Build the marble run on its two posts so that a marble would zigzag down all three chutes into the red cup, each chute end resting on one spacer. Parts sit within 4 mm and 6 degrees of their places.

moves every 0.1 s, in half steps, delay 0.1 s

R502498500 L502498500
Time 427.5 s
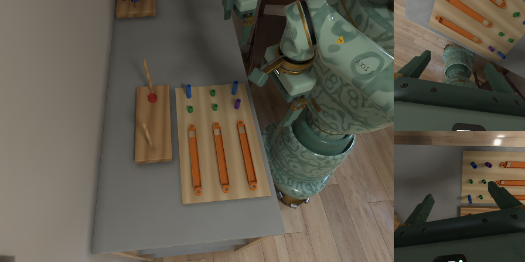C561 R531633410500600500533500405110e540597479 L548623335500600500468500595110e598579283

B501501500
B504504498
B508508496
B511511495
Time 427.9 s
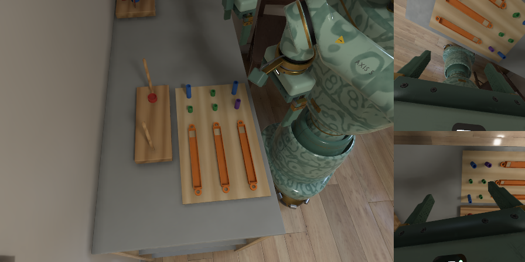C561 R531633409500600500532500405110e539597478 L547623334500600500468500595110e596579282

B514514494
R500500500 B517518492
L500500500 B520520491
B522521491
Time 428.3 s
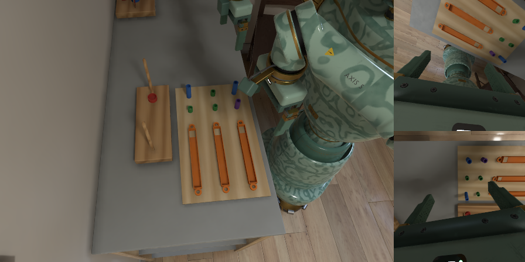C561 R527633403500600500530500405110e538597473 L542623328500600500470500595110e591579276

B523522490
B522523490
B522522490
B521521491
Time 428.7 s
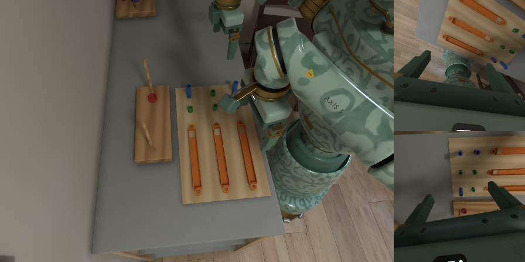C561 R521633394500600500527500404110e533597462 L533623318500600500473500596110e580579264

B519519492
B516516493
B513513494
B509509496
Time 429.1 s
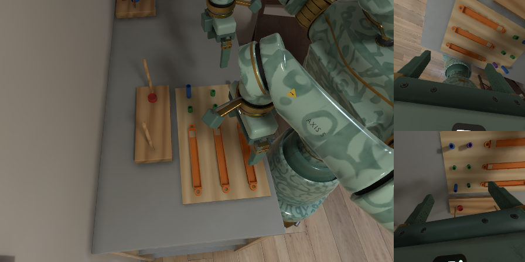C561 R516633387500600500525500403110e530597456 L527623312500600500475500597110e572579256

B505505498
hold
hold
hold
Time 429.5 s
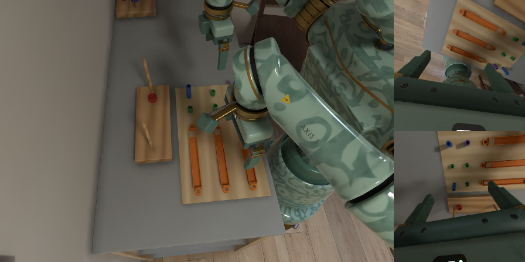C561 R515633386500600500525500403110e529597454 L526623311500600500476500597110e571579255

hold
R517522497502510488460 L510500487
R533546495506520475460 L523498471
R544558491505526466460 L538498449
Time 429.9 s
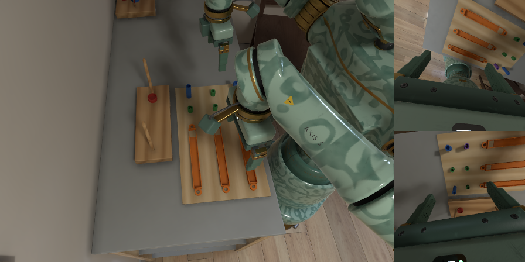C561 R518637386506600501520500402090e529598454 L527623309500600500476500597110e572579254

R546560489504530464468 L544500438e545516442
R548560489502530462500 L531500456e529520458
R542556488502528464500 L511498483500498500500
R525534494499518478500
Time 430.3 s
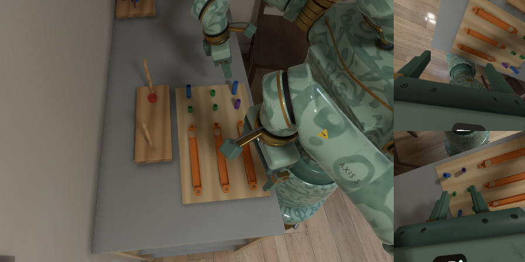C561 R527650383532595500499500400042e525608453 L534623299500600501475499597110e579581244

R510510500
hold
R502498500500500500500 L504500499
hold
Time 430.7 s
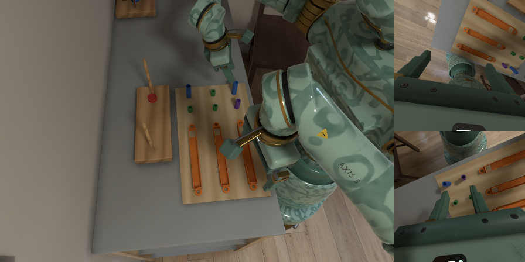C561 R530653383538592497493500400042e525613454 L534623299500600501475499597110e580582244

R500502500
R507512497499504494500
R513526496500508488500
R517542495499514482500
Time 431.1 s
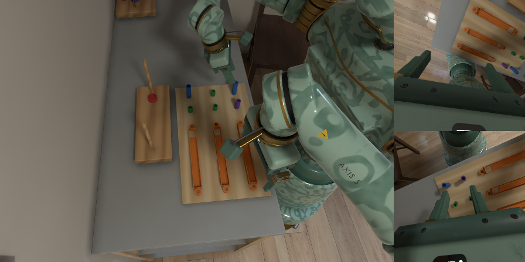C561 R531656383542590496490500400042e525616454 L534623299500600501475499597110e580582244

R521554493497518479500
R526558492496520477500
R526558490494520475500
R524558490494518475500
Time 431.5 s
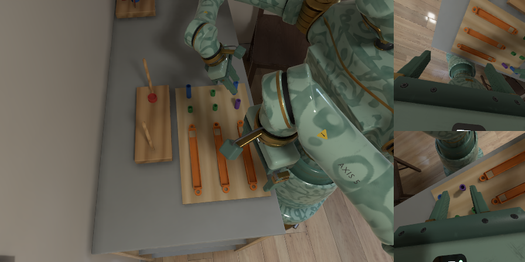C561 R535666381554583488478500402042e526624456 L534623299500600501475499597110e580582244

R524558490494518477500
R522556491493516481500
R515552494494514485500
R509544497495508491500
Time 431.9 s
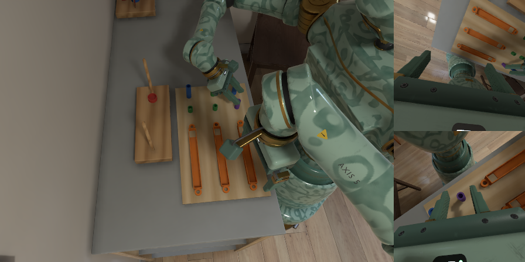C561 R539680379566572476466501406042e529636459 L534623299500600501475499597110e580582244

R504534499
R500518500
R500504500
hold
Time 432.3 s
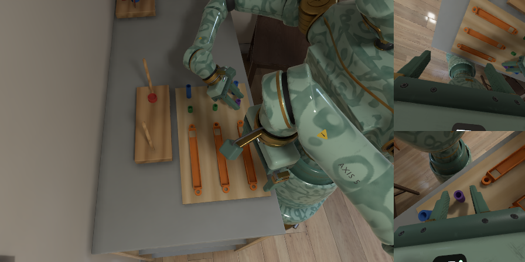C561 R540685379566570475465500406042e530638459 L534623299500600501475499597110e580582244

hold
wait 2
R500500500500500500470
hold
hold
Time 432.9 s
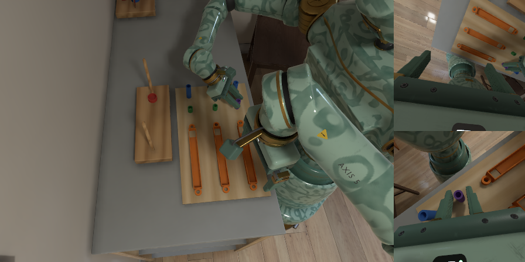C561 R540685379566570475465500406018e530638459 L534623299500600501475499597110e580582244

hold
R500486500
R500466500500502500500
R487448492500510500500
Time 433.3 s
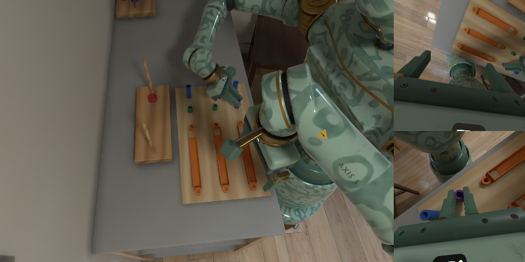C561 R540682379566571475464500407017e530637459 L534623299500600501475499597110e580582244

R469440479500520500500
R451438466500532500500
R436442458500544500500
R429444452500550500500
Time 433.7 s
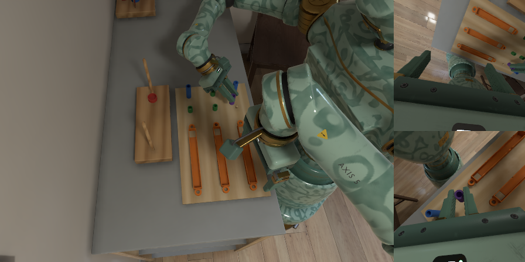C561 R532671373561571464448500414017e529634459 L534623299500600501475499597110e580582244

R427446452498552500500
R429446452498552500500
R429446452498552500500
R427446452500552500500e486480484
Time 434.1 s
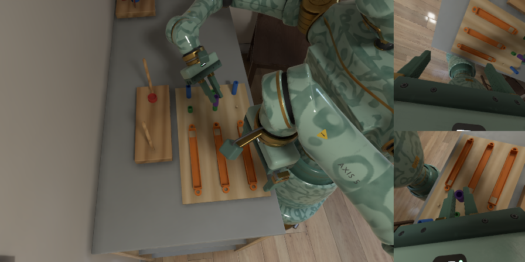C561 R514658362541570442418501443017e527632456 L534623299500600501475499597110e580582244

R422448453500550500500
R419446451500550502500
R417446451500552502500
R413444450500552502500
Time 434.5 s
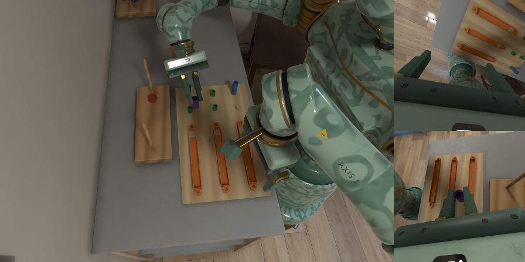C561 R499648353520571432404501472017e523628452 L534623299500600501475499597110e580582244

R411444450500552502500
R415448450500550502500
R424454456500544502500
R446466469500532502500
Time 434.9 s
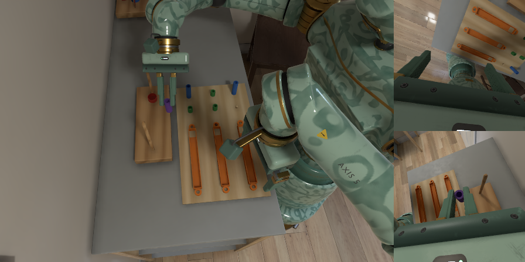C561 R480636343495571429400501508017e519622442 L534623299500600501475499597110e580582244

R474484488
hold
hold
R502500500
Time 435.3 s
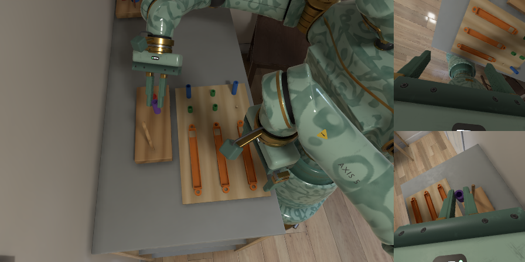C561 R475633341487570430402500519017e517619437 L534623299500600501475499597110e580582244

R491500493
R473500482
R459502475
R456504473
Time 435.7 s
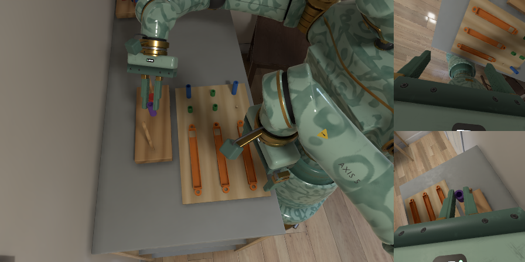C561 R471634338488571430402501518017e516618434 L534623299500600501475499597110e580582244

R467506479500502502500
R484512487
R495518495
R500524500
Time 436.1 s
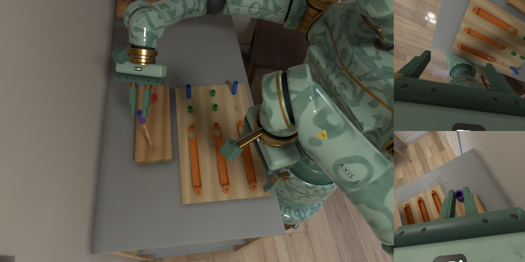C561 R465636334487571430402500519017e514618427 L534623299500600501475499597110e580582244

R502536502
R500554502
R500566500
R500570500
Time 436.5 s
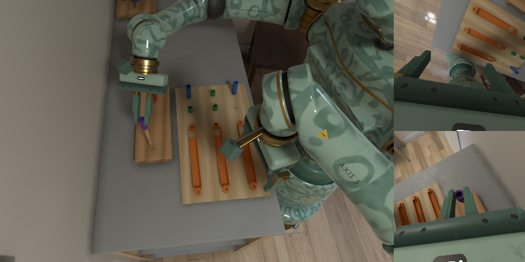C561 R465647334487571430402500519017e515625429 L534623299500600501475499597110e580582244

R500572500
R500572500498500500500
R500570500
R500572500
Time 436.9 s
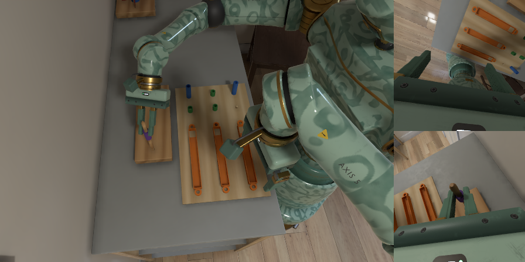C561 R465663334487570430402501518017e516633430 L534623299500600501475499597110e580582244

R498572500
R498570500
R500558500
R500538500
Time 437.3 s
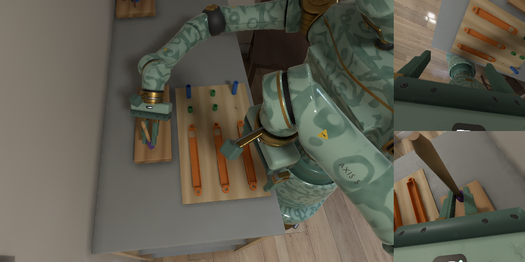C561 R465676334487570430402500519017e517639429 L534623299500600501475499597110e580582244

R502518500
hold
hold
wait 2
R502500500500500500525
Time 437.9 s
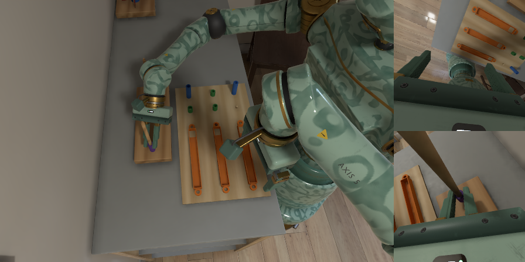C561 R465680334487570430402500519017e518642429 L534623299500600501475499597110e580582244

hold
hold
R500498500
R504492513
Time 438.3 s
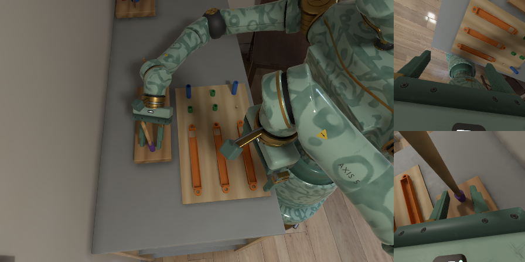C561 R465680334487570430402500519042e518642429 L534623299500600501475499597110e580582244

R511480534
R526474555500498500500
R548474566500496500500
R566478571498494500500
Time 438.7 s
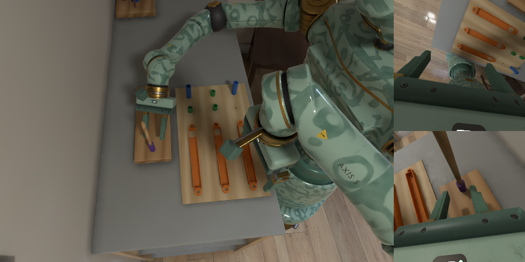C561 R469676343487570430402500518042e519641436 L534623299500600501475499597110e580582244

R574480572498492500500
R574480572496490499500
R571476574494488499500
R571478574492488499500
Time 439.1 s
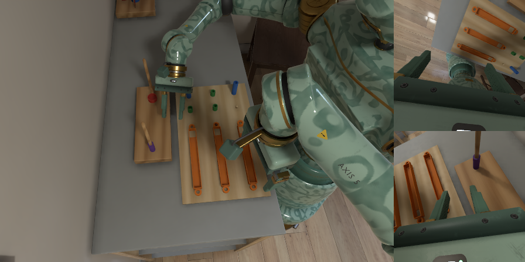C561 R486671360491568427401500512042e531639460 L534623299500600501475499597110e580582244

R571486574492486499500
R573498574492482499500
R573512574492480499500
R571524574494480499500
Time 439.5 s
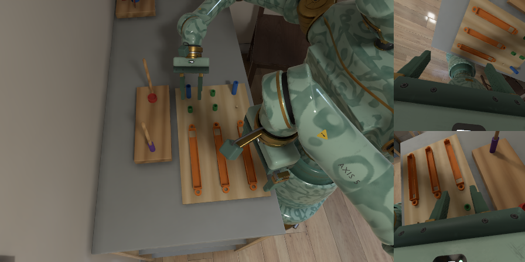C561 R501670376500564423400500501042e545635475 L534623299500600501475499597110e580582244

R569530574496480499500
R566534567496480499500
R558532558498482500500
R540524541498486500500
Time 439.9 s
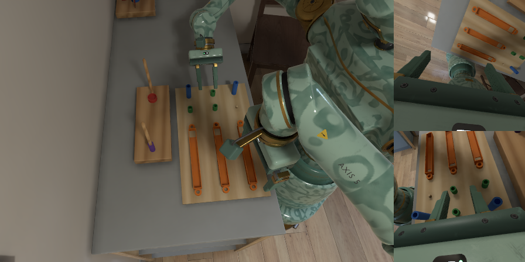C561 R513676388509562422401500489042e556631483 L534623299500600501475499597110e580582244

R521512520
hold
hold
hold
R500524502
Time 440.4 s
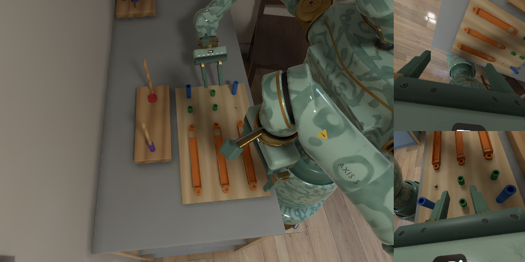C561 R517679392512561422401500484042e560629485 L534623299500600501475499597110e580582244

R499546504
R499550504
R500540502
R502522500
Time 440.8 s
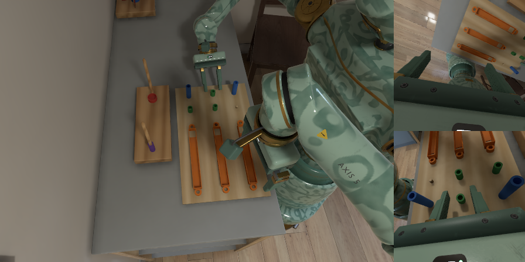C561 R517687393513561422401500484042e559632484 L534623299500600501475499597110e580582244

hold
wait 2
R500500500
R500500500500500500470
hold
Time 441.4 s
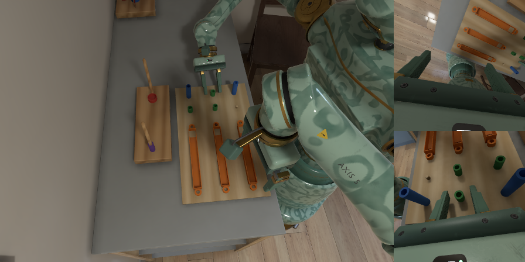C561 R517689393513561422401500484042e559632484 L534623299500600501475499597110e580582244

hold
hold
hold
hold
R500488500
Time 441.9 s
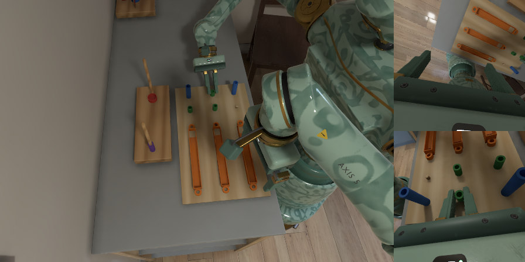C561 R517689393513561422401500484017e559632484 L534623299500600501475499597110e580582244

R500466500
R490446500
R472434500500504500500
R450428498500506500500
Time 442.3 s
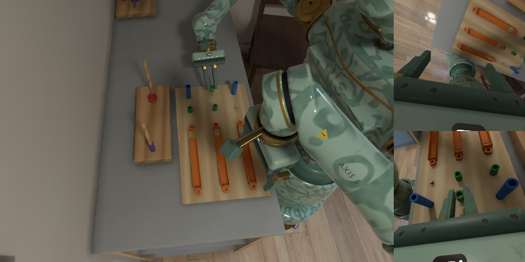C561 R515681393512561422401500484017e559630484 L534623299500600501475499597110e580582244

R432424497500508500500
R423422498500508500500e463502480
R421422498500510500500e459498477
R421422498500512500500e456498473
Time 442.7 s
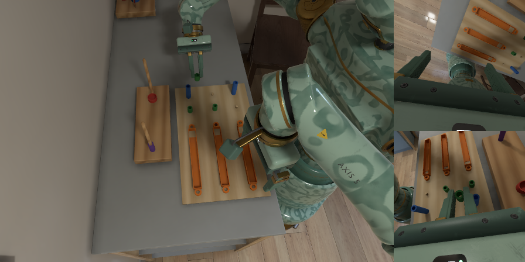C561 R498663393507562421400500492017e551630480 L534623299500600501475499597110e580582244

R421422498500510500500e452498468
R421424498500508502500
R420426496500508502500
R424430496500508502500
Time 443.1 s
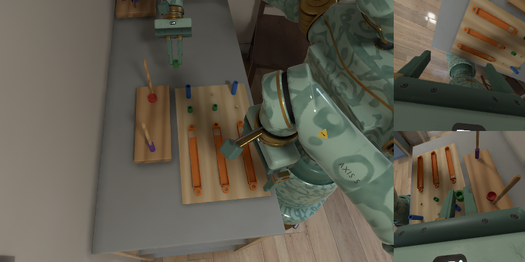C561 R481647392502561421400501498017e540629472 L534623299500600500475499597110e580582244

R434438498500506502500
R454458499500504500500
R478480499
R496496499
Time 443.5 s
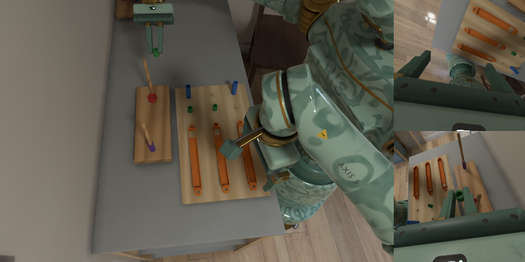C561 R471637392500561421400501501017e533626465 L534623299500600501475499597110e580582244

R502500502500502502500
hold
hold
R478502497
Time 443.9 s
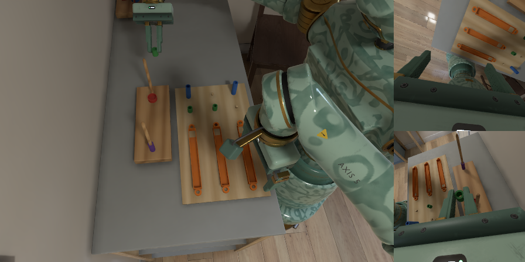C561 R471637392499561421400500502017e533626466 L534623299500600501475499597110e580582244

R458504495
R454506495
R462508496
R478512499
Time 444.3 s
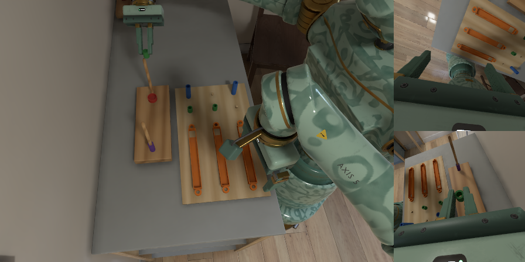C561 R463639391500561421400501501017e529626460 L534623299500600501475499597110e580582244

R494516501
R500524500
R502534500
R500552500
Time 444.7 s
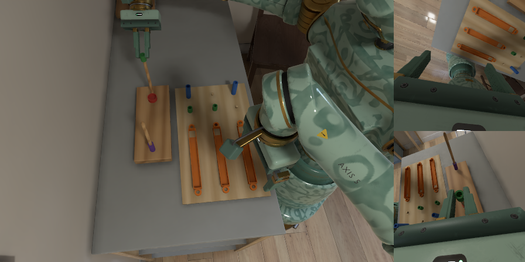C561 R461643391499561421400501501017e528627458 L534623299500600501475499597110e580582244

R500562500
R500568500
R500570500
R500570500
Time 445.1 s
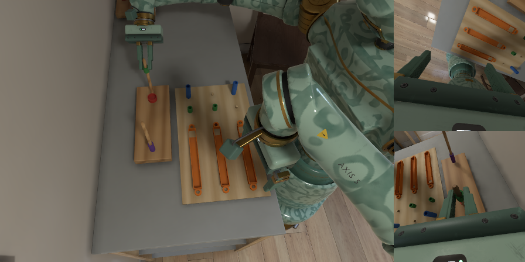C561 R461656391499561421400500501017e529632459 L534623299500600501475499597110e580582244

R500570500
R500570500
R498570500
R500568500
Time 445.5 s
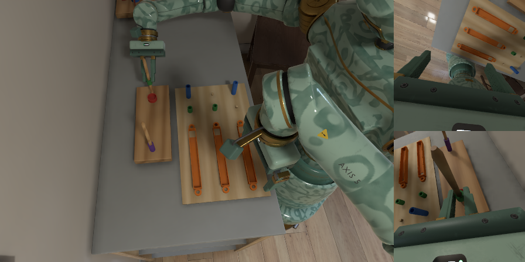C561 R461673391499561421400500501017e530640458 L534623299500600501475499597110e580582244

R500562500
R500544500
R500526500
hold
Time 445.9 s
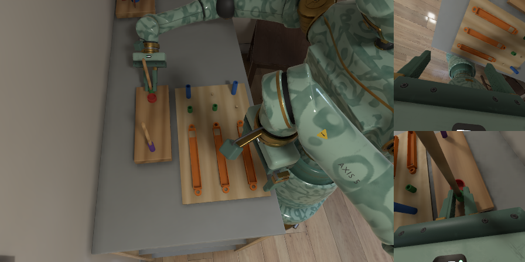C561 R461684391499561421400500501017e530644456 L534623299500600501475499597110e580582244

R502502500
hold
hold
R502500500500500500525
hold
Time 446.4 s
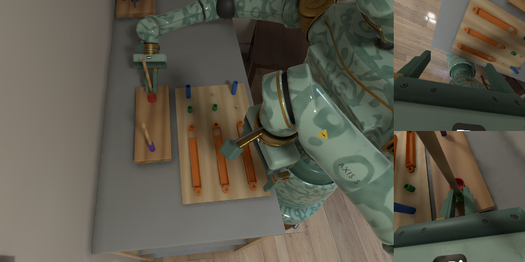C561 R461684391499561421400500501029e530644457 L534623299500600501475499597110e580582244

hold
hold
R500486510
R499468530
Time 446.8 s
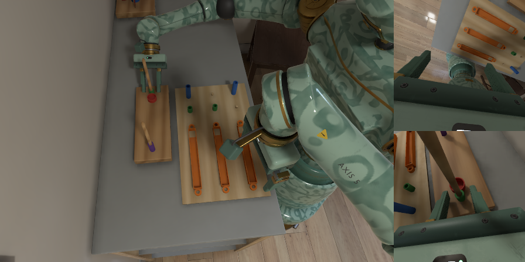C561 R461683392499561421400500501042e531644457 L534623299500600501475499597110e580582244

R514452543504498501500
R539448547510496500500
R568454533518496499500
R592464508524494500500
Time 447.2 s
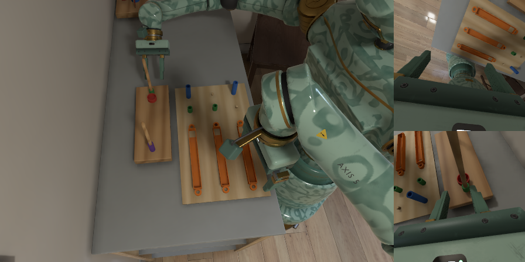C561 R466674400500565424400500500042e534639463 L534623299500600501475499597110e580582244

R599474477524492500500
R593482448522494499500
R582488428520496499500
R574490416516498499500
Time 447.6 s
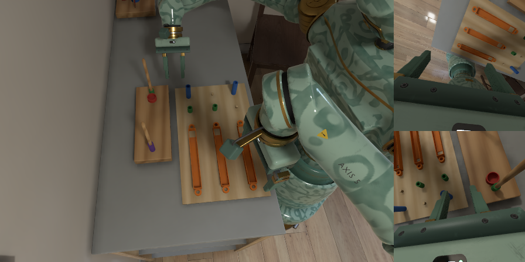C561 R488669391502578438400500497042e541633472 L534623299500600501475499597110e580582244

R567494409514498500500e466494470
R562498404514498500500e456498457
R556502403514498500500
R554508403514498500500
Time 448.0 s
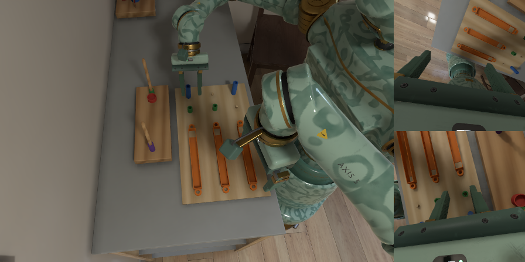C561 R500669371502585447400500496042e532633463 L534623299500600501475499597110e580581244

R552514403514498500500
R548516402514498500500
R546518402514498502500
R545522404514498502500
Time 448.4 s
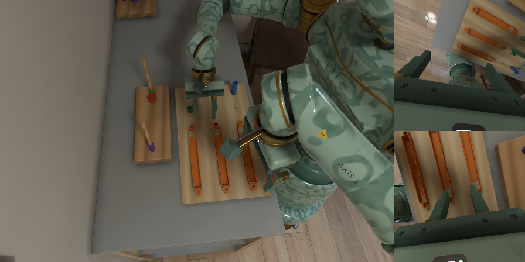C561 R510673350503590457400500494042e520634444 L534623299500600500475499597110e580582244

R543526404514498500500
R541530403514498500500
R537530409514496502500
R533526420514496502500
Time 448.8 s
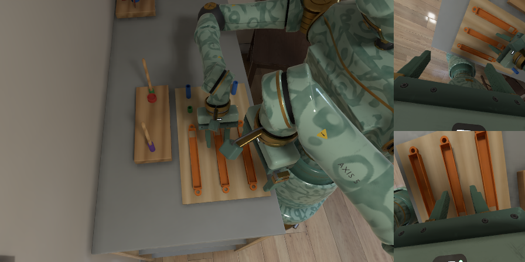C561 R518678331503594466400501493042e515634425 L534623299500600500475499597110e580581244

R523518443510498502500
R510508473
hold
hold
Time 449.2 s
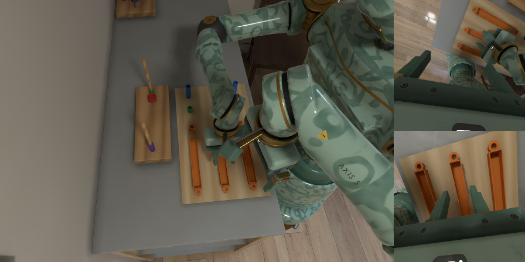C561 R522682321503596472400500492042e514634409 L534623299500600501475499597110e580582244

hold
R500522500
R498544502
R498548502
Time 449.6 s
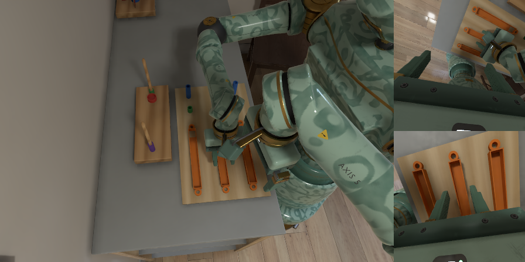C561 R522685321503596471400501492042e515635409 L534623299500600501475499597110e580582244

R500538502
R500520500
hold
hold
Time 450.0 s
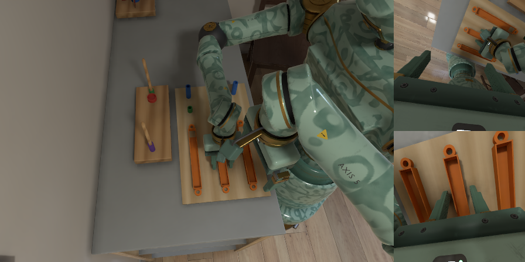C561 R521692322503596471400500492042e516640409 L534623299500600501475499597110e580582244

hold
hold
R502498500498500500480
hold
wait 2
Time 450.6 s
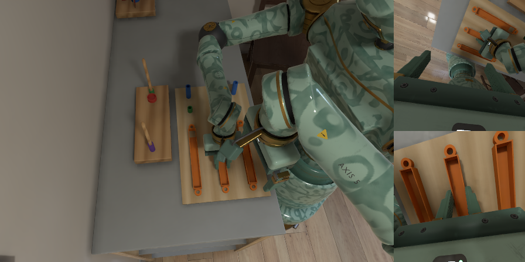C561 R521692322503595470400501492025e516640410 L534623299500600501475499597110e580582244

R500496500
R500478502
R495456503
R480440513
R462434524
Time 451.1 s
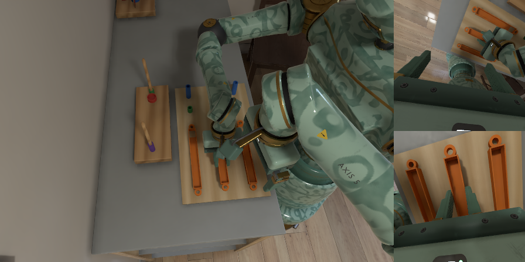C561 R519684323503595470400500492025e515635411 L534623299500600501475499597110e580582244

R444432536498500500500
R433432542496500501500
R426432545496502499500
R426430545496502499500
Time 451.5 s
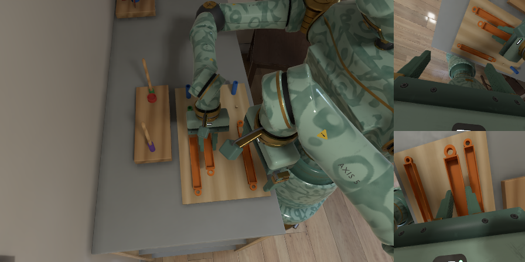C561 R505669331503595468400500492025e514626420 L534623299500600501475499597110e580582244

R426428543496500499500
R428430543496500501500
R428432545
R426432545498502500500
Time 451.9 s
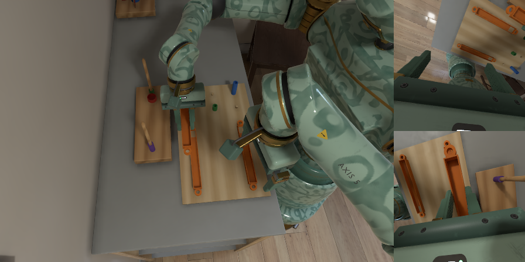C561 R492656340503594465400500492025e514620425 L534623299500600501475499597110e580582244

R426432545498502500500
R428434545498500502500
R435440540498500502500
R446452534
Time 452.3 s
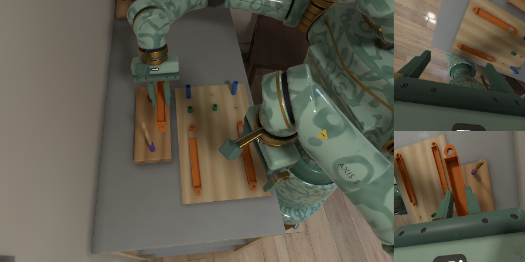C561 R476642350503593463400500493025e515611426 L534623299500600501475499597110e580582244

R469472519
hold
hold
hold
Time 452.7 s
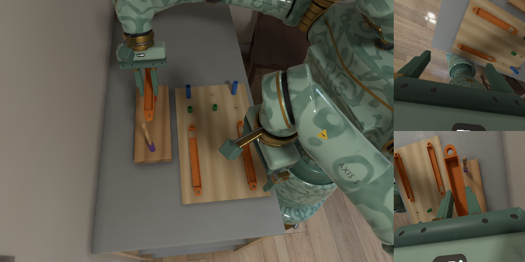C561 R470637353503593463400500493025e515606425 L534623299500600501475499597110e580582244

R479500505498500500500
R462502508498498500500
R467506505
R484512501
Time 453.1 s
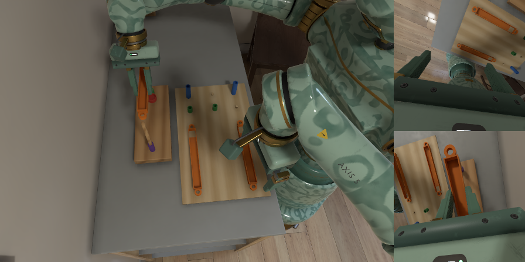C561 R465638354503593462400500492025e515606421 L534623299500600501475499597110e580582244

R496514501
R500514502
R500518500
R502524498
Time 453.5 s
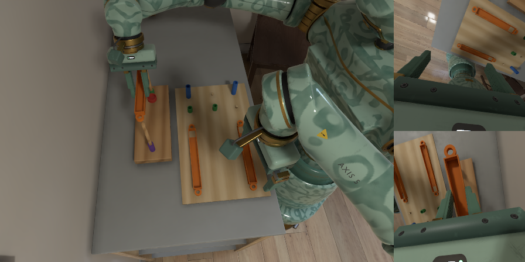C561 R464641354503593462400500492025e515608421 L534623299500600501475499597110e580582244

R502526500
R502528502
R502544500498500500500
R500560500
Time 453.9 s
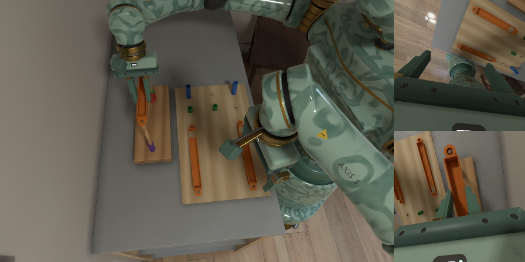C561 R464649354503592462400500492025e514612423 L534623299500600501475499597110e580582244

R500566500
R500566500
R500568500e499546506
R500568500
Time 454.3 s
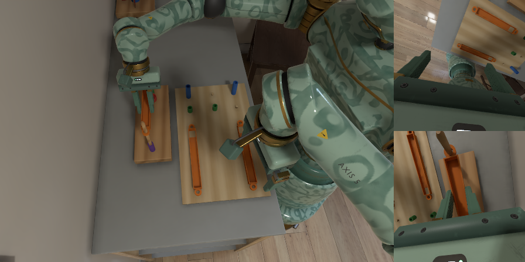C561 R464663354503592462400500492025e514621425 L534623299500600501475499597110e580582244

R500566500
R500558500
R500544500
R500526500
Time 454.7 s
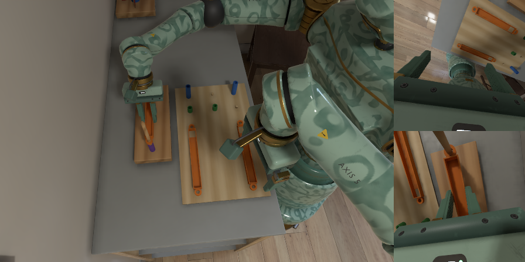C561 R464676354503592462400500492025e514628425 L534623299500600501475499597110e580582244

R500510500
hold
R500500500
hold
R500500500500500500517
L503498492
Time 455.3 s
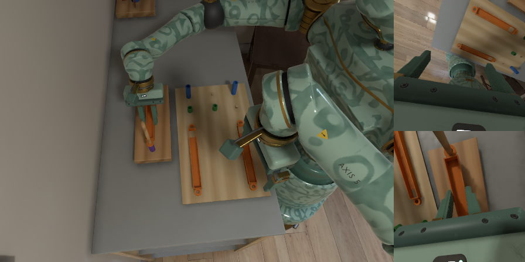C561 R464678354503592462400500492025e514629425 L534623299500600501475499597110e580582244

R500496502 L505498483e519490493
R504474511 L509498471e534478491
R511454520498502502500 L512498463e542476488
R537458524496504501500 L513498454500500502500e538496478
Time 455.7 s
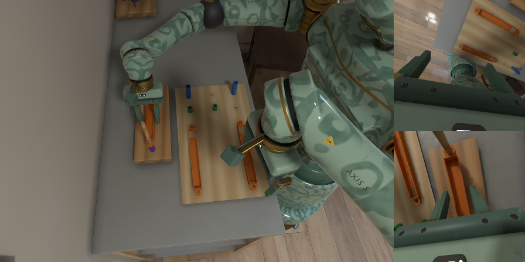C561 R464676355503592462400500492042e514628426 L534623295500600501475499597110e583580242

R565474526494506499500 L515500446e533516469
R583484537492506499500 L512500447
R586490544490502498500 L509498467
R560494534 L505498491498500502500
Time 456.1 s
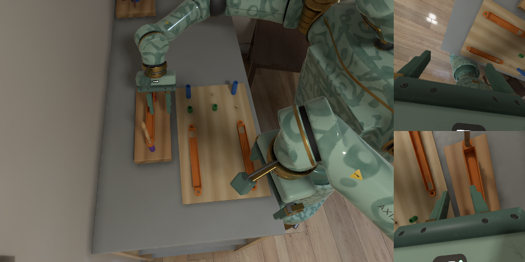C561 R475669361501591458400499496042e519628441 L537623285499600501475499597110e591581237

hold
hold
hold
R513498522494492497500
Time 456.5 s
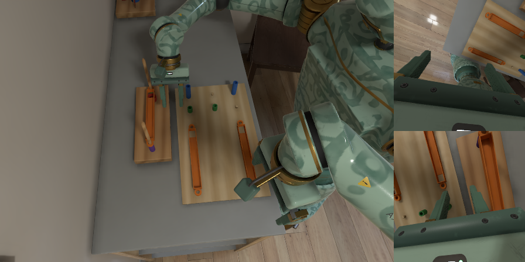C561 R483669365501590456400499496042e522629449 L537623283498600500475499597110e592581236

R525498546490484498500
R533500562486480498500
R534500566485476496500 L500498500
R534500566483476495500
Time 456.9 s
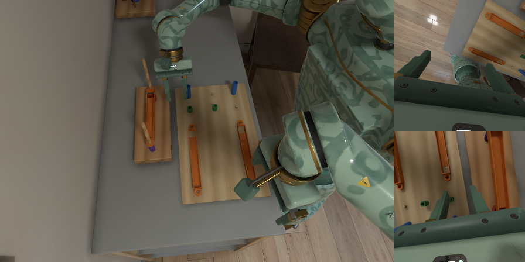C561 R487669373507587450401500486042e527630457 L537623284498600500475500597110e592581236

R535500564485476496500
R529500557486480496500
R525500546491484494500
R514500526494492497500
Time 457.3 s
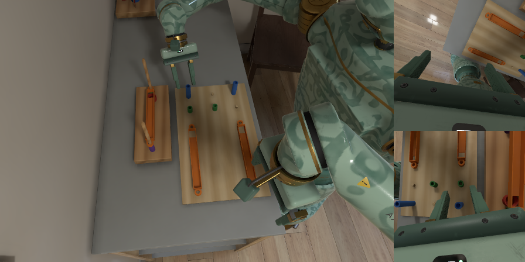C561 R494669388519580442405500469042e537631469 L537623283498600500475500597110e592581236

hold
hold
hold
R500518502
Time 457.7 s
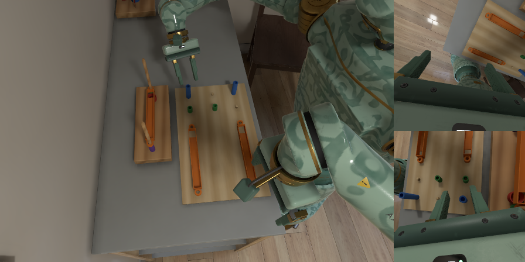C561 R496669390521579442406500467042e538631470 L537623283498600500475500597110e592581236

R500536502
R500542502
R500538502
R500530500
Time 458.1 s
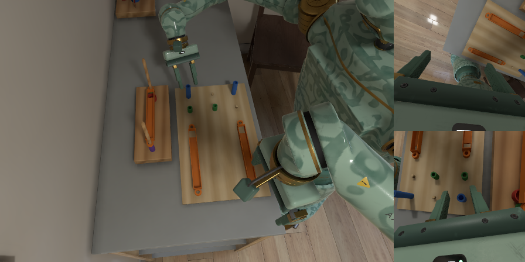C561 R495677390521579442406501467042e538634470 L537623283498600500475500597110e592581236

R500524500
R502514500
hold
hold
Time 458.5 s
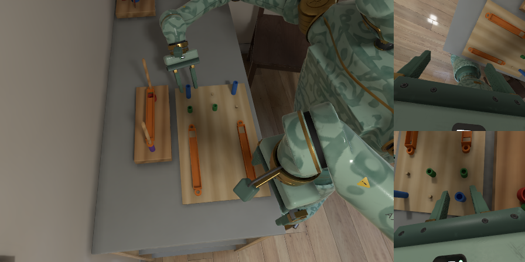C561 R495681390521579442406501467042e538635469 L537623283498600500475500597110e592581236

R500498500
R500498500500500500470
hold
hold
hold
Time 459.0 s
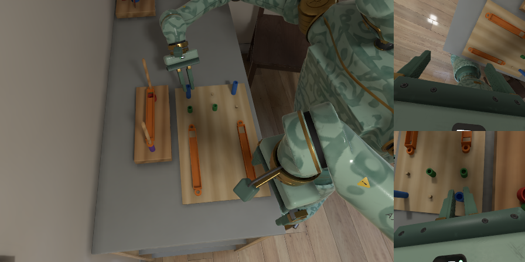C561 R495680390521579442406501467017e538635469 L537623283498600500475500597110e592581236

R500496500
R502480500
R500458500
R488438500500506500500
R476424500500512500500
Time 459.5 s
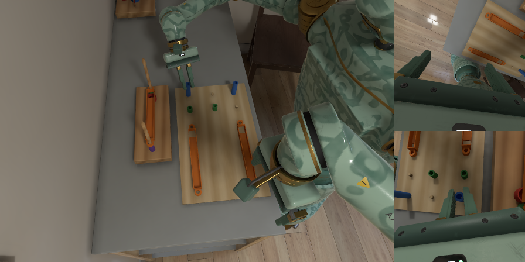C561 R495674390520579442405500467017e538632469 L537623283498600500475500597110e592581236

R464414500500518500500
R455408501500522500500
R453404501500524500500
R455400501500524500500
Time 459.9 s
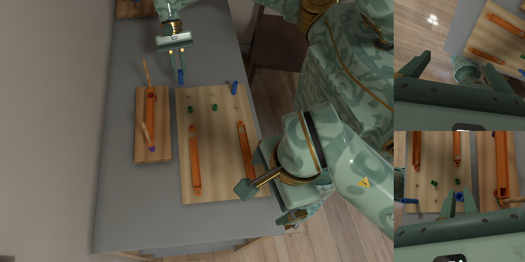C561 R488659390514579440402501479017e536628468 L537623283498600500475500597110e592581236

R455402501500522500500
R455406503500518500500
R459418502500516502500
R467432501500512502500
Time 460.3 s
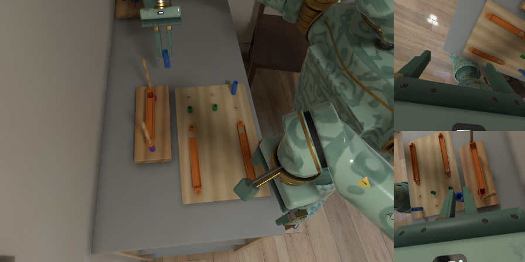C561 R478638391504578438400501495017e531620463 L537623283498600500475500597110e592581236

R482460501
R494486501500502500500
hold
hold
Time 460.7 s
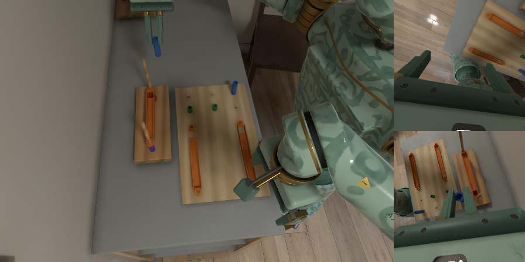C561 R473629391500578438400501500017e528616460 L537623283498600500475500597110e592581236

R480500499
R456500497
R446502494
R450504494502502502500
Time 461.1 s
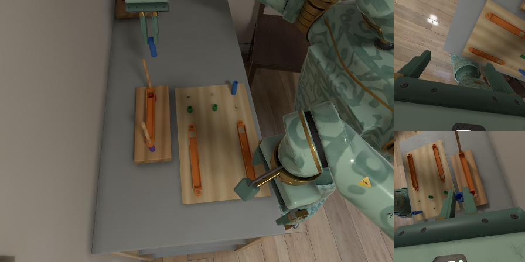C561 R467629391501578438400501500017e525614454 L537623283498600500475500597110e592581236

R468508499
R488512500
R498520500
R500528500
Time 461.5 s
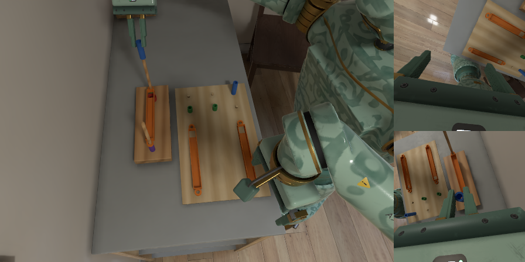C561 R461631390500579438400500501017e523615451 L537623283498600500475500597110e592581236

R500546500498500500500
R502562500
R502570500
R500572500
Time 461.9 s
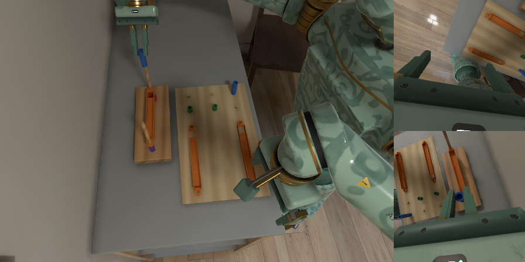C561 R461642390500578438400500501017e524621453 L537623283498600500475500597110e592581236

R500572500
R500572500
R500570500
R500566500
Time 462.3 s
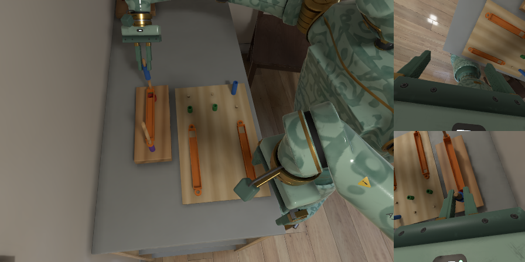C561 R461658390500578438400501501017e525629455 L537623283498600500475500597110e592581236

R500548500
R500528500
R500512500
hold
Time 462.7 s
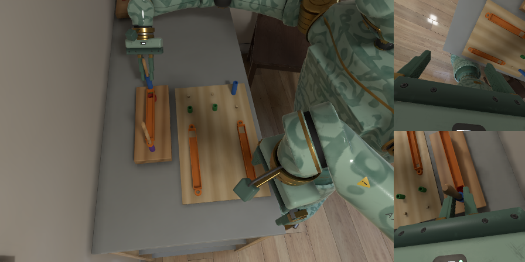C561 R461667390500578438400500501017e526632455 L537623283498600500475500597110e592581236

hold
hold
R500498500500500500525
hold
hold
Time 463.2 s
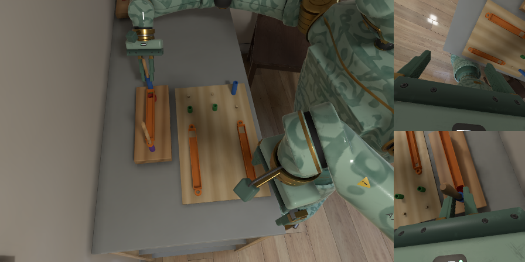C561 R461667390500578438400501501019e526632455 L537623283498600500475500597110e592581236

hold
R502494512
R503486535
R512486554
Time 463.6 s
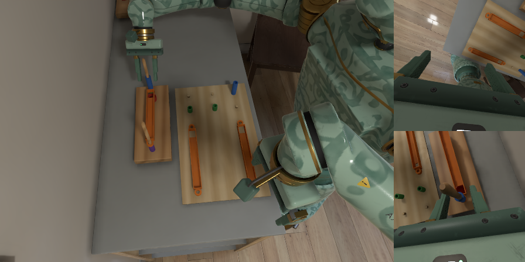C561 R461667392500578438400501501042e527631457 L537623283498600500475500597110e592581236

R527496561
R541508549
R553516522
R561522487
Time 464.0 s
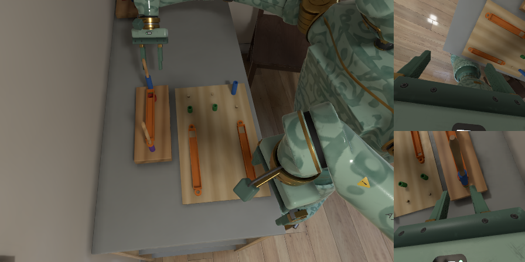C561 R467667403499578438400500501042e535631466 L537623283498600500475500597110e592581236

R564522453
R565520431
R564520425
R563522423
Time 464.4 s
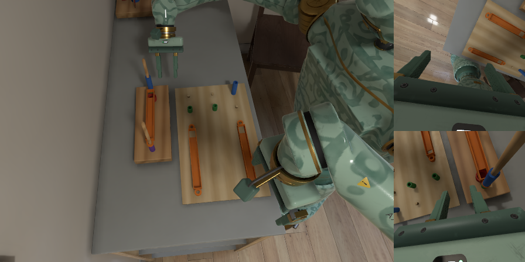C561 R479671395499579438400500501042e538633470 L537623283498600500475500597110e592581236

R562526425
R559526432e492510489
R551524443
R536516461
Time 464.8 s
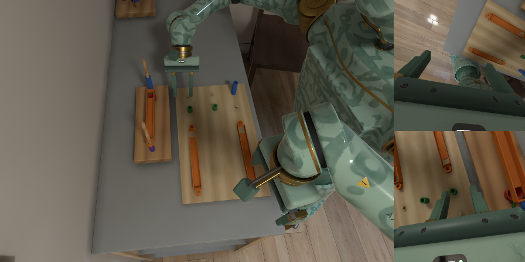C561 R492677379500579438400500501042e538637468 L537623283498600500475500597110e592581236

R517506482
R505500497
hold
hold
R499524504
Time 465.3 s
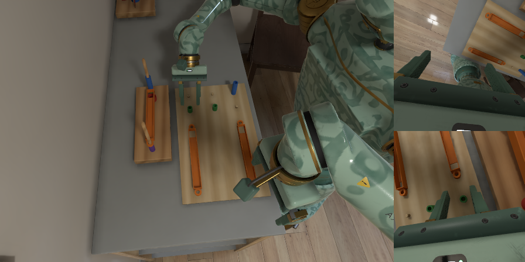C561 R496679374500578438400500501042e537638467 L537623283498600500475500597110e592581236

R497546504
R498550502
R500540502
R502522502
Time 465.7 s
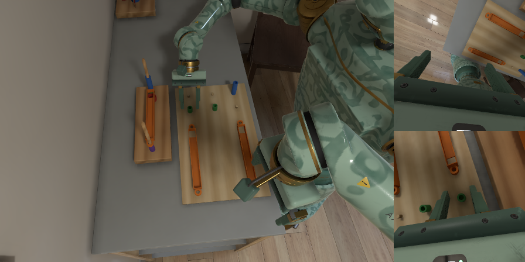C561 R496688374500578438400500501042e538641467 L537623283498600500475500597110e592581236

hold
R500500500
hold
R500500500500500500470
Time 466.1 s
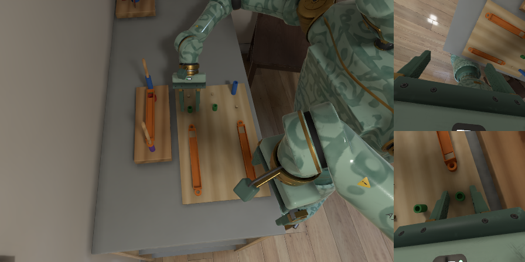C561 R496690374500579438400500501042e538642467 L537623283498600500475500597110e592581236

hold
R502498500
hold
R500496500
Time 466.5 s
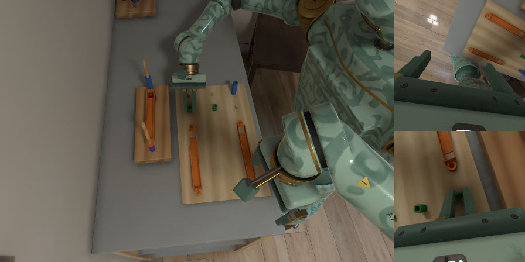C561 R496690374500579438400500501017e538642467 L537623283498600500475500597110e592581236

R500478500
R500458498
R492440487
R480432471
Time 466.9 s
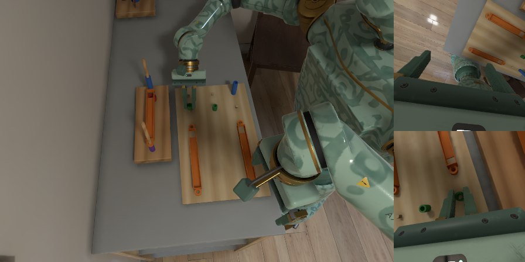C561 R495682373500578438400500501017e537639466 L537623283498600500475500597110e592581236

R469426455
R462424445
R461422441
R460420443
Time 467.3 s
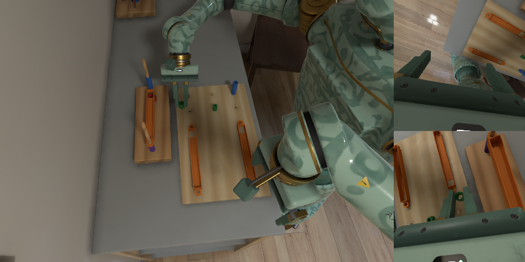C561 R488668364500578438400501501017e529636459 L537623283498600500475500597110e592581236

R460420443
R460420443
R460420443
R460422443
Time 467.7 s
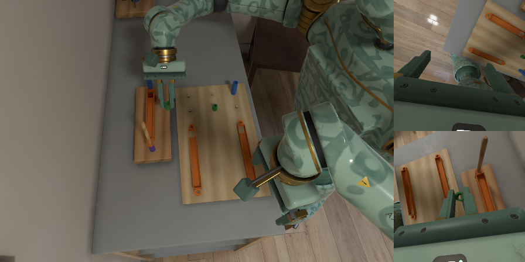C561 R478649350500578438400501501017e518626440 L537623283498600500475500597110e592581236

R465432450
R472446459
R483470477
R495488491
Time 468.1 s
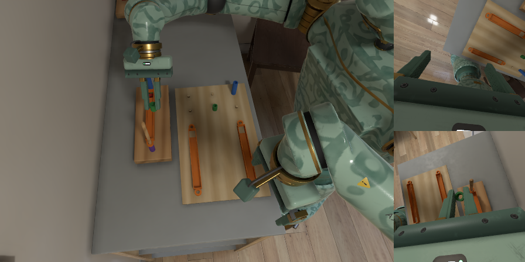C561 R472638341500578438400501501017e515618429 L537623283498600500475500597110e592581236

hold
hold
R486502484
R471504465
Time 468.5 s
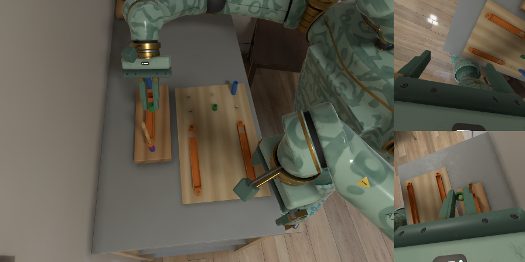C561 R472637341500578438400500501017e515618429 L537623283498600500475500597110e592581236

R470508461
R474510470
R486512486
R495516495
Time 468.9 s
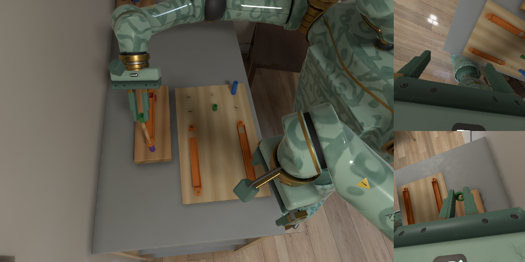C561 R466639334500578438400501501017e513617419 L537623283498600500475500597110e592581236

R500528500
R502540500
R502556500
R500568500
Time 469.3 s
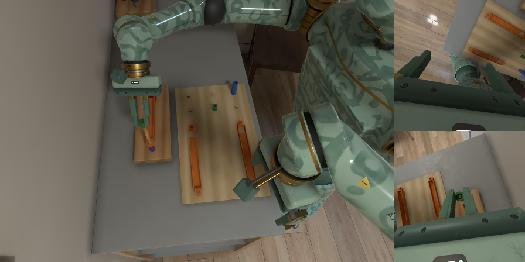C561 R465648334500578438400500501017e513622419 L537623283498600500475500597110e592581236

R500572500
R500572500
R500572500
R500566500
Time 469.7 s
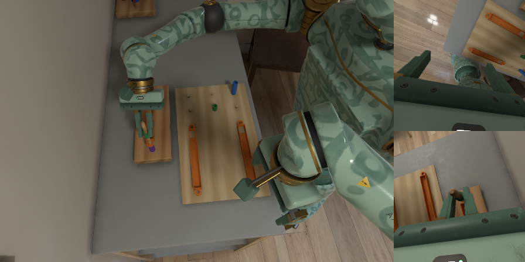C561 R465664334500578438400500501017e514631420 L537623283498600500475500597110e592581236

R500548500
R502528500
R502512500
hold
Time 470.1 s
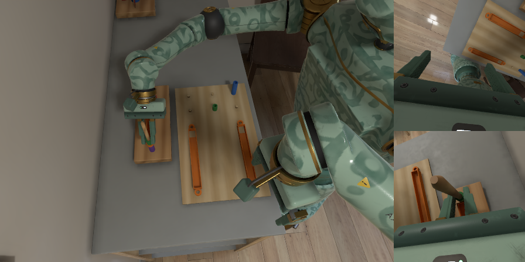C561 R466672334500578438400500501017e515635420 L537623283498600500475500597110e592581236

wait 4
R502496500
hold
R500498502
hold
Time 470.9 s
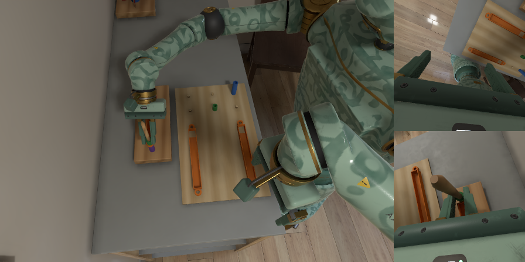C561 R465671334500578438400500501017e515635420 L537623283498600500475500597110e592581236

hold
R502498500500500500525
hold
hold
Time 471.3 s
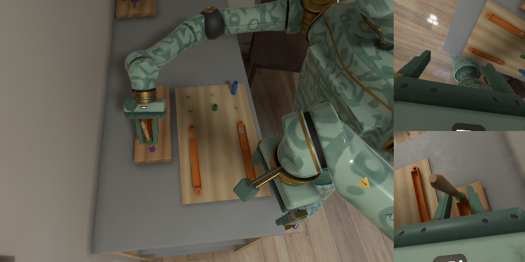C561 R466671334500578438400500501042e515635420 L537623283498600500475500597110e592581236

hold
R500490510
R502476529
R511470544502498500500
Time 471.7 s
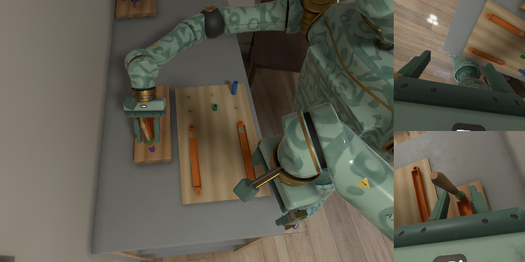C561 R465670335500578438400500501042e515635421 L537623283498600500475500597110e592581236

R526476551508496499500
R544492541516496499500
R563508524524494500500
R572520495524494500500
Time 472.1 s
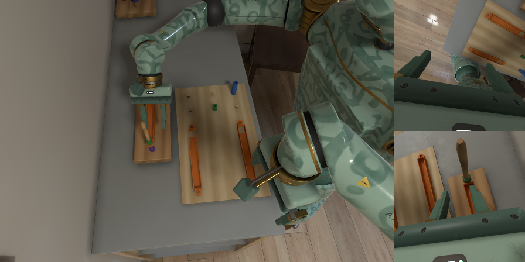C561 R474667345501585447400500498042e516630431 L537623283498600500475500597110e592581236

R573522463518494501500
R568524438516496501500
R562526427516496499500
R560530426518496499500
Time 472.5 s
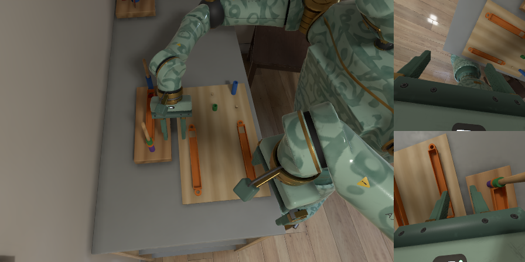C561 R488673333503591458400501495042e514629422 L537623283498600500475500597110e592581236

R559534430522496501500
R554534440524496504500
R546532451524496502500
R531522468518496501500
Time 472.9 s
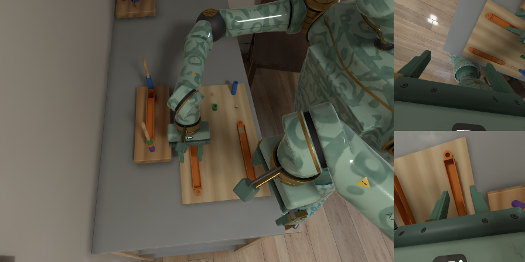C561 R498679321503596472400501493042e514628409 L537623283498600500475500597110e592581236

R516510486
hold
hold
hold
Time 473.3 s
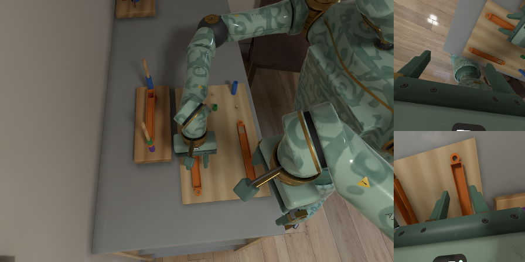C561 R501681318503597478400501491042e514627401 L537623283498600500475500597110e592581236

R498522500
R498544502
R497548504
R498536502
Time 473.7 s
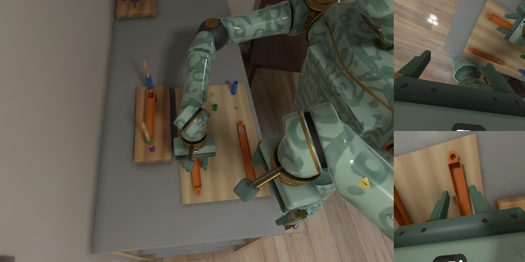C561 R500689318503597478400501491042e515631401 L537623283498600500475500597110e592581236

R500520500
hold
R502500500500500502500
hold
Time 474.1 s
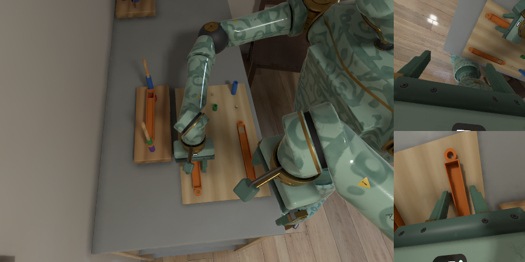C561 R500691318503597478400501491042e515633401 L537623283498600500475500597110e592581236

hold
R500500502500500500480
hold
R502498500
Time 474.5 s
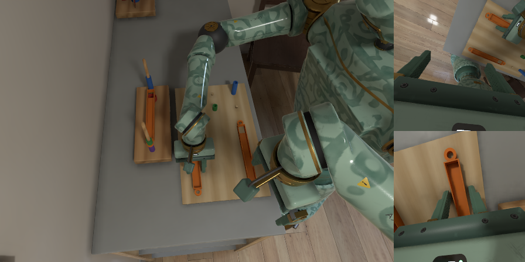C561 R500692319502597478400500491025e515633401 L537623283498600500475500597110e592581236

hold
R502494500
R502476500500502500500
R502456502500506500500
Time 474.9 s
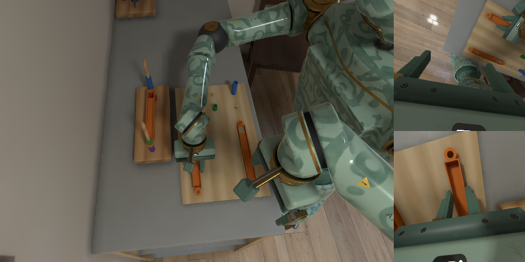C561 R500690319502597478400500492025e515632401 L537623283498600500475500597110e592581236

R503452509500522500500
R504460515498540500500e497490522
R503468519498554500500e496498524
R503476521500560500500
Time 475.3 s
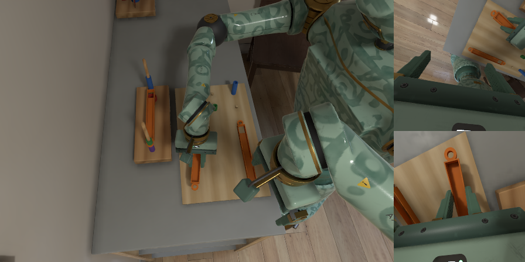C561 R501681321496597477402500518025e514629405 L537623283498600500475500597110e592581236

R503480523500562500500
R503480523500562500500
R500478526500562500500
R498478526500562502500
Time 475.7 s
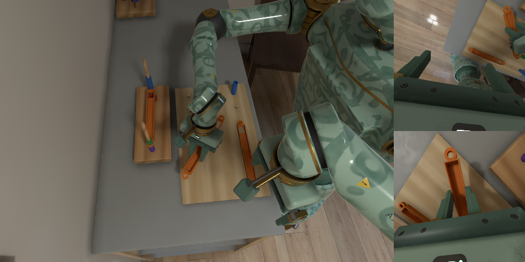C561 R501677325487597480417500556025e514628408 L537623283498600500475500597110e592581236

R494478527500562502500
R491476529500562500500
R487472530500562500500
R485472530500562502500
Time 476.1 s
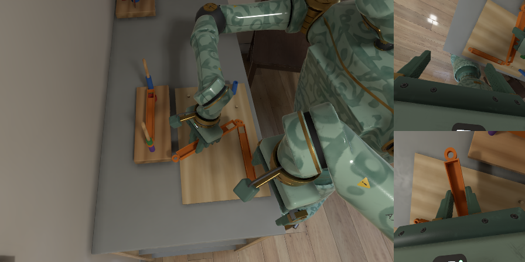C561 R500672331478597487450501587025e513625410 L537623283498600500475500597110e592581236

R481470531500562502500
R479468533502560502500
R474466534502560500500
R470464534502562500500
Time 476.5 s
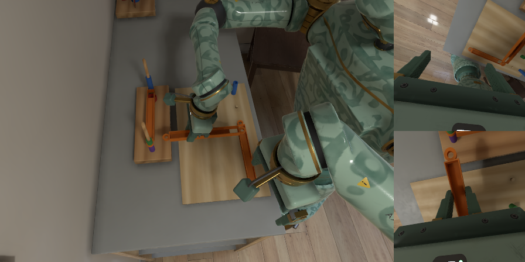C561 R494665339473596499500501600025e513619411 L537623283498600500475500597110e592581236

R466462537502562502500
R466460539502562502500
R465458541502562502500e504460499
R465458541502560502500e508450503
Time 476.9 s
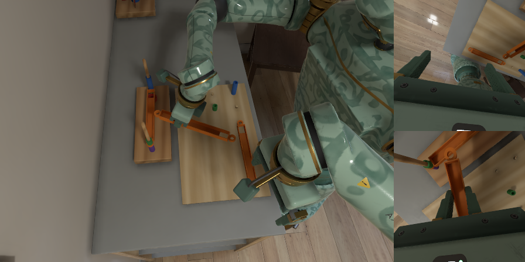C561 R488658346474596511540500592025e514614411 L537623283498600500475500597110e592581236

R467458545502560502500e508452501
R466458547502562502500e508460501
R466456547502562502500e510458500
R468456550502562500500e510462500
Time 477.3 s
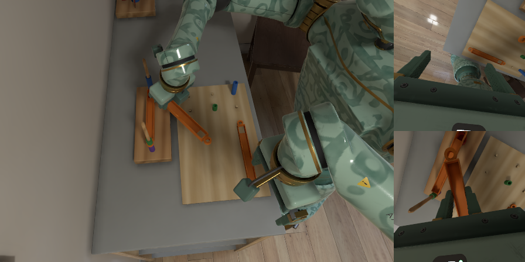C561 R479648357482596523580501560025e516602411 L537623283498600500475500597110e592581236

R470456552502560500500e510462498
R469458554504560501500e511462494
R472460548504554501500e514464490
R477466541502546500500e508480489
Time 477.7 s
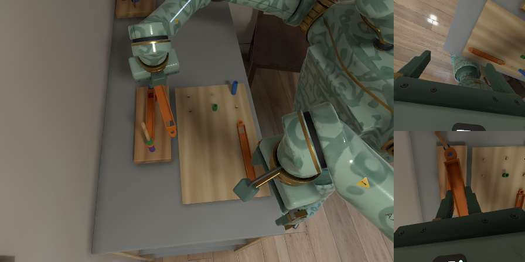C561 R473639368494595530598500520025e518594410 L537623283498600500475500597110e592581236

R488480524502526502500e503488494
R496494510e502494500
R502498500500500500500
R502498500500500500500
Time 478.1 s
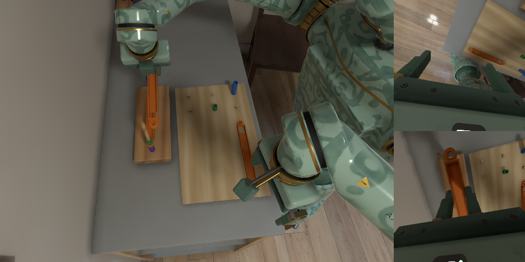C561 R471636371497595531600500508025e519593410 L537623283498600500475500597110e592581236

R498498502
R480500509
R465500517
R462504520502502500500
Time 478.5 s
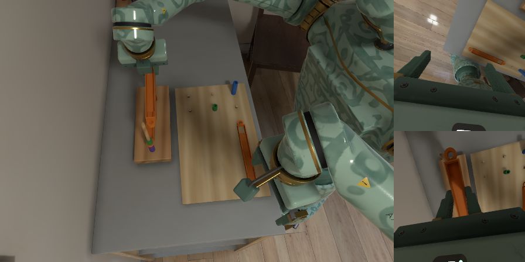C561 R467636373497595531600500508025e519593408 L537623283498600500475500597110e592581236

R469508517
R482512509
R493512503
R500514500
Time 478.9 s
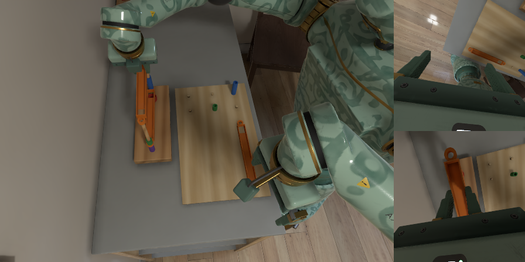C561 R463639376498595532600500507025e518595405 L537623283498600500475500597110e592581236

R502518500
R502522500
R500524500
R500532500
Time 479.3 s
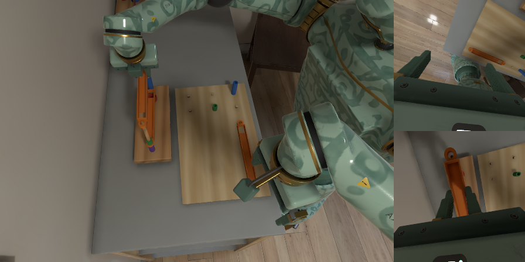C561 R463643376497595532600500507025e517597407 L537623283498600500475500597110e592581236

R502540500
R502552500
R502562500
R500562500
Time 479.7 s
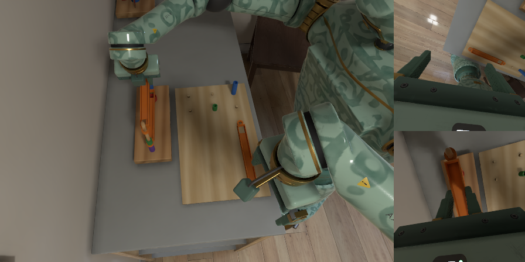C561 R463653376497595532600500507025e516603409 L537623283498600500475500597110e592581236

R500556500
R502540500498500500500
R502524500
R502510500
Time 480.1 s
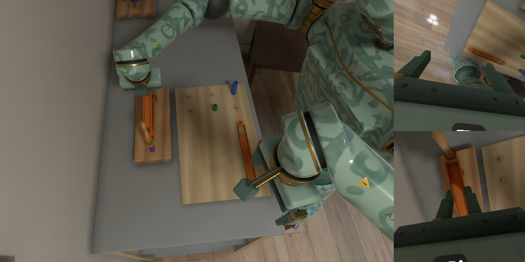C561 R463664376497595532600500507025e514610410 L537623283498600500475500597110e592581236

hold
hold
R500498500500500500517
hold
hold
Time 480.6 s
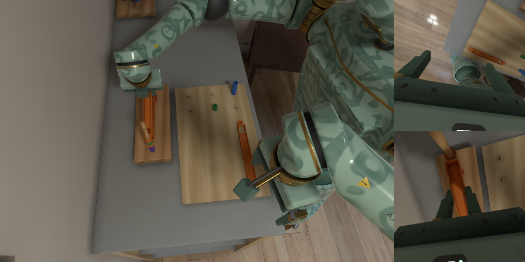C561 R463665376497595532600500507027e514611410 L537623283498600500475500597110e592581236

R502498500
R502494500
R504474501
R510456500502500500500
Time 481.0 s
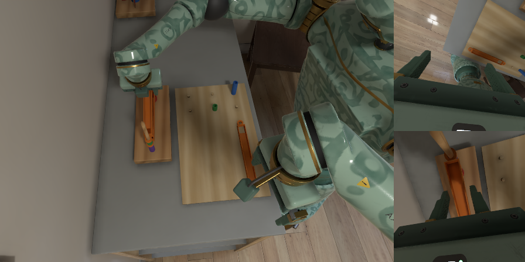C561 R463662376497595532600500507042e514609410 L537623283498600500475500597110e592581236

R532460501506498501500
R557478501508496501500
R581496501510496500500e502492539
R599512503512494500500e502496539
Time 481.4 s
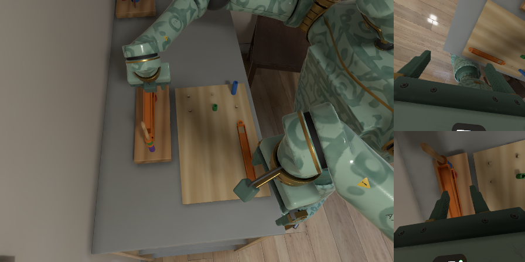C561 R471657375496593535600501509042e515605414 L537623283498600500475500597110e592581236

R602528508512494500500e503498535
R599540512510496500500e501508531
R595552513508498499500
R591558514506498499500
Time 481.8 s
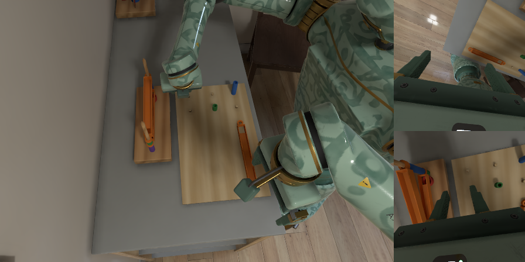C561 R494665377493590543599501514042e515607423 L537623283498600500475500597110e592581236

R593558515506498499500e496530510
R593552513508498499500e496522497
R586544509508498499500e496522489
R572534507508498499500
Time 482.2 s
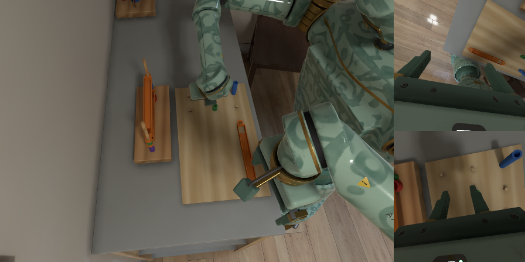C561 R513676379491587548599501516042e514612423 L537623283498600500475500597110e592581236

R542520505
R516508501
hold
hold
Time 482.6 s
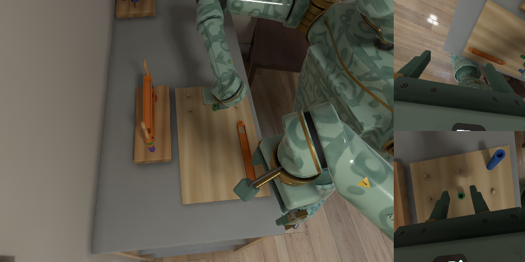C561 R518679380491586550599501516042e514614422 L537623283498600500475500597110e592581236

hold
hold
R500522502
R500544502
R498550502
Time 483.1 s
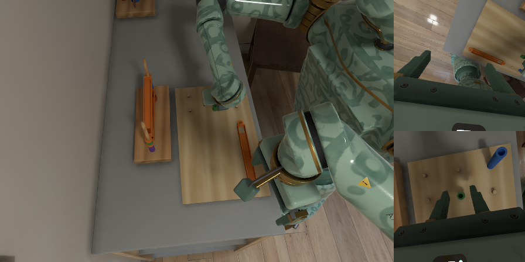C561 R518682380492586550599500516042e514615422 L537623283498600500475500597110e592581236

R500538500
R502522500
hold
hold
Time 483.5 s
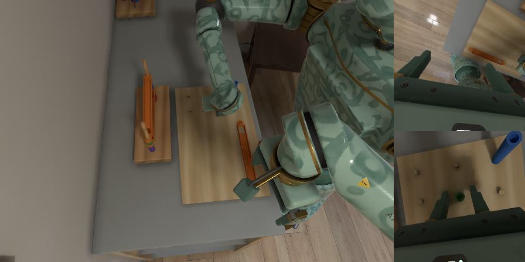C561 R518690380492586550599500516042e514621421 L537623283498600500475500597110e592581236

R500498500
R500498500500500500470
hold
hold
hold
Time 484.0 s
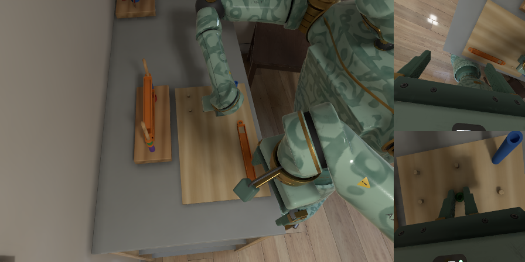C561 R518689380492586550599500516017e514621421 L537623283498600500475500597110e592581236

R502496500
R500478500
R498460502
R483444503500498500500
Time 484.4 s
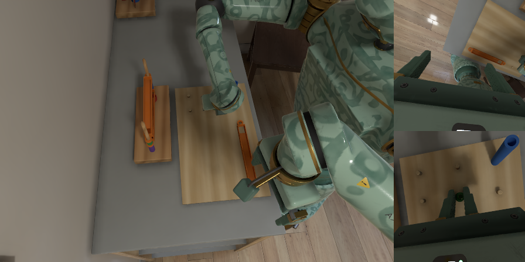C561 R518685380492586549599500516017e514618422 L537623283498600500475500597110e592581236

R465436507500496500500
R444434511500496500500
R429434513500494500500
R423432514502492500500
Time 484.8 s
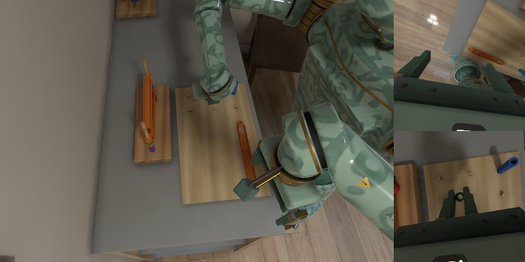C561 R508673382491587549598500519017e515610424 L537623283498600500475500597110e592581236

R423430512502490500500
R425430513502490502500
R423432512500490502500
R421434514500492502500
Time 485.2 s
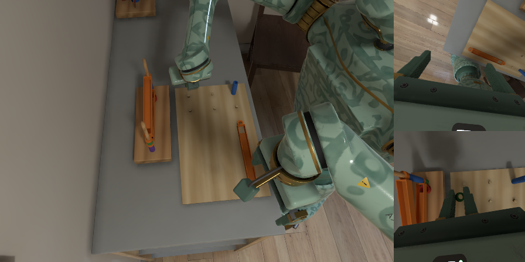C561 R490657385487587548597499526017e518596426 L537623283498600500475500597110e592581236

R419436514500492502500
R419436514502492502500
R419438514502494502500
R427446513502494502500
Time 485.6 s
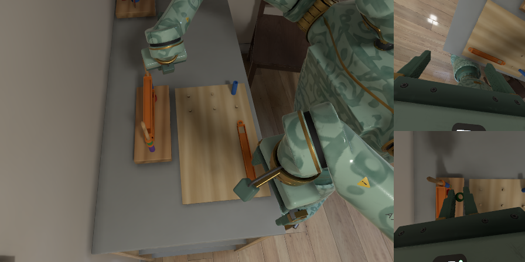C561 R473643388485587548595499531017e520589422 L537623283498600500475500597110e592581236

R440456511500494502500
R465474505
hold
R500500500
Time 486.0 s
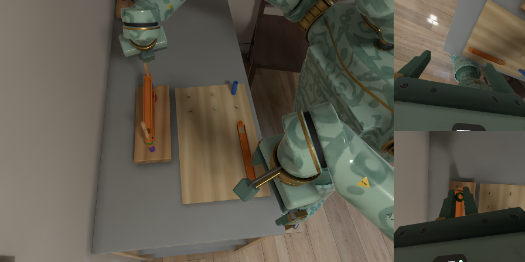C561 R464637390484587547594500533017e521588418 L537623283498600500475500597110e592581236

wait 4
R502500498
hold
hold
hold
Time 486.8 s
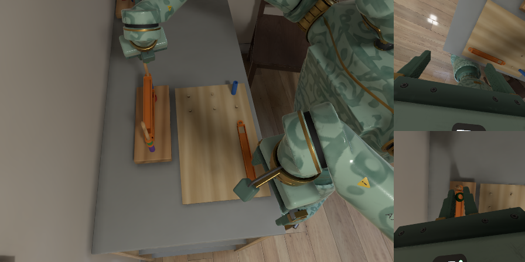C561 R464637389483587547594500533017e521588418 L537623283498600500475500597110e592581236

R489500519
R479502533
R481510529
R492514515
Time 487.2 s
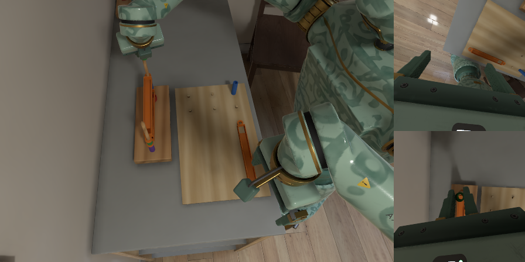C561 R461638394484587547594500533017e521589419 L537623283498600500475500597110e592581236

R499516504
R502522500
R500540500
R500558500
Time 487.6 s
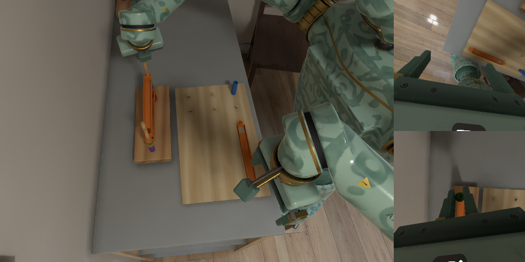C561 R461644395483586547594500533017e519592421 L537623283498600500475500597110e592581236

R502566500
R502562500
R502546500
R502526500
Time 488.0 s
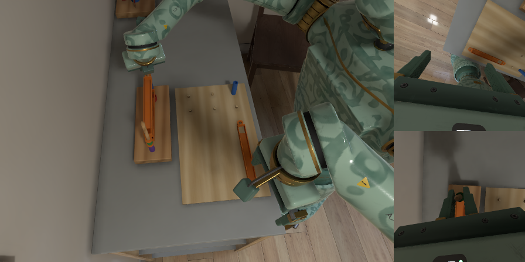C561 R461656395484586548594500533017e517598422 L537623283498600500475500597110e592581236

R502510500
hold
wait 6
R500498500500500500525
hold
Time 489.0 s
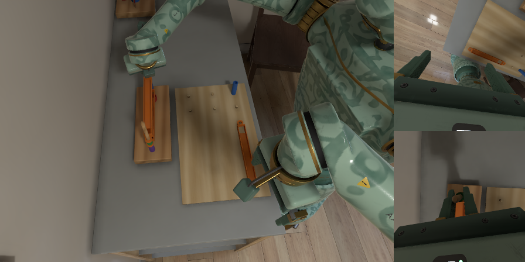C561 R461659395483586547594500533017e517600423 L537623283498600500475500597110e592581236

hold
hold
R508490489
R515476468
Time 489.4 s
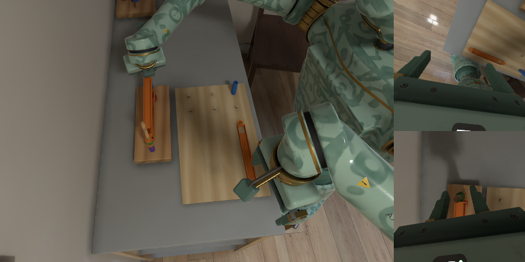C561 R461658395483586547594500533042e517600422 L537623283498600500475500597110e592581236

R533470457500502500500
R555480462502506500500
R577496476504512501500
R597512491506518501500
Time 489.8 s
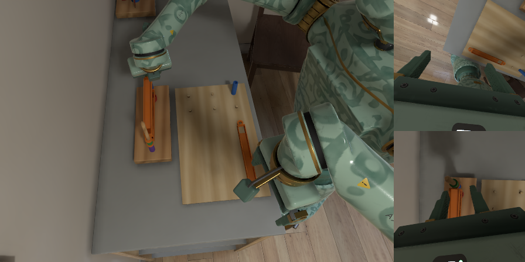C561 R469654386484586549595500530042e518596419 L537623283498600500475500597110e592581236

R609520505508520501500
R611522515510520502500
R612522522510522500500
R611524528512522500500
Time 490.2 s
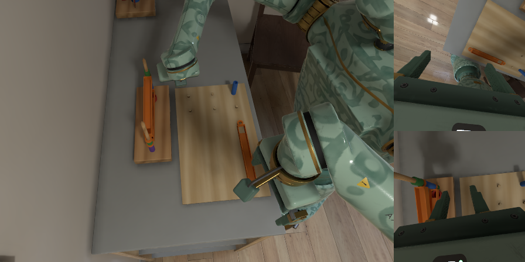C561 R492658387490583555599501517042e518595424 L537623283498600500475500597110e592581236

R611524529514520500500
R609524529514518498500
R609524527512514498500
R609524525512510498500
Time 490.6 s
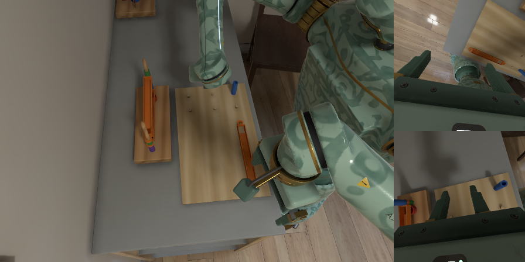C561 R515663393497577564600501504042e517599426 L537623283498600500475500597110e592581236

R604522522512508498500
R590520518512506498500
R565514514508504499500
R531506507
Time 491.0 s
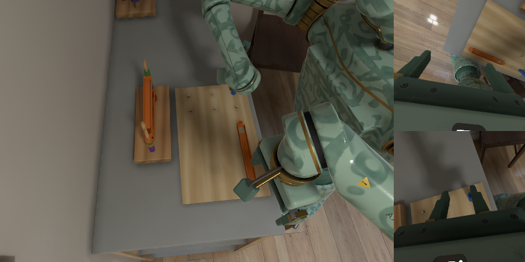C561 R535668397500571570600501500042e515607424 L537623283498600500475500597110e592581236

hold
R502500500
hold
hold
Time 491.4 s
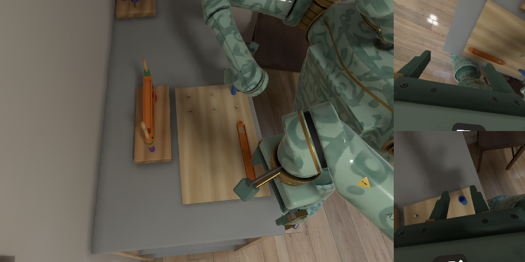C561 R537668397501571570600500499042e515607423 L537623283498600500475500597110e592581236

R502500500
R502502500
hold
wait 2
R500516500
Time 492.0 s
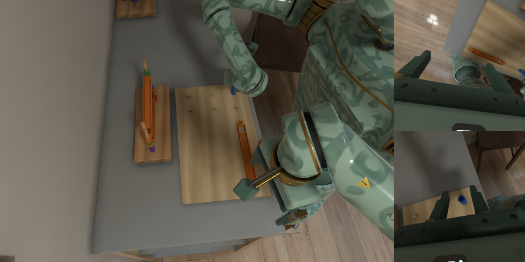C561 R537669397501571570600500499042e515608423 L537623283498600500475500597110e592581236

R500534500
R498540500
R498536502
R502530500500500500500
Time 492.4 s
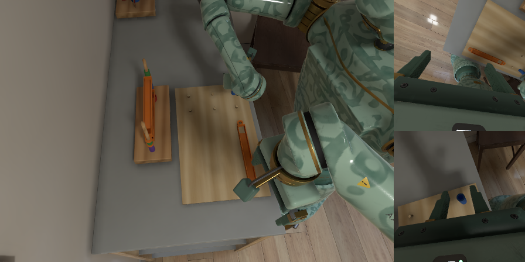C561 R537675397501571571600500499042e514612423 L537623283498600500475500597110e592581236

R502524500
R502514500
hold
R500500500
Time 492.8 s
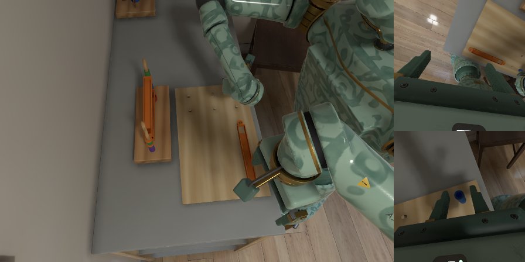C561 R537680397501571571600500499042e514616422 L537623283498600500475500597110e592581236

hold
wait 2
R502498500500500500470
hold
hold
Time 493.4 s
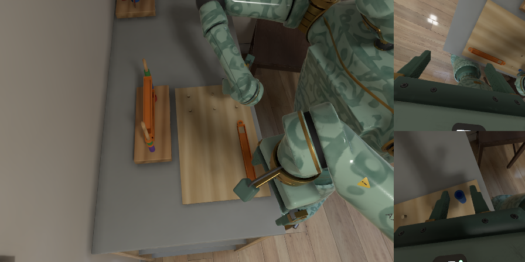C561 R537680397501571571600500499025e514616422 L537623283498600500475500597110e592581236

hold
hold
hold
R500488500
R498468500
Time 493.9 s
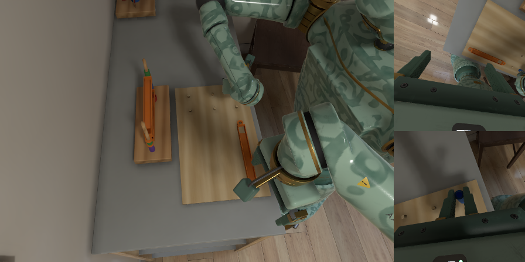C561 R537679397501571571600500499017e514616422 L537623283498600500475500597110e592581236

R489452494500494500500
R474448484500484500500
R458452471502474500500
R443458461502468500500
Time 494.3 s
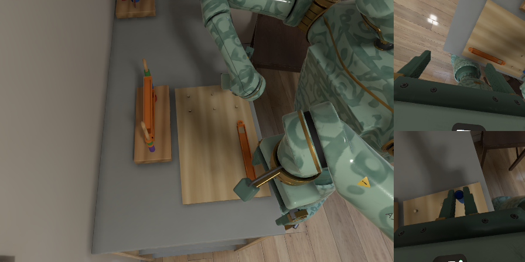C561 R531669394493571570600500510017e515604419 L537623283498600500475500597110e592581236

R436462456500464500500
R434462453500462502500
R432462453500462502500
R431460451500462502500
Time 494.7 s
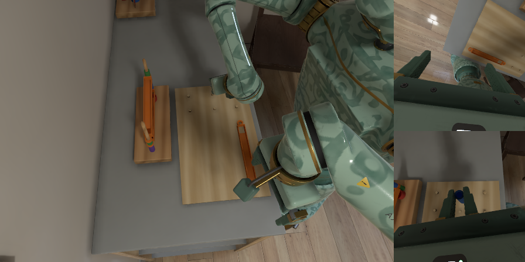C561 R519662385477570567595500532017e518595413 L537623283498600500475500597110e592581236

R431460451500460500500
R429460448498460500500
R426458444498462502500
R422456439500462502500
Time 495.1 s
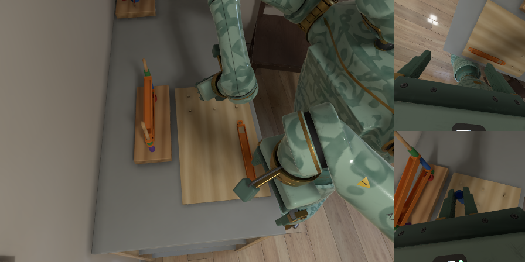C561 R504653374460571558582499558017e522586409 L537623283498600500475500597110e592581236

R421452437500462502500
R419452437498462502500
R419452437498464502500
R419452437500466500500
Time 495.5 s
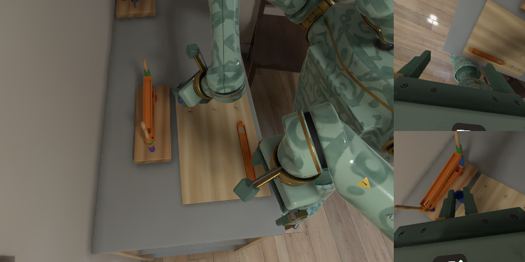C561 R486643361446571545564499577017e525582405 L537623283498600500475500597110e592581236

R419450435500468500500
R419450435498470502500
R424454440498472502500
R433460447498474502500
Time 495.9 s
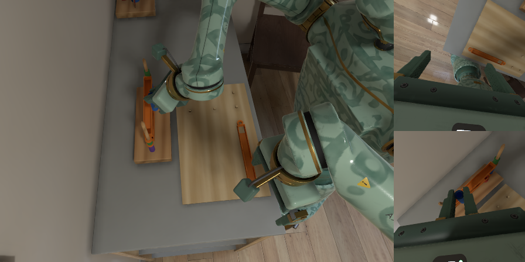C561 R467631346437571531543499590017e525583397 L537623283498600500475500597110e592581236

R453472462498482502500
R478488482
R495498495
hold
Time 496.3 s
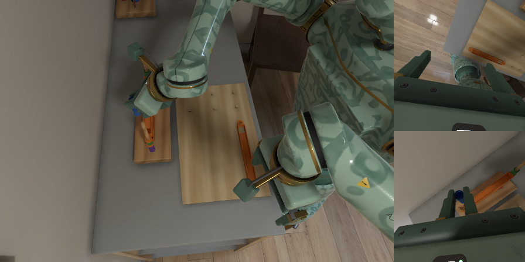C561 R461628341434571526536499593017e525585394 L537623283498600500475500597110e592581236

hold
R511502483500498500500
R521504467
R518508473
R510514487
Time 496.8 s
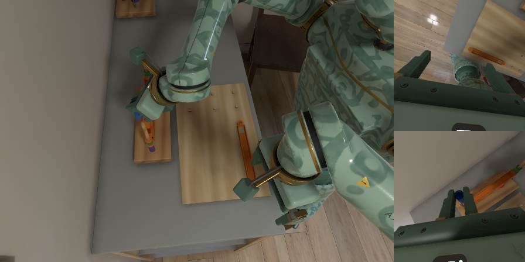C561 R463628338434571525535500594017e526585391 L537623283498600500475500597110e592581236

R502516498
R502520500
R502534500
R502550500
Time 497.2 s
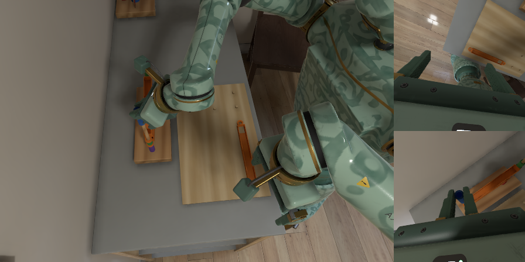C561 R464633336434571525535500594017e525588390 L537623283498600500475500597110e592581236

R500562500
R500566502498500500500
R502564500
R502556500
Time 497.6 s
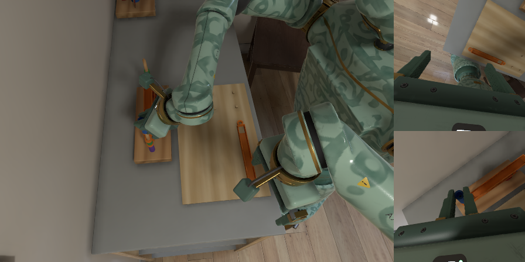C561 R464645336434571525535500594017e523593390 L537623283498600500475500597110e592581236

R502540500
R502524500
R502510500
hold
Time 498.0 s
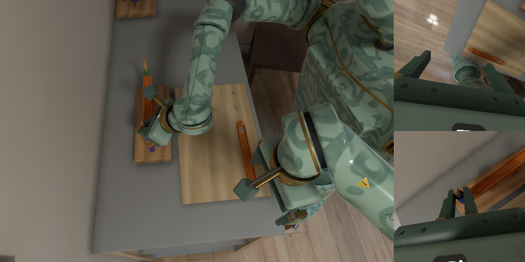C561 R464654336434571525535500594017e521598389 L537623283498600500475500597110e592581236

hold
R500500502500500498525
hold
hold
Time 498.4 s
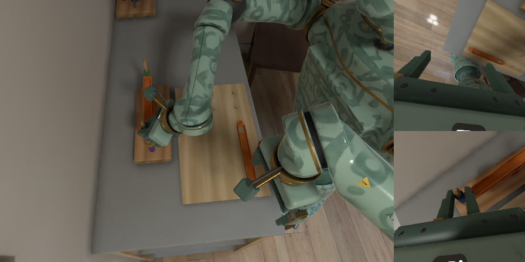C561 R464654336434571525535500594042e521598390 L537623283498600500475500597110e592581236

R502498500
R504496499
R513488496500496500500
R525482494498486498500
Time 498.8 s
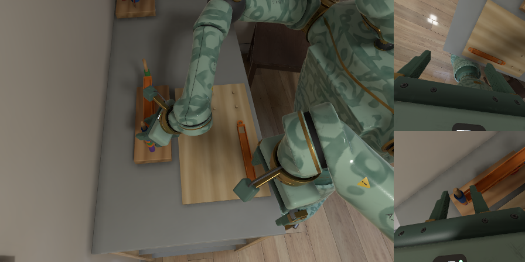C561 R465653336434571524534500594042e521597390 L537623283498600500475500597110e592581236

R546494491499468494500
R565510486497452491500
R575522485498444490500
R579524484500440488500
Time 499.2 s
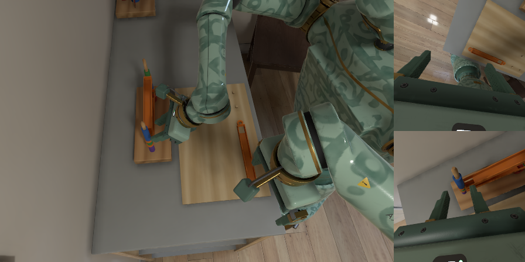C561 R475654333433574506509500600042e520594398 L537623283498600500475500597110e592581236

R581528484502438486500
R583528485502438486500
R583530487504438486500
R585534489504438488500
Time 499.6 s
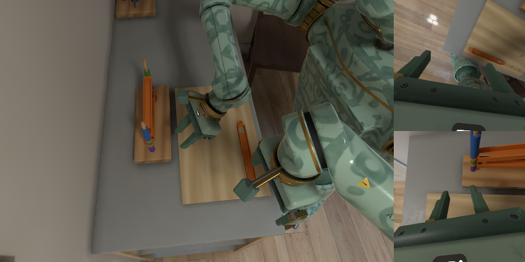C561 R494661330446581476459499591042e517598412 L537623283498600500475500597110e592581236

R585538487506438489500
R587540489508438489500
R586538491508438489500
R586536491509438491500
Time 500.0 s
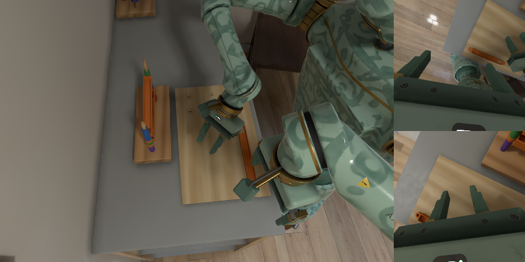C561 R510668327464585462427499568042e516602416 L537623283498600500475500597110e592581236

R586536491509438493500e497514495
R586536493511438494500e498508486
R586534495513438494500
R583532497513440496500
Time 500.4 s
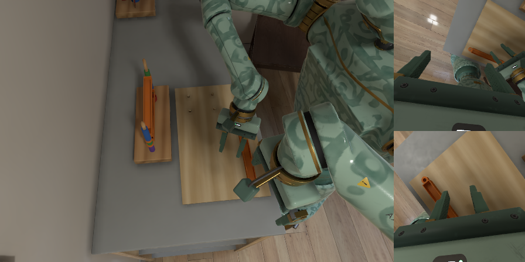C561 R528676326486590458404499529042e515605415 L537623283498600500475500597110e592581236

R575528498510446498500
R563522498509454497500
R536514500504474499500
R514504500
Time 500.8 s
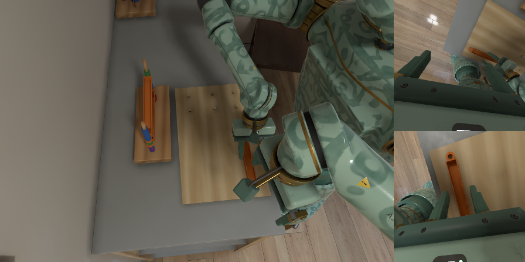C561 R542681325503593463400500493042e515607409 L537623283498600500475500597110e592581236

R502500500500498500500
R500498500
hold
hold
hold
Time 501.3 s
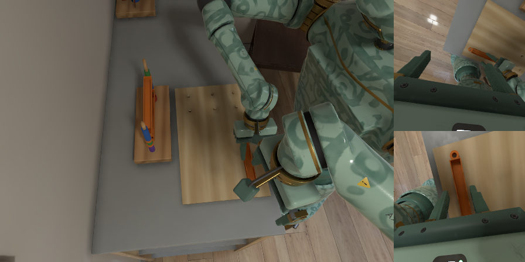C561 R543681325503593463400500491042e515607408 L537623283498600500475500597110e592581236

R498522500
R496544497
R498546498
R500536498
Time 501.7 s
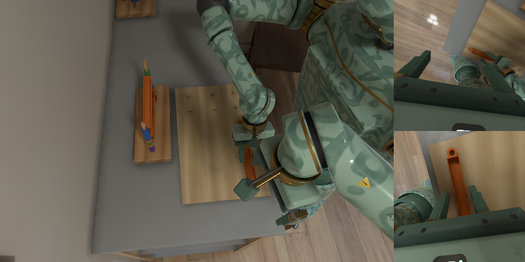C561 R542688325503593463400500491042e514610407 L537623283498600500475500597110e592581236

R502520500
hold
hold
hold
R500498500500500500480
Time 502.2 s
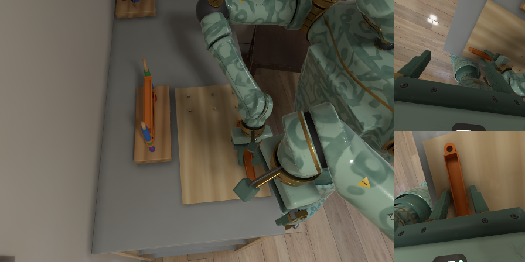C561 R542691324503593463400500491042e514614406 L537623283498600500475500597110e592581236

hold
hold
R502500500
R502490500
R502470500e501474506
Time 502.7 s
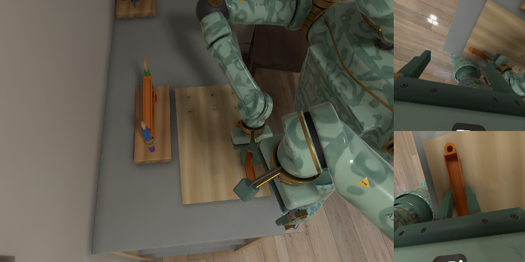C561 R542691324503593463400500491025e514613406 L537623283498600500475500597110e592581236

R491452505e504464515
R474442510498500500500e503464535
R453442519e504464551
R433444528498500500500e507470560
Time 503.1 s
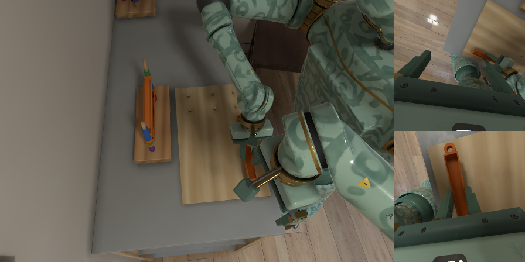C561 R539681326503592462400500491025e515606413 L537623283498600500475500597110e592581236

R422444530496500499500
R420446532
R418448534498500500500
R418446534498502500500
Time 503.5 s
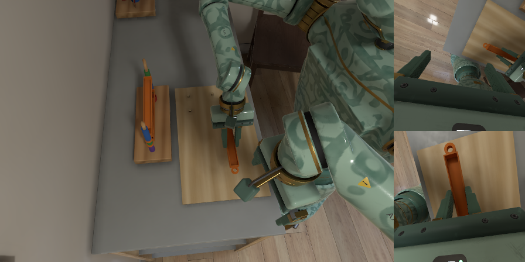C561 R522669333504592460400500491025e517602426 L537623283498600500475500597110e592581236

R420448534498502500500
R418448534498500502500
R418448532498500502500
R418448532
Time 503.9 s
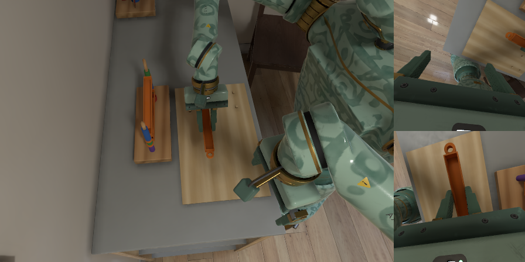C561 R504658340504591458400500492025e519600433 L537623283498600500475500597110e592581236

R418448534498500500500
R418446534496500501500
R418446532
R420448532498502500500
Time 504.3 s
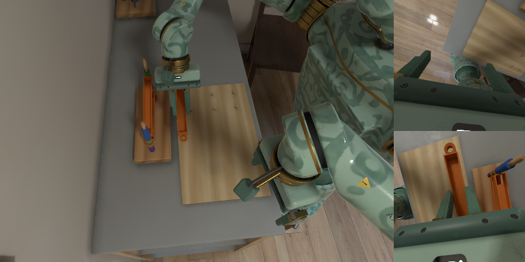C561 R486647348504590456400500492025e520598434 L537623283498600500475500597110e592581236

R424450531498502500500
R433456526
R454468519
R480486509500500502500
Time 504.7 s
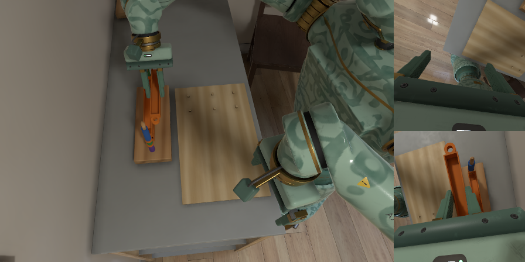C561 R471637354504589455400501493025e519596430 L537623283498600500475500597110e592581236

hold
hold
hold
R482502501
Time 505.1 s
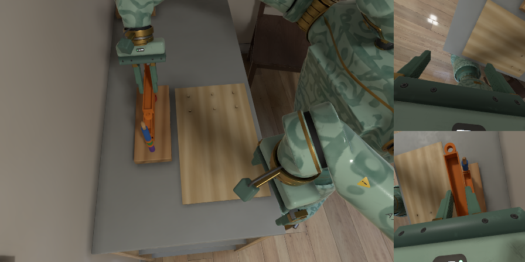C561 R470636355504589455400500493025e519596430 L537623283498600500475500597110e592581236

R465506505
R469512503
R486514502
R496516501
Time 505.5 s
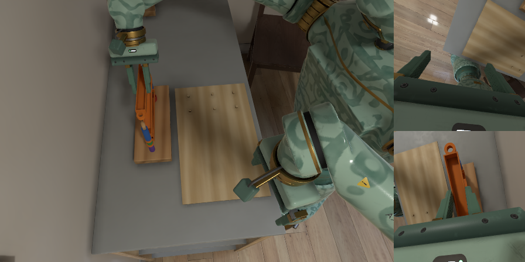C561 R465638355504589455400500492025e518597426 L537623283498600500475500597110e592581236

R500514502
R500518502
R502522500
R502524500
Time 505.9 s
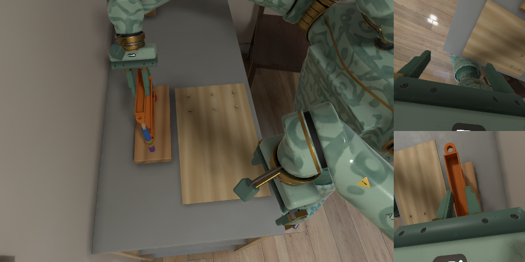C561 R464642355504589455400500493025e517600426 L537623283498600500475500597110e592581236

R502524500
R502530500
R502534500
R500532500
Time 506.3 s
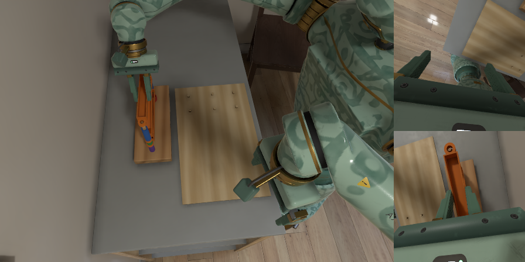C561 R464648355503589455400500493025e517603427 L537623283498600500475500597110e592581236

R500520500
R502510500
hold
hold
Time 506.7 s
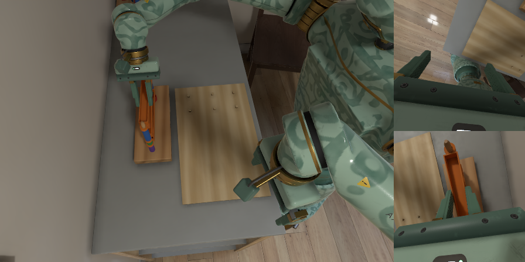C561 R464653355504589455400500492025e516605428 L537623283498600500475500597110e592581236

hold
R500498500500500500517
hold
hold
hold
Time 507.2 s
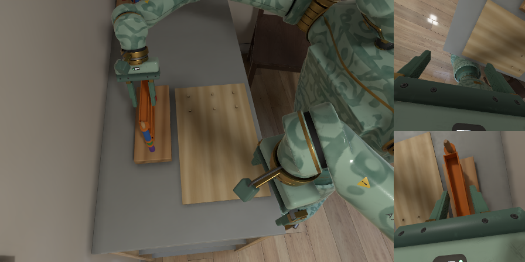C561 R464652355504589455400500492042e516605428 L537623283498600500475500597110e592581236

R501486504
R503466509
R514450516
R533448523
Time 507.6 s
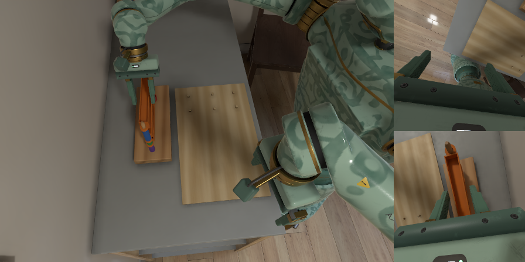C561 R464648357503589455400500493042e517602429 L537623283498600500475500597110e592581236

R556454529e526464557
R573460536e530472569
R583464537e535478572
R585468538
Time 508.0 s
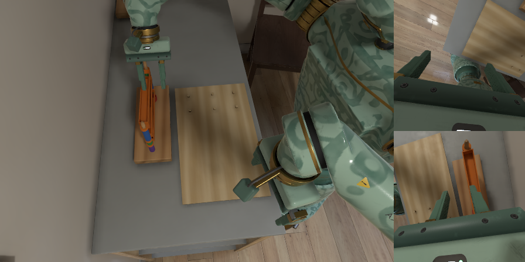C561 R477639363503589455400500493042e524596443 L537623283498600500475499597110e592581236

R580472535
R566476529
R546484519
R521492509
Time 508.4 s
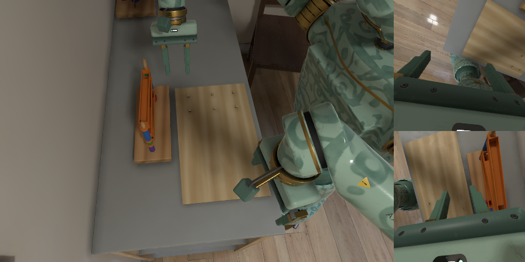C561 R492633369503589455400499493042e530594454 L537623283498600500475500597110e592581236

hold
hold
hold
hold
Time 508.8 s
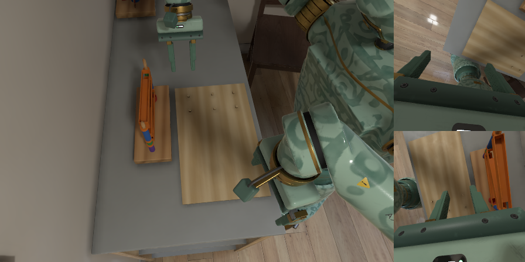C561 R493633370503589455400500493042e530594454 L537623283498600500475500597110e592581236

hold
hold
hold
hold
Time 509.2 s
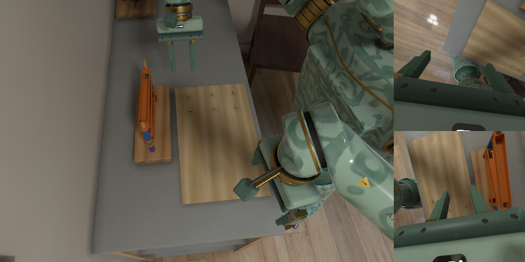C561 R493633370504589455400500493042e530594454 L537623283498600500475500597110e592581236

hold
hold
hold
hold
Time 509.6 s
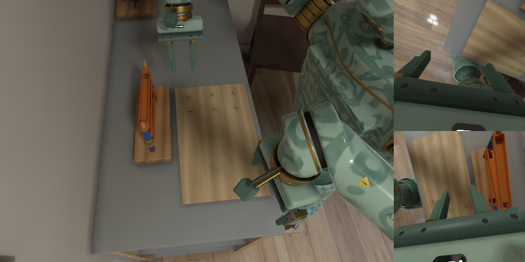C561 R493633370504589455400500493042e530594454 L537623283498600500475500597110e592581236

done
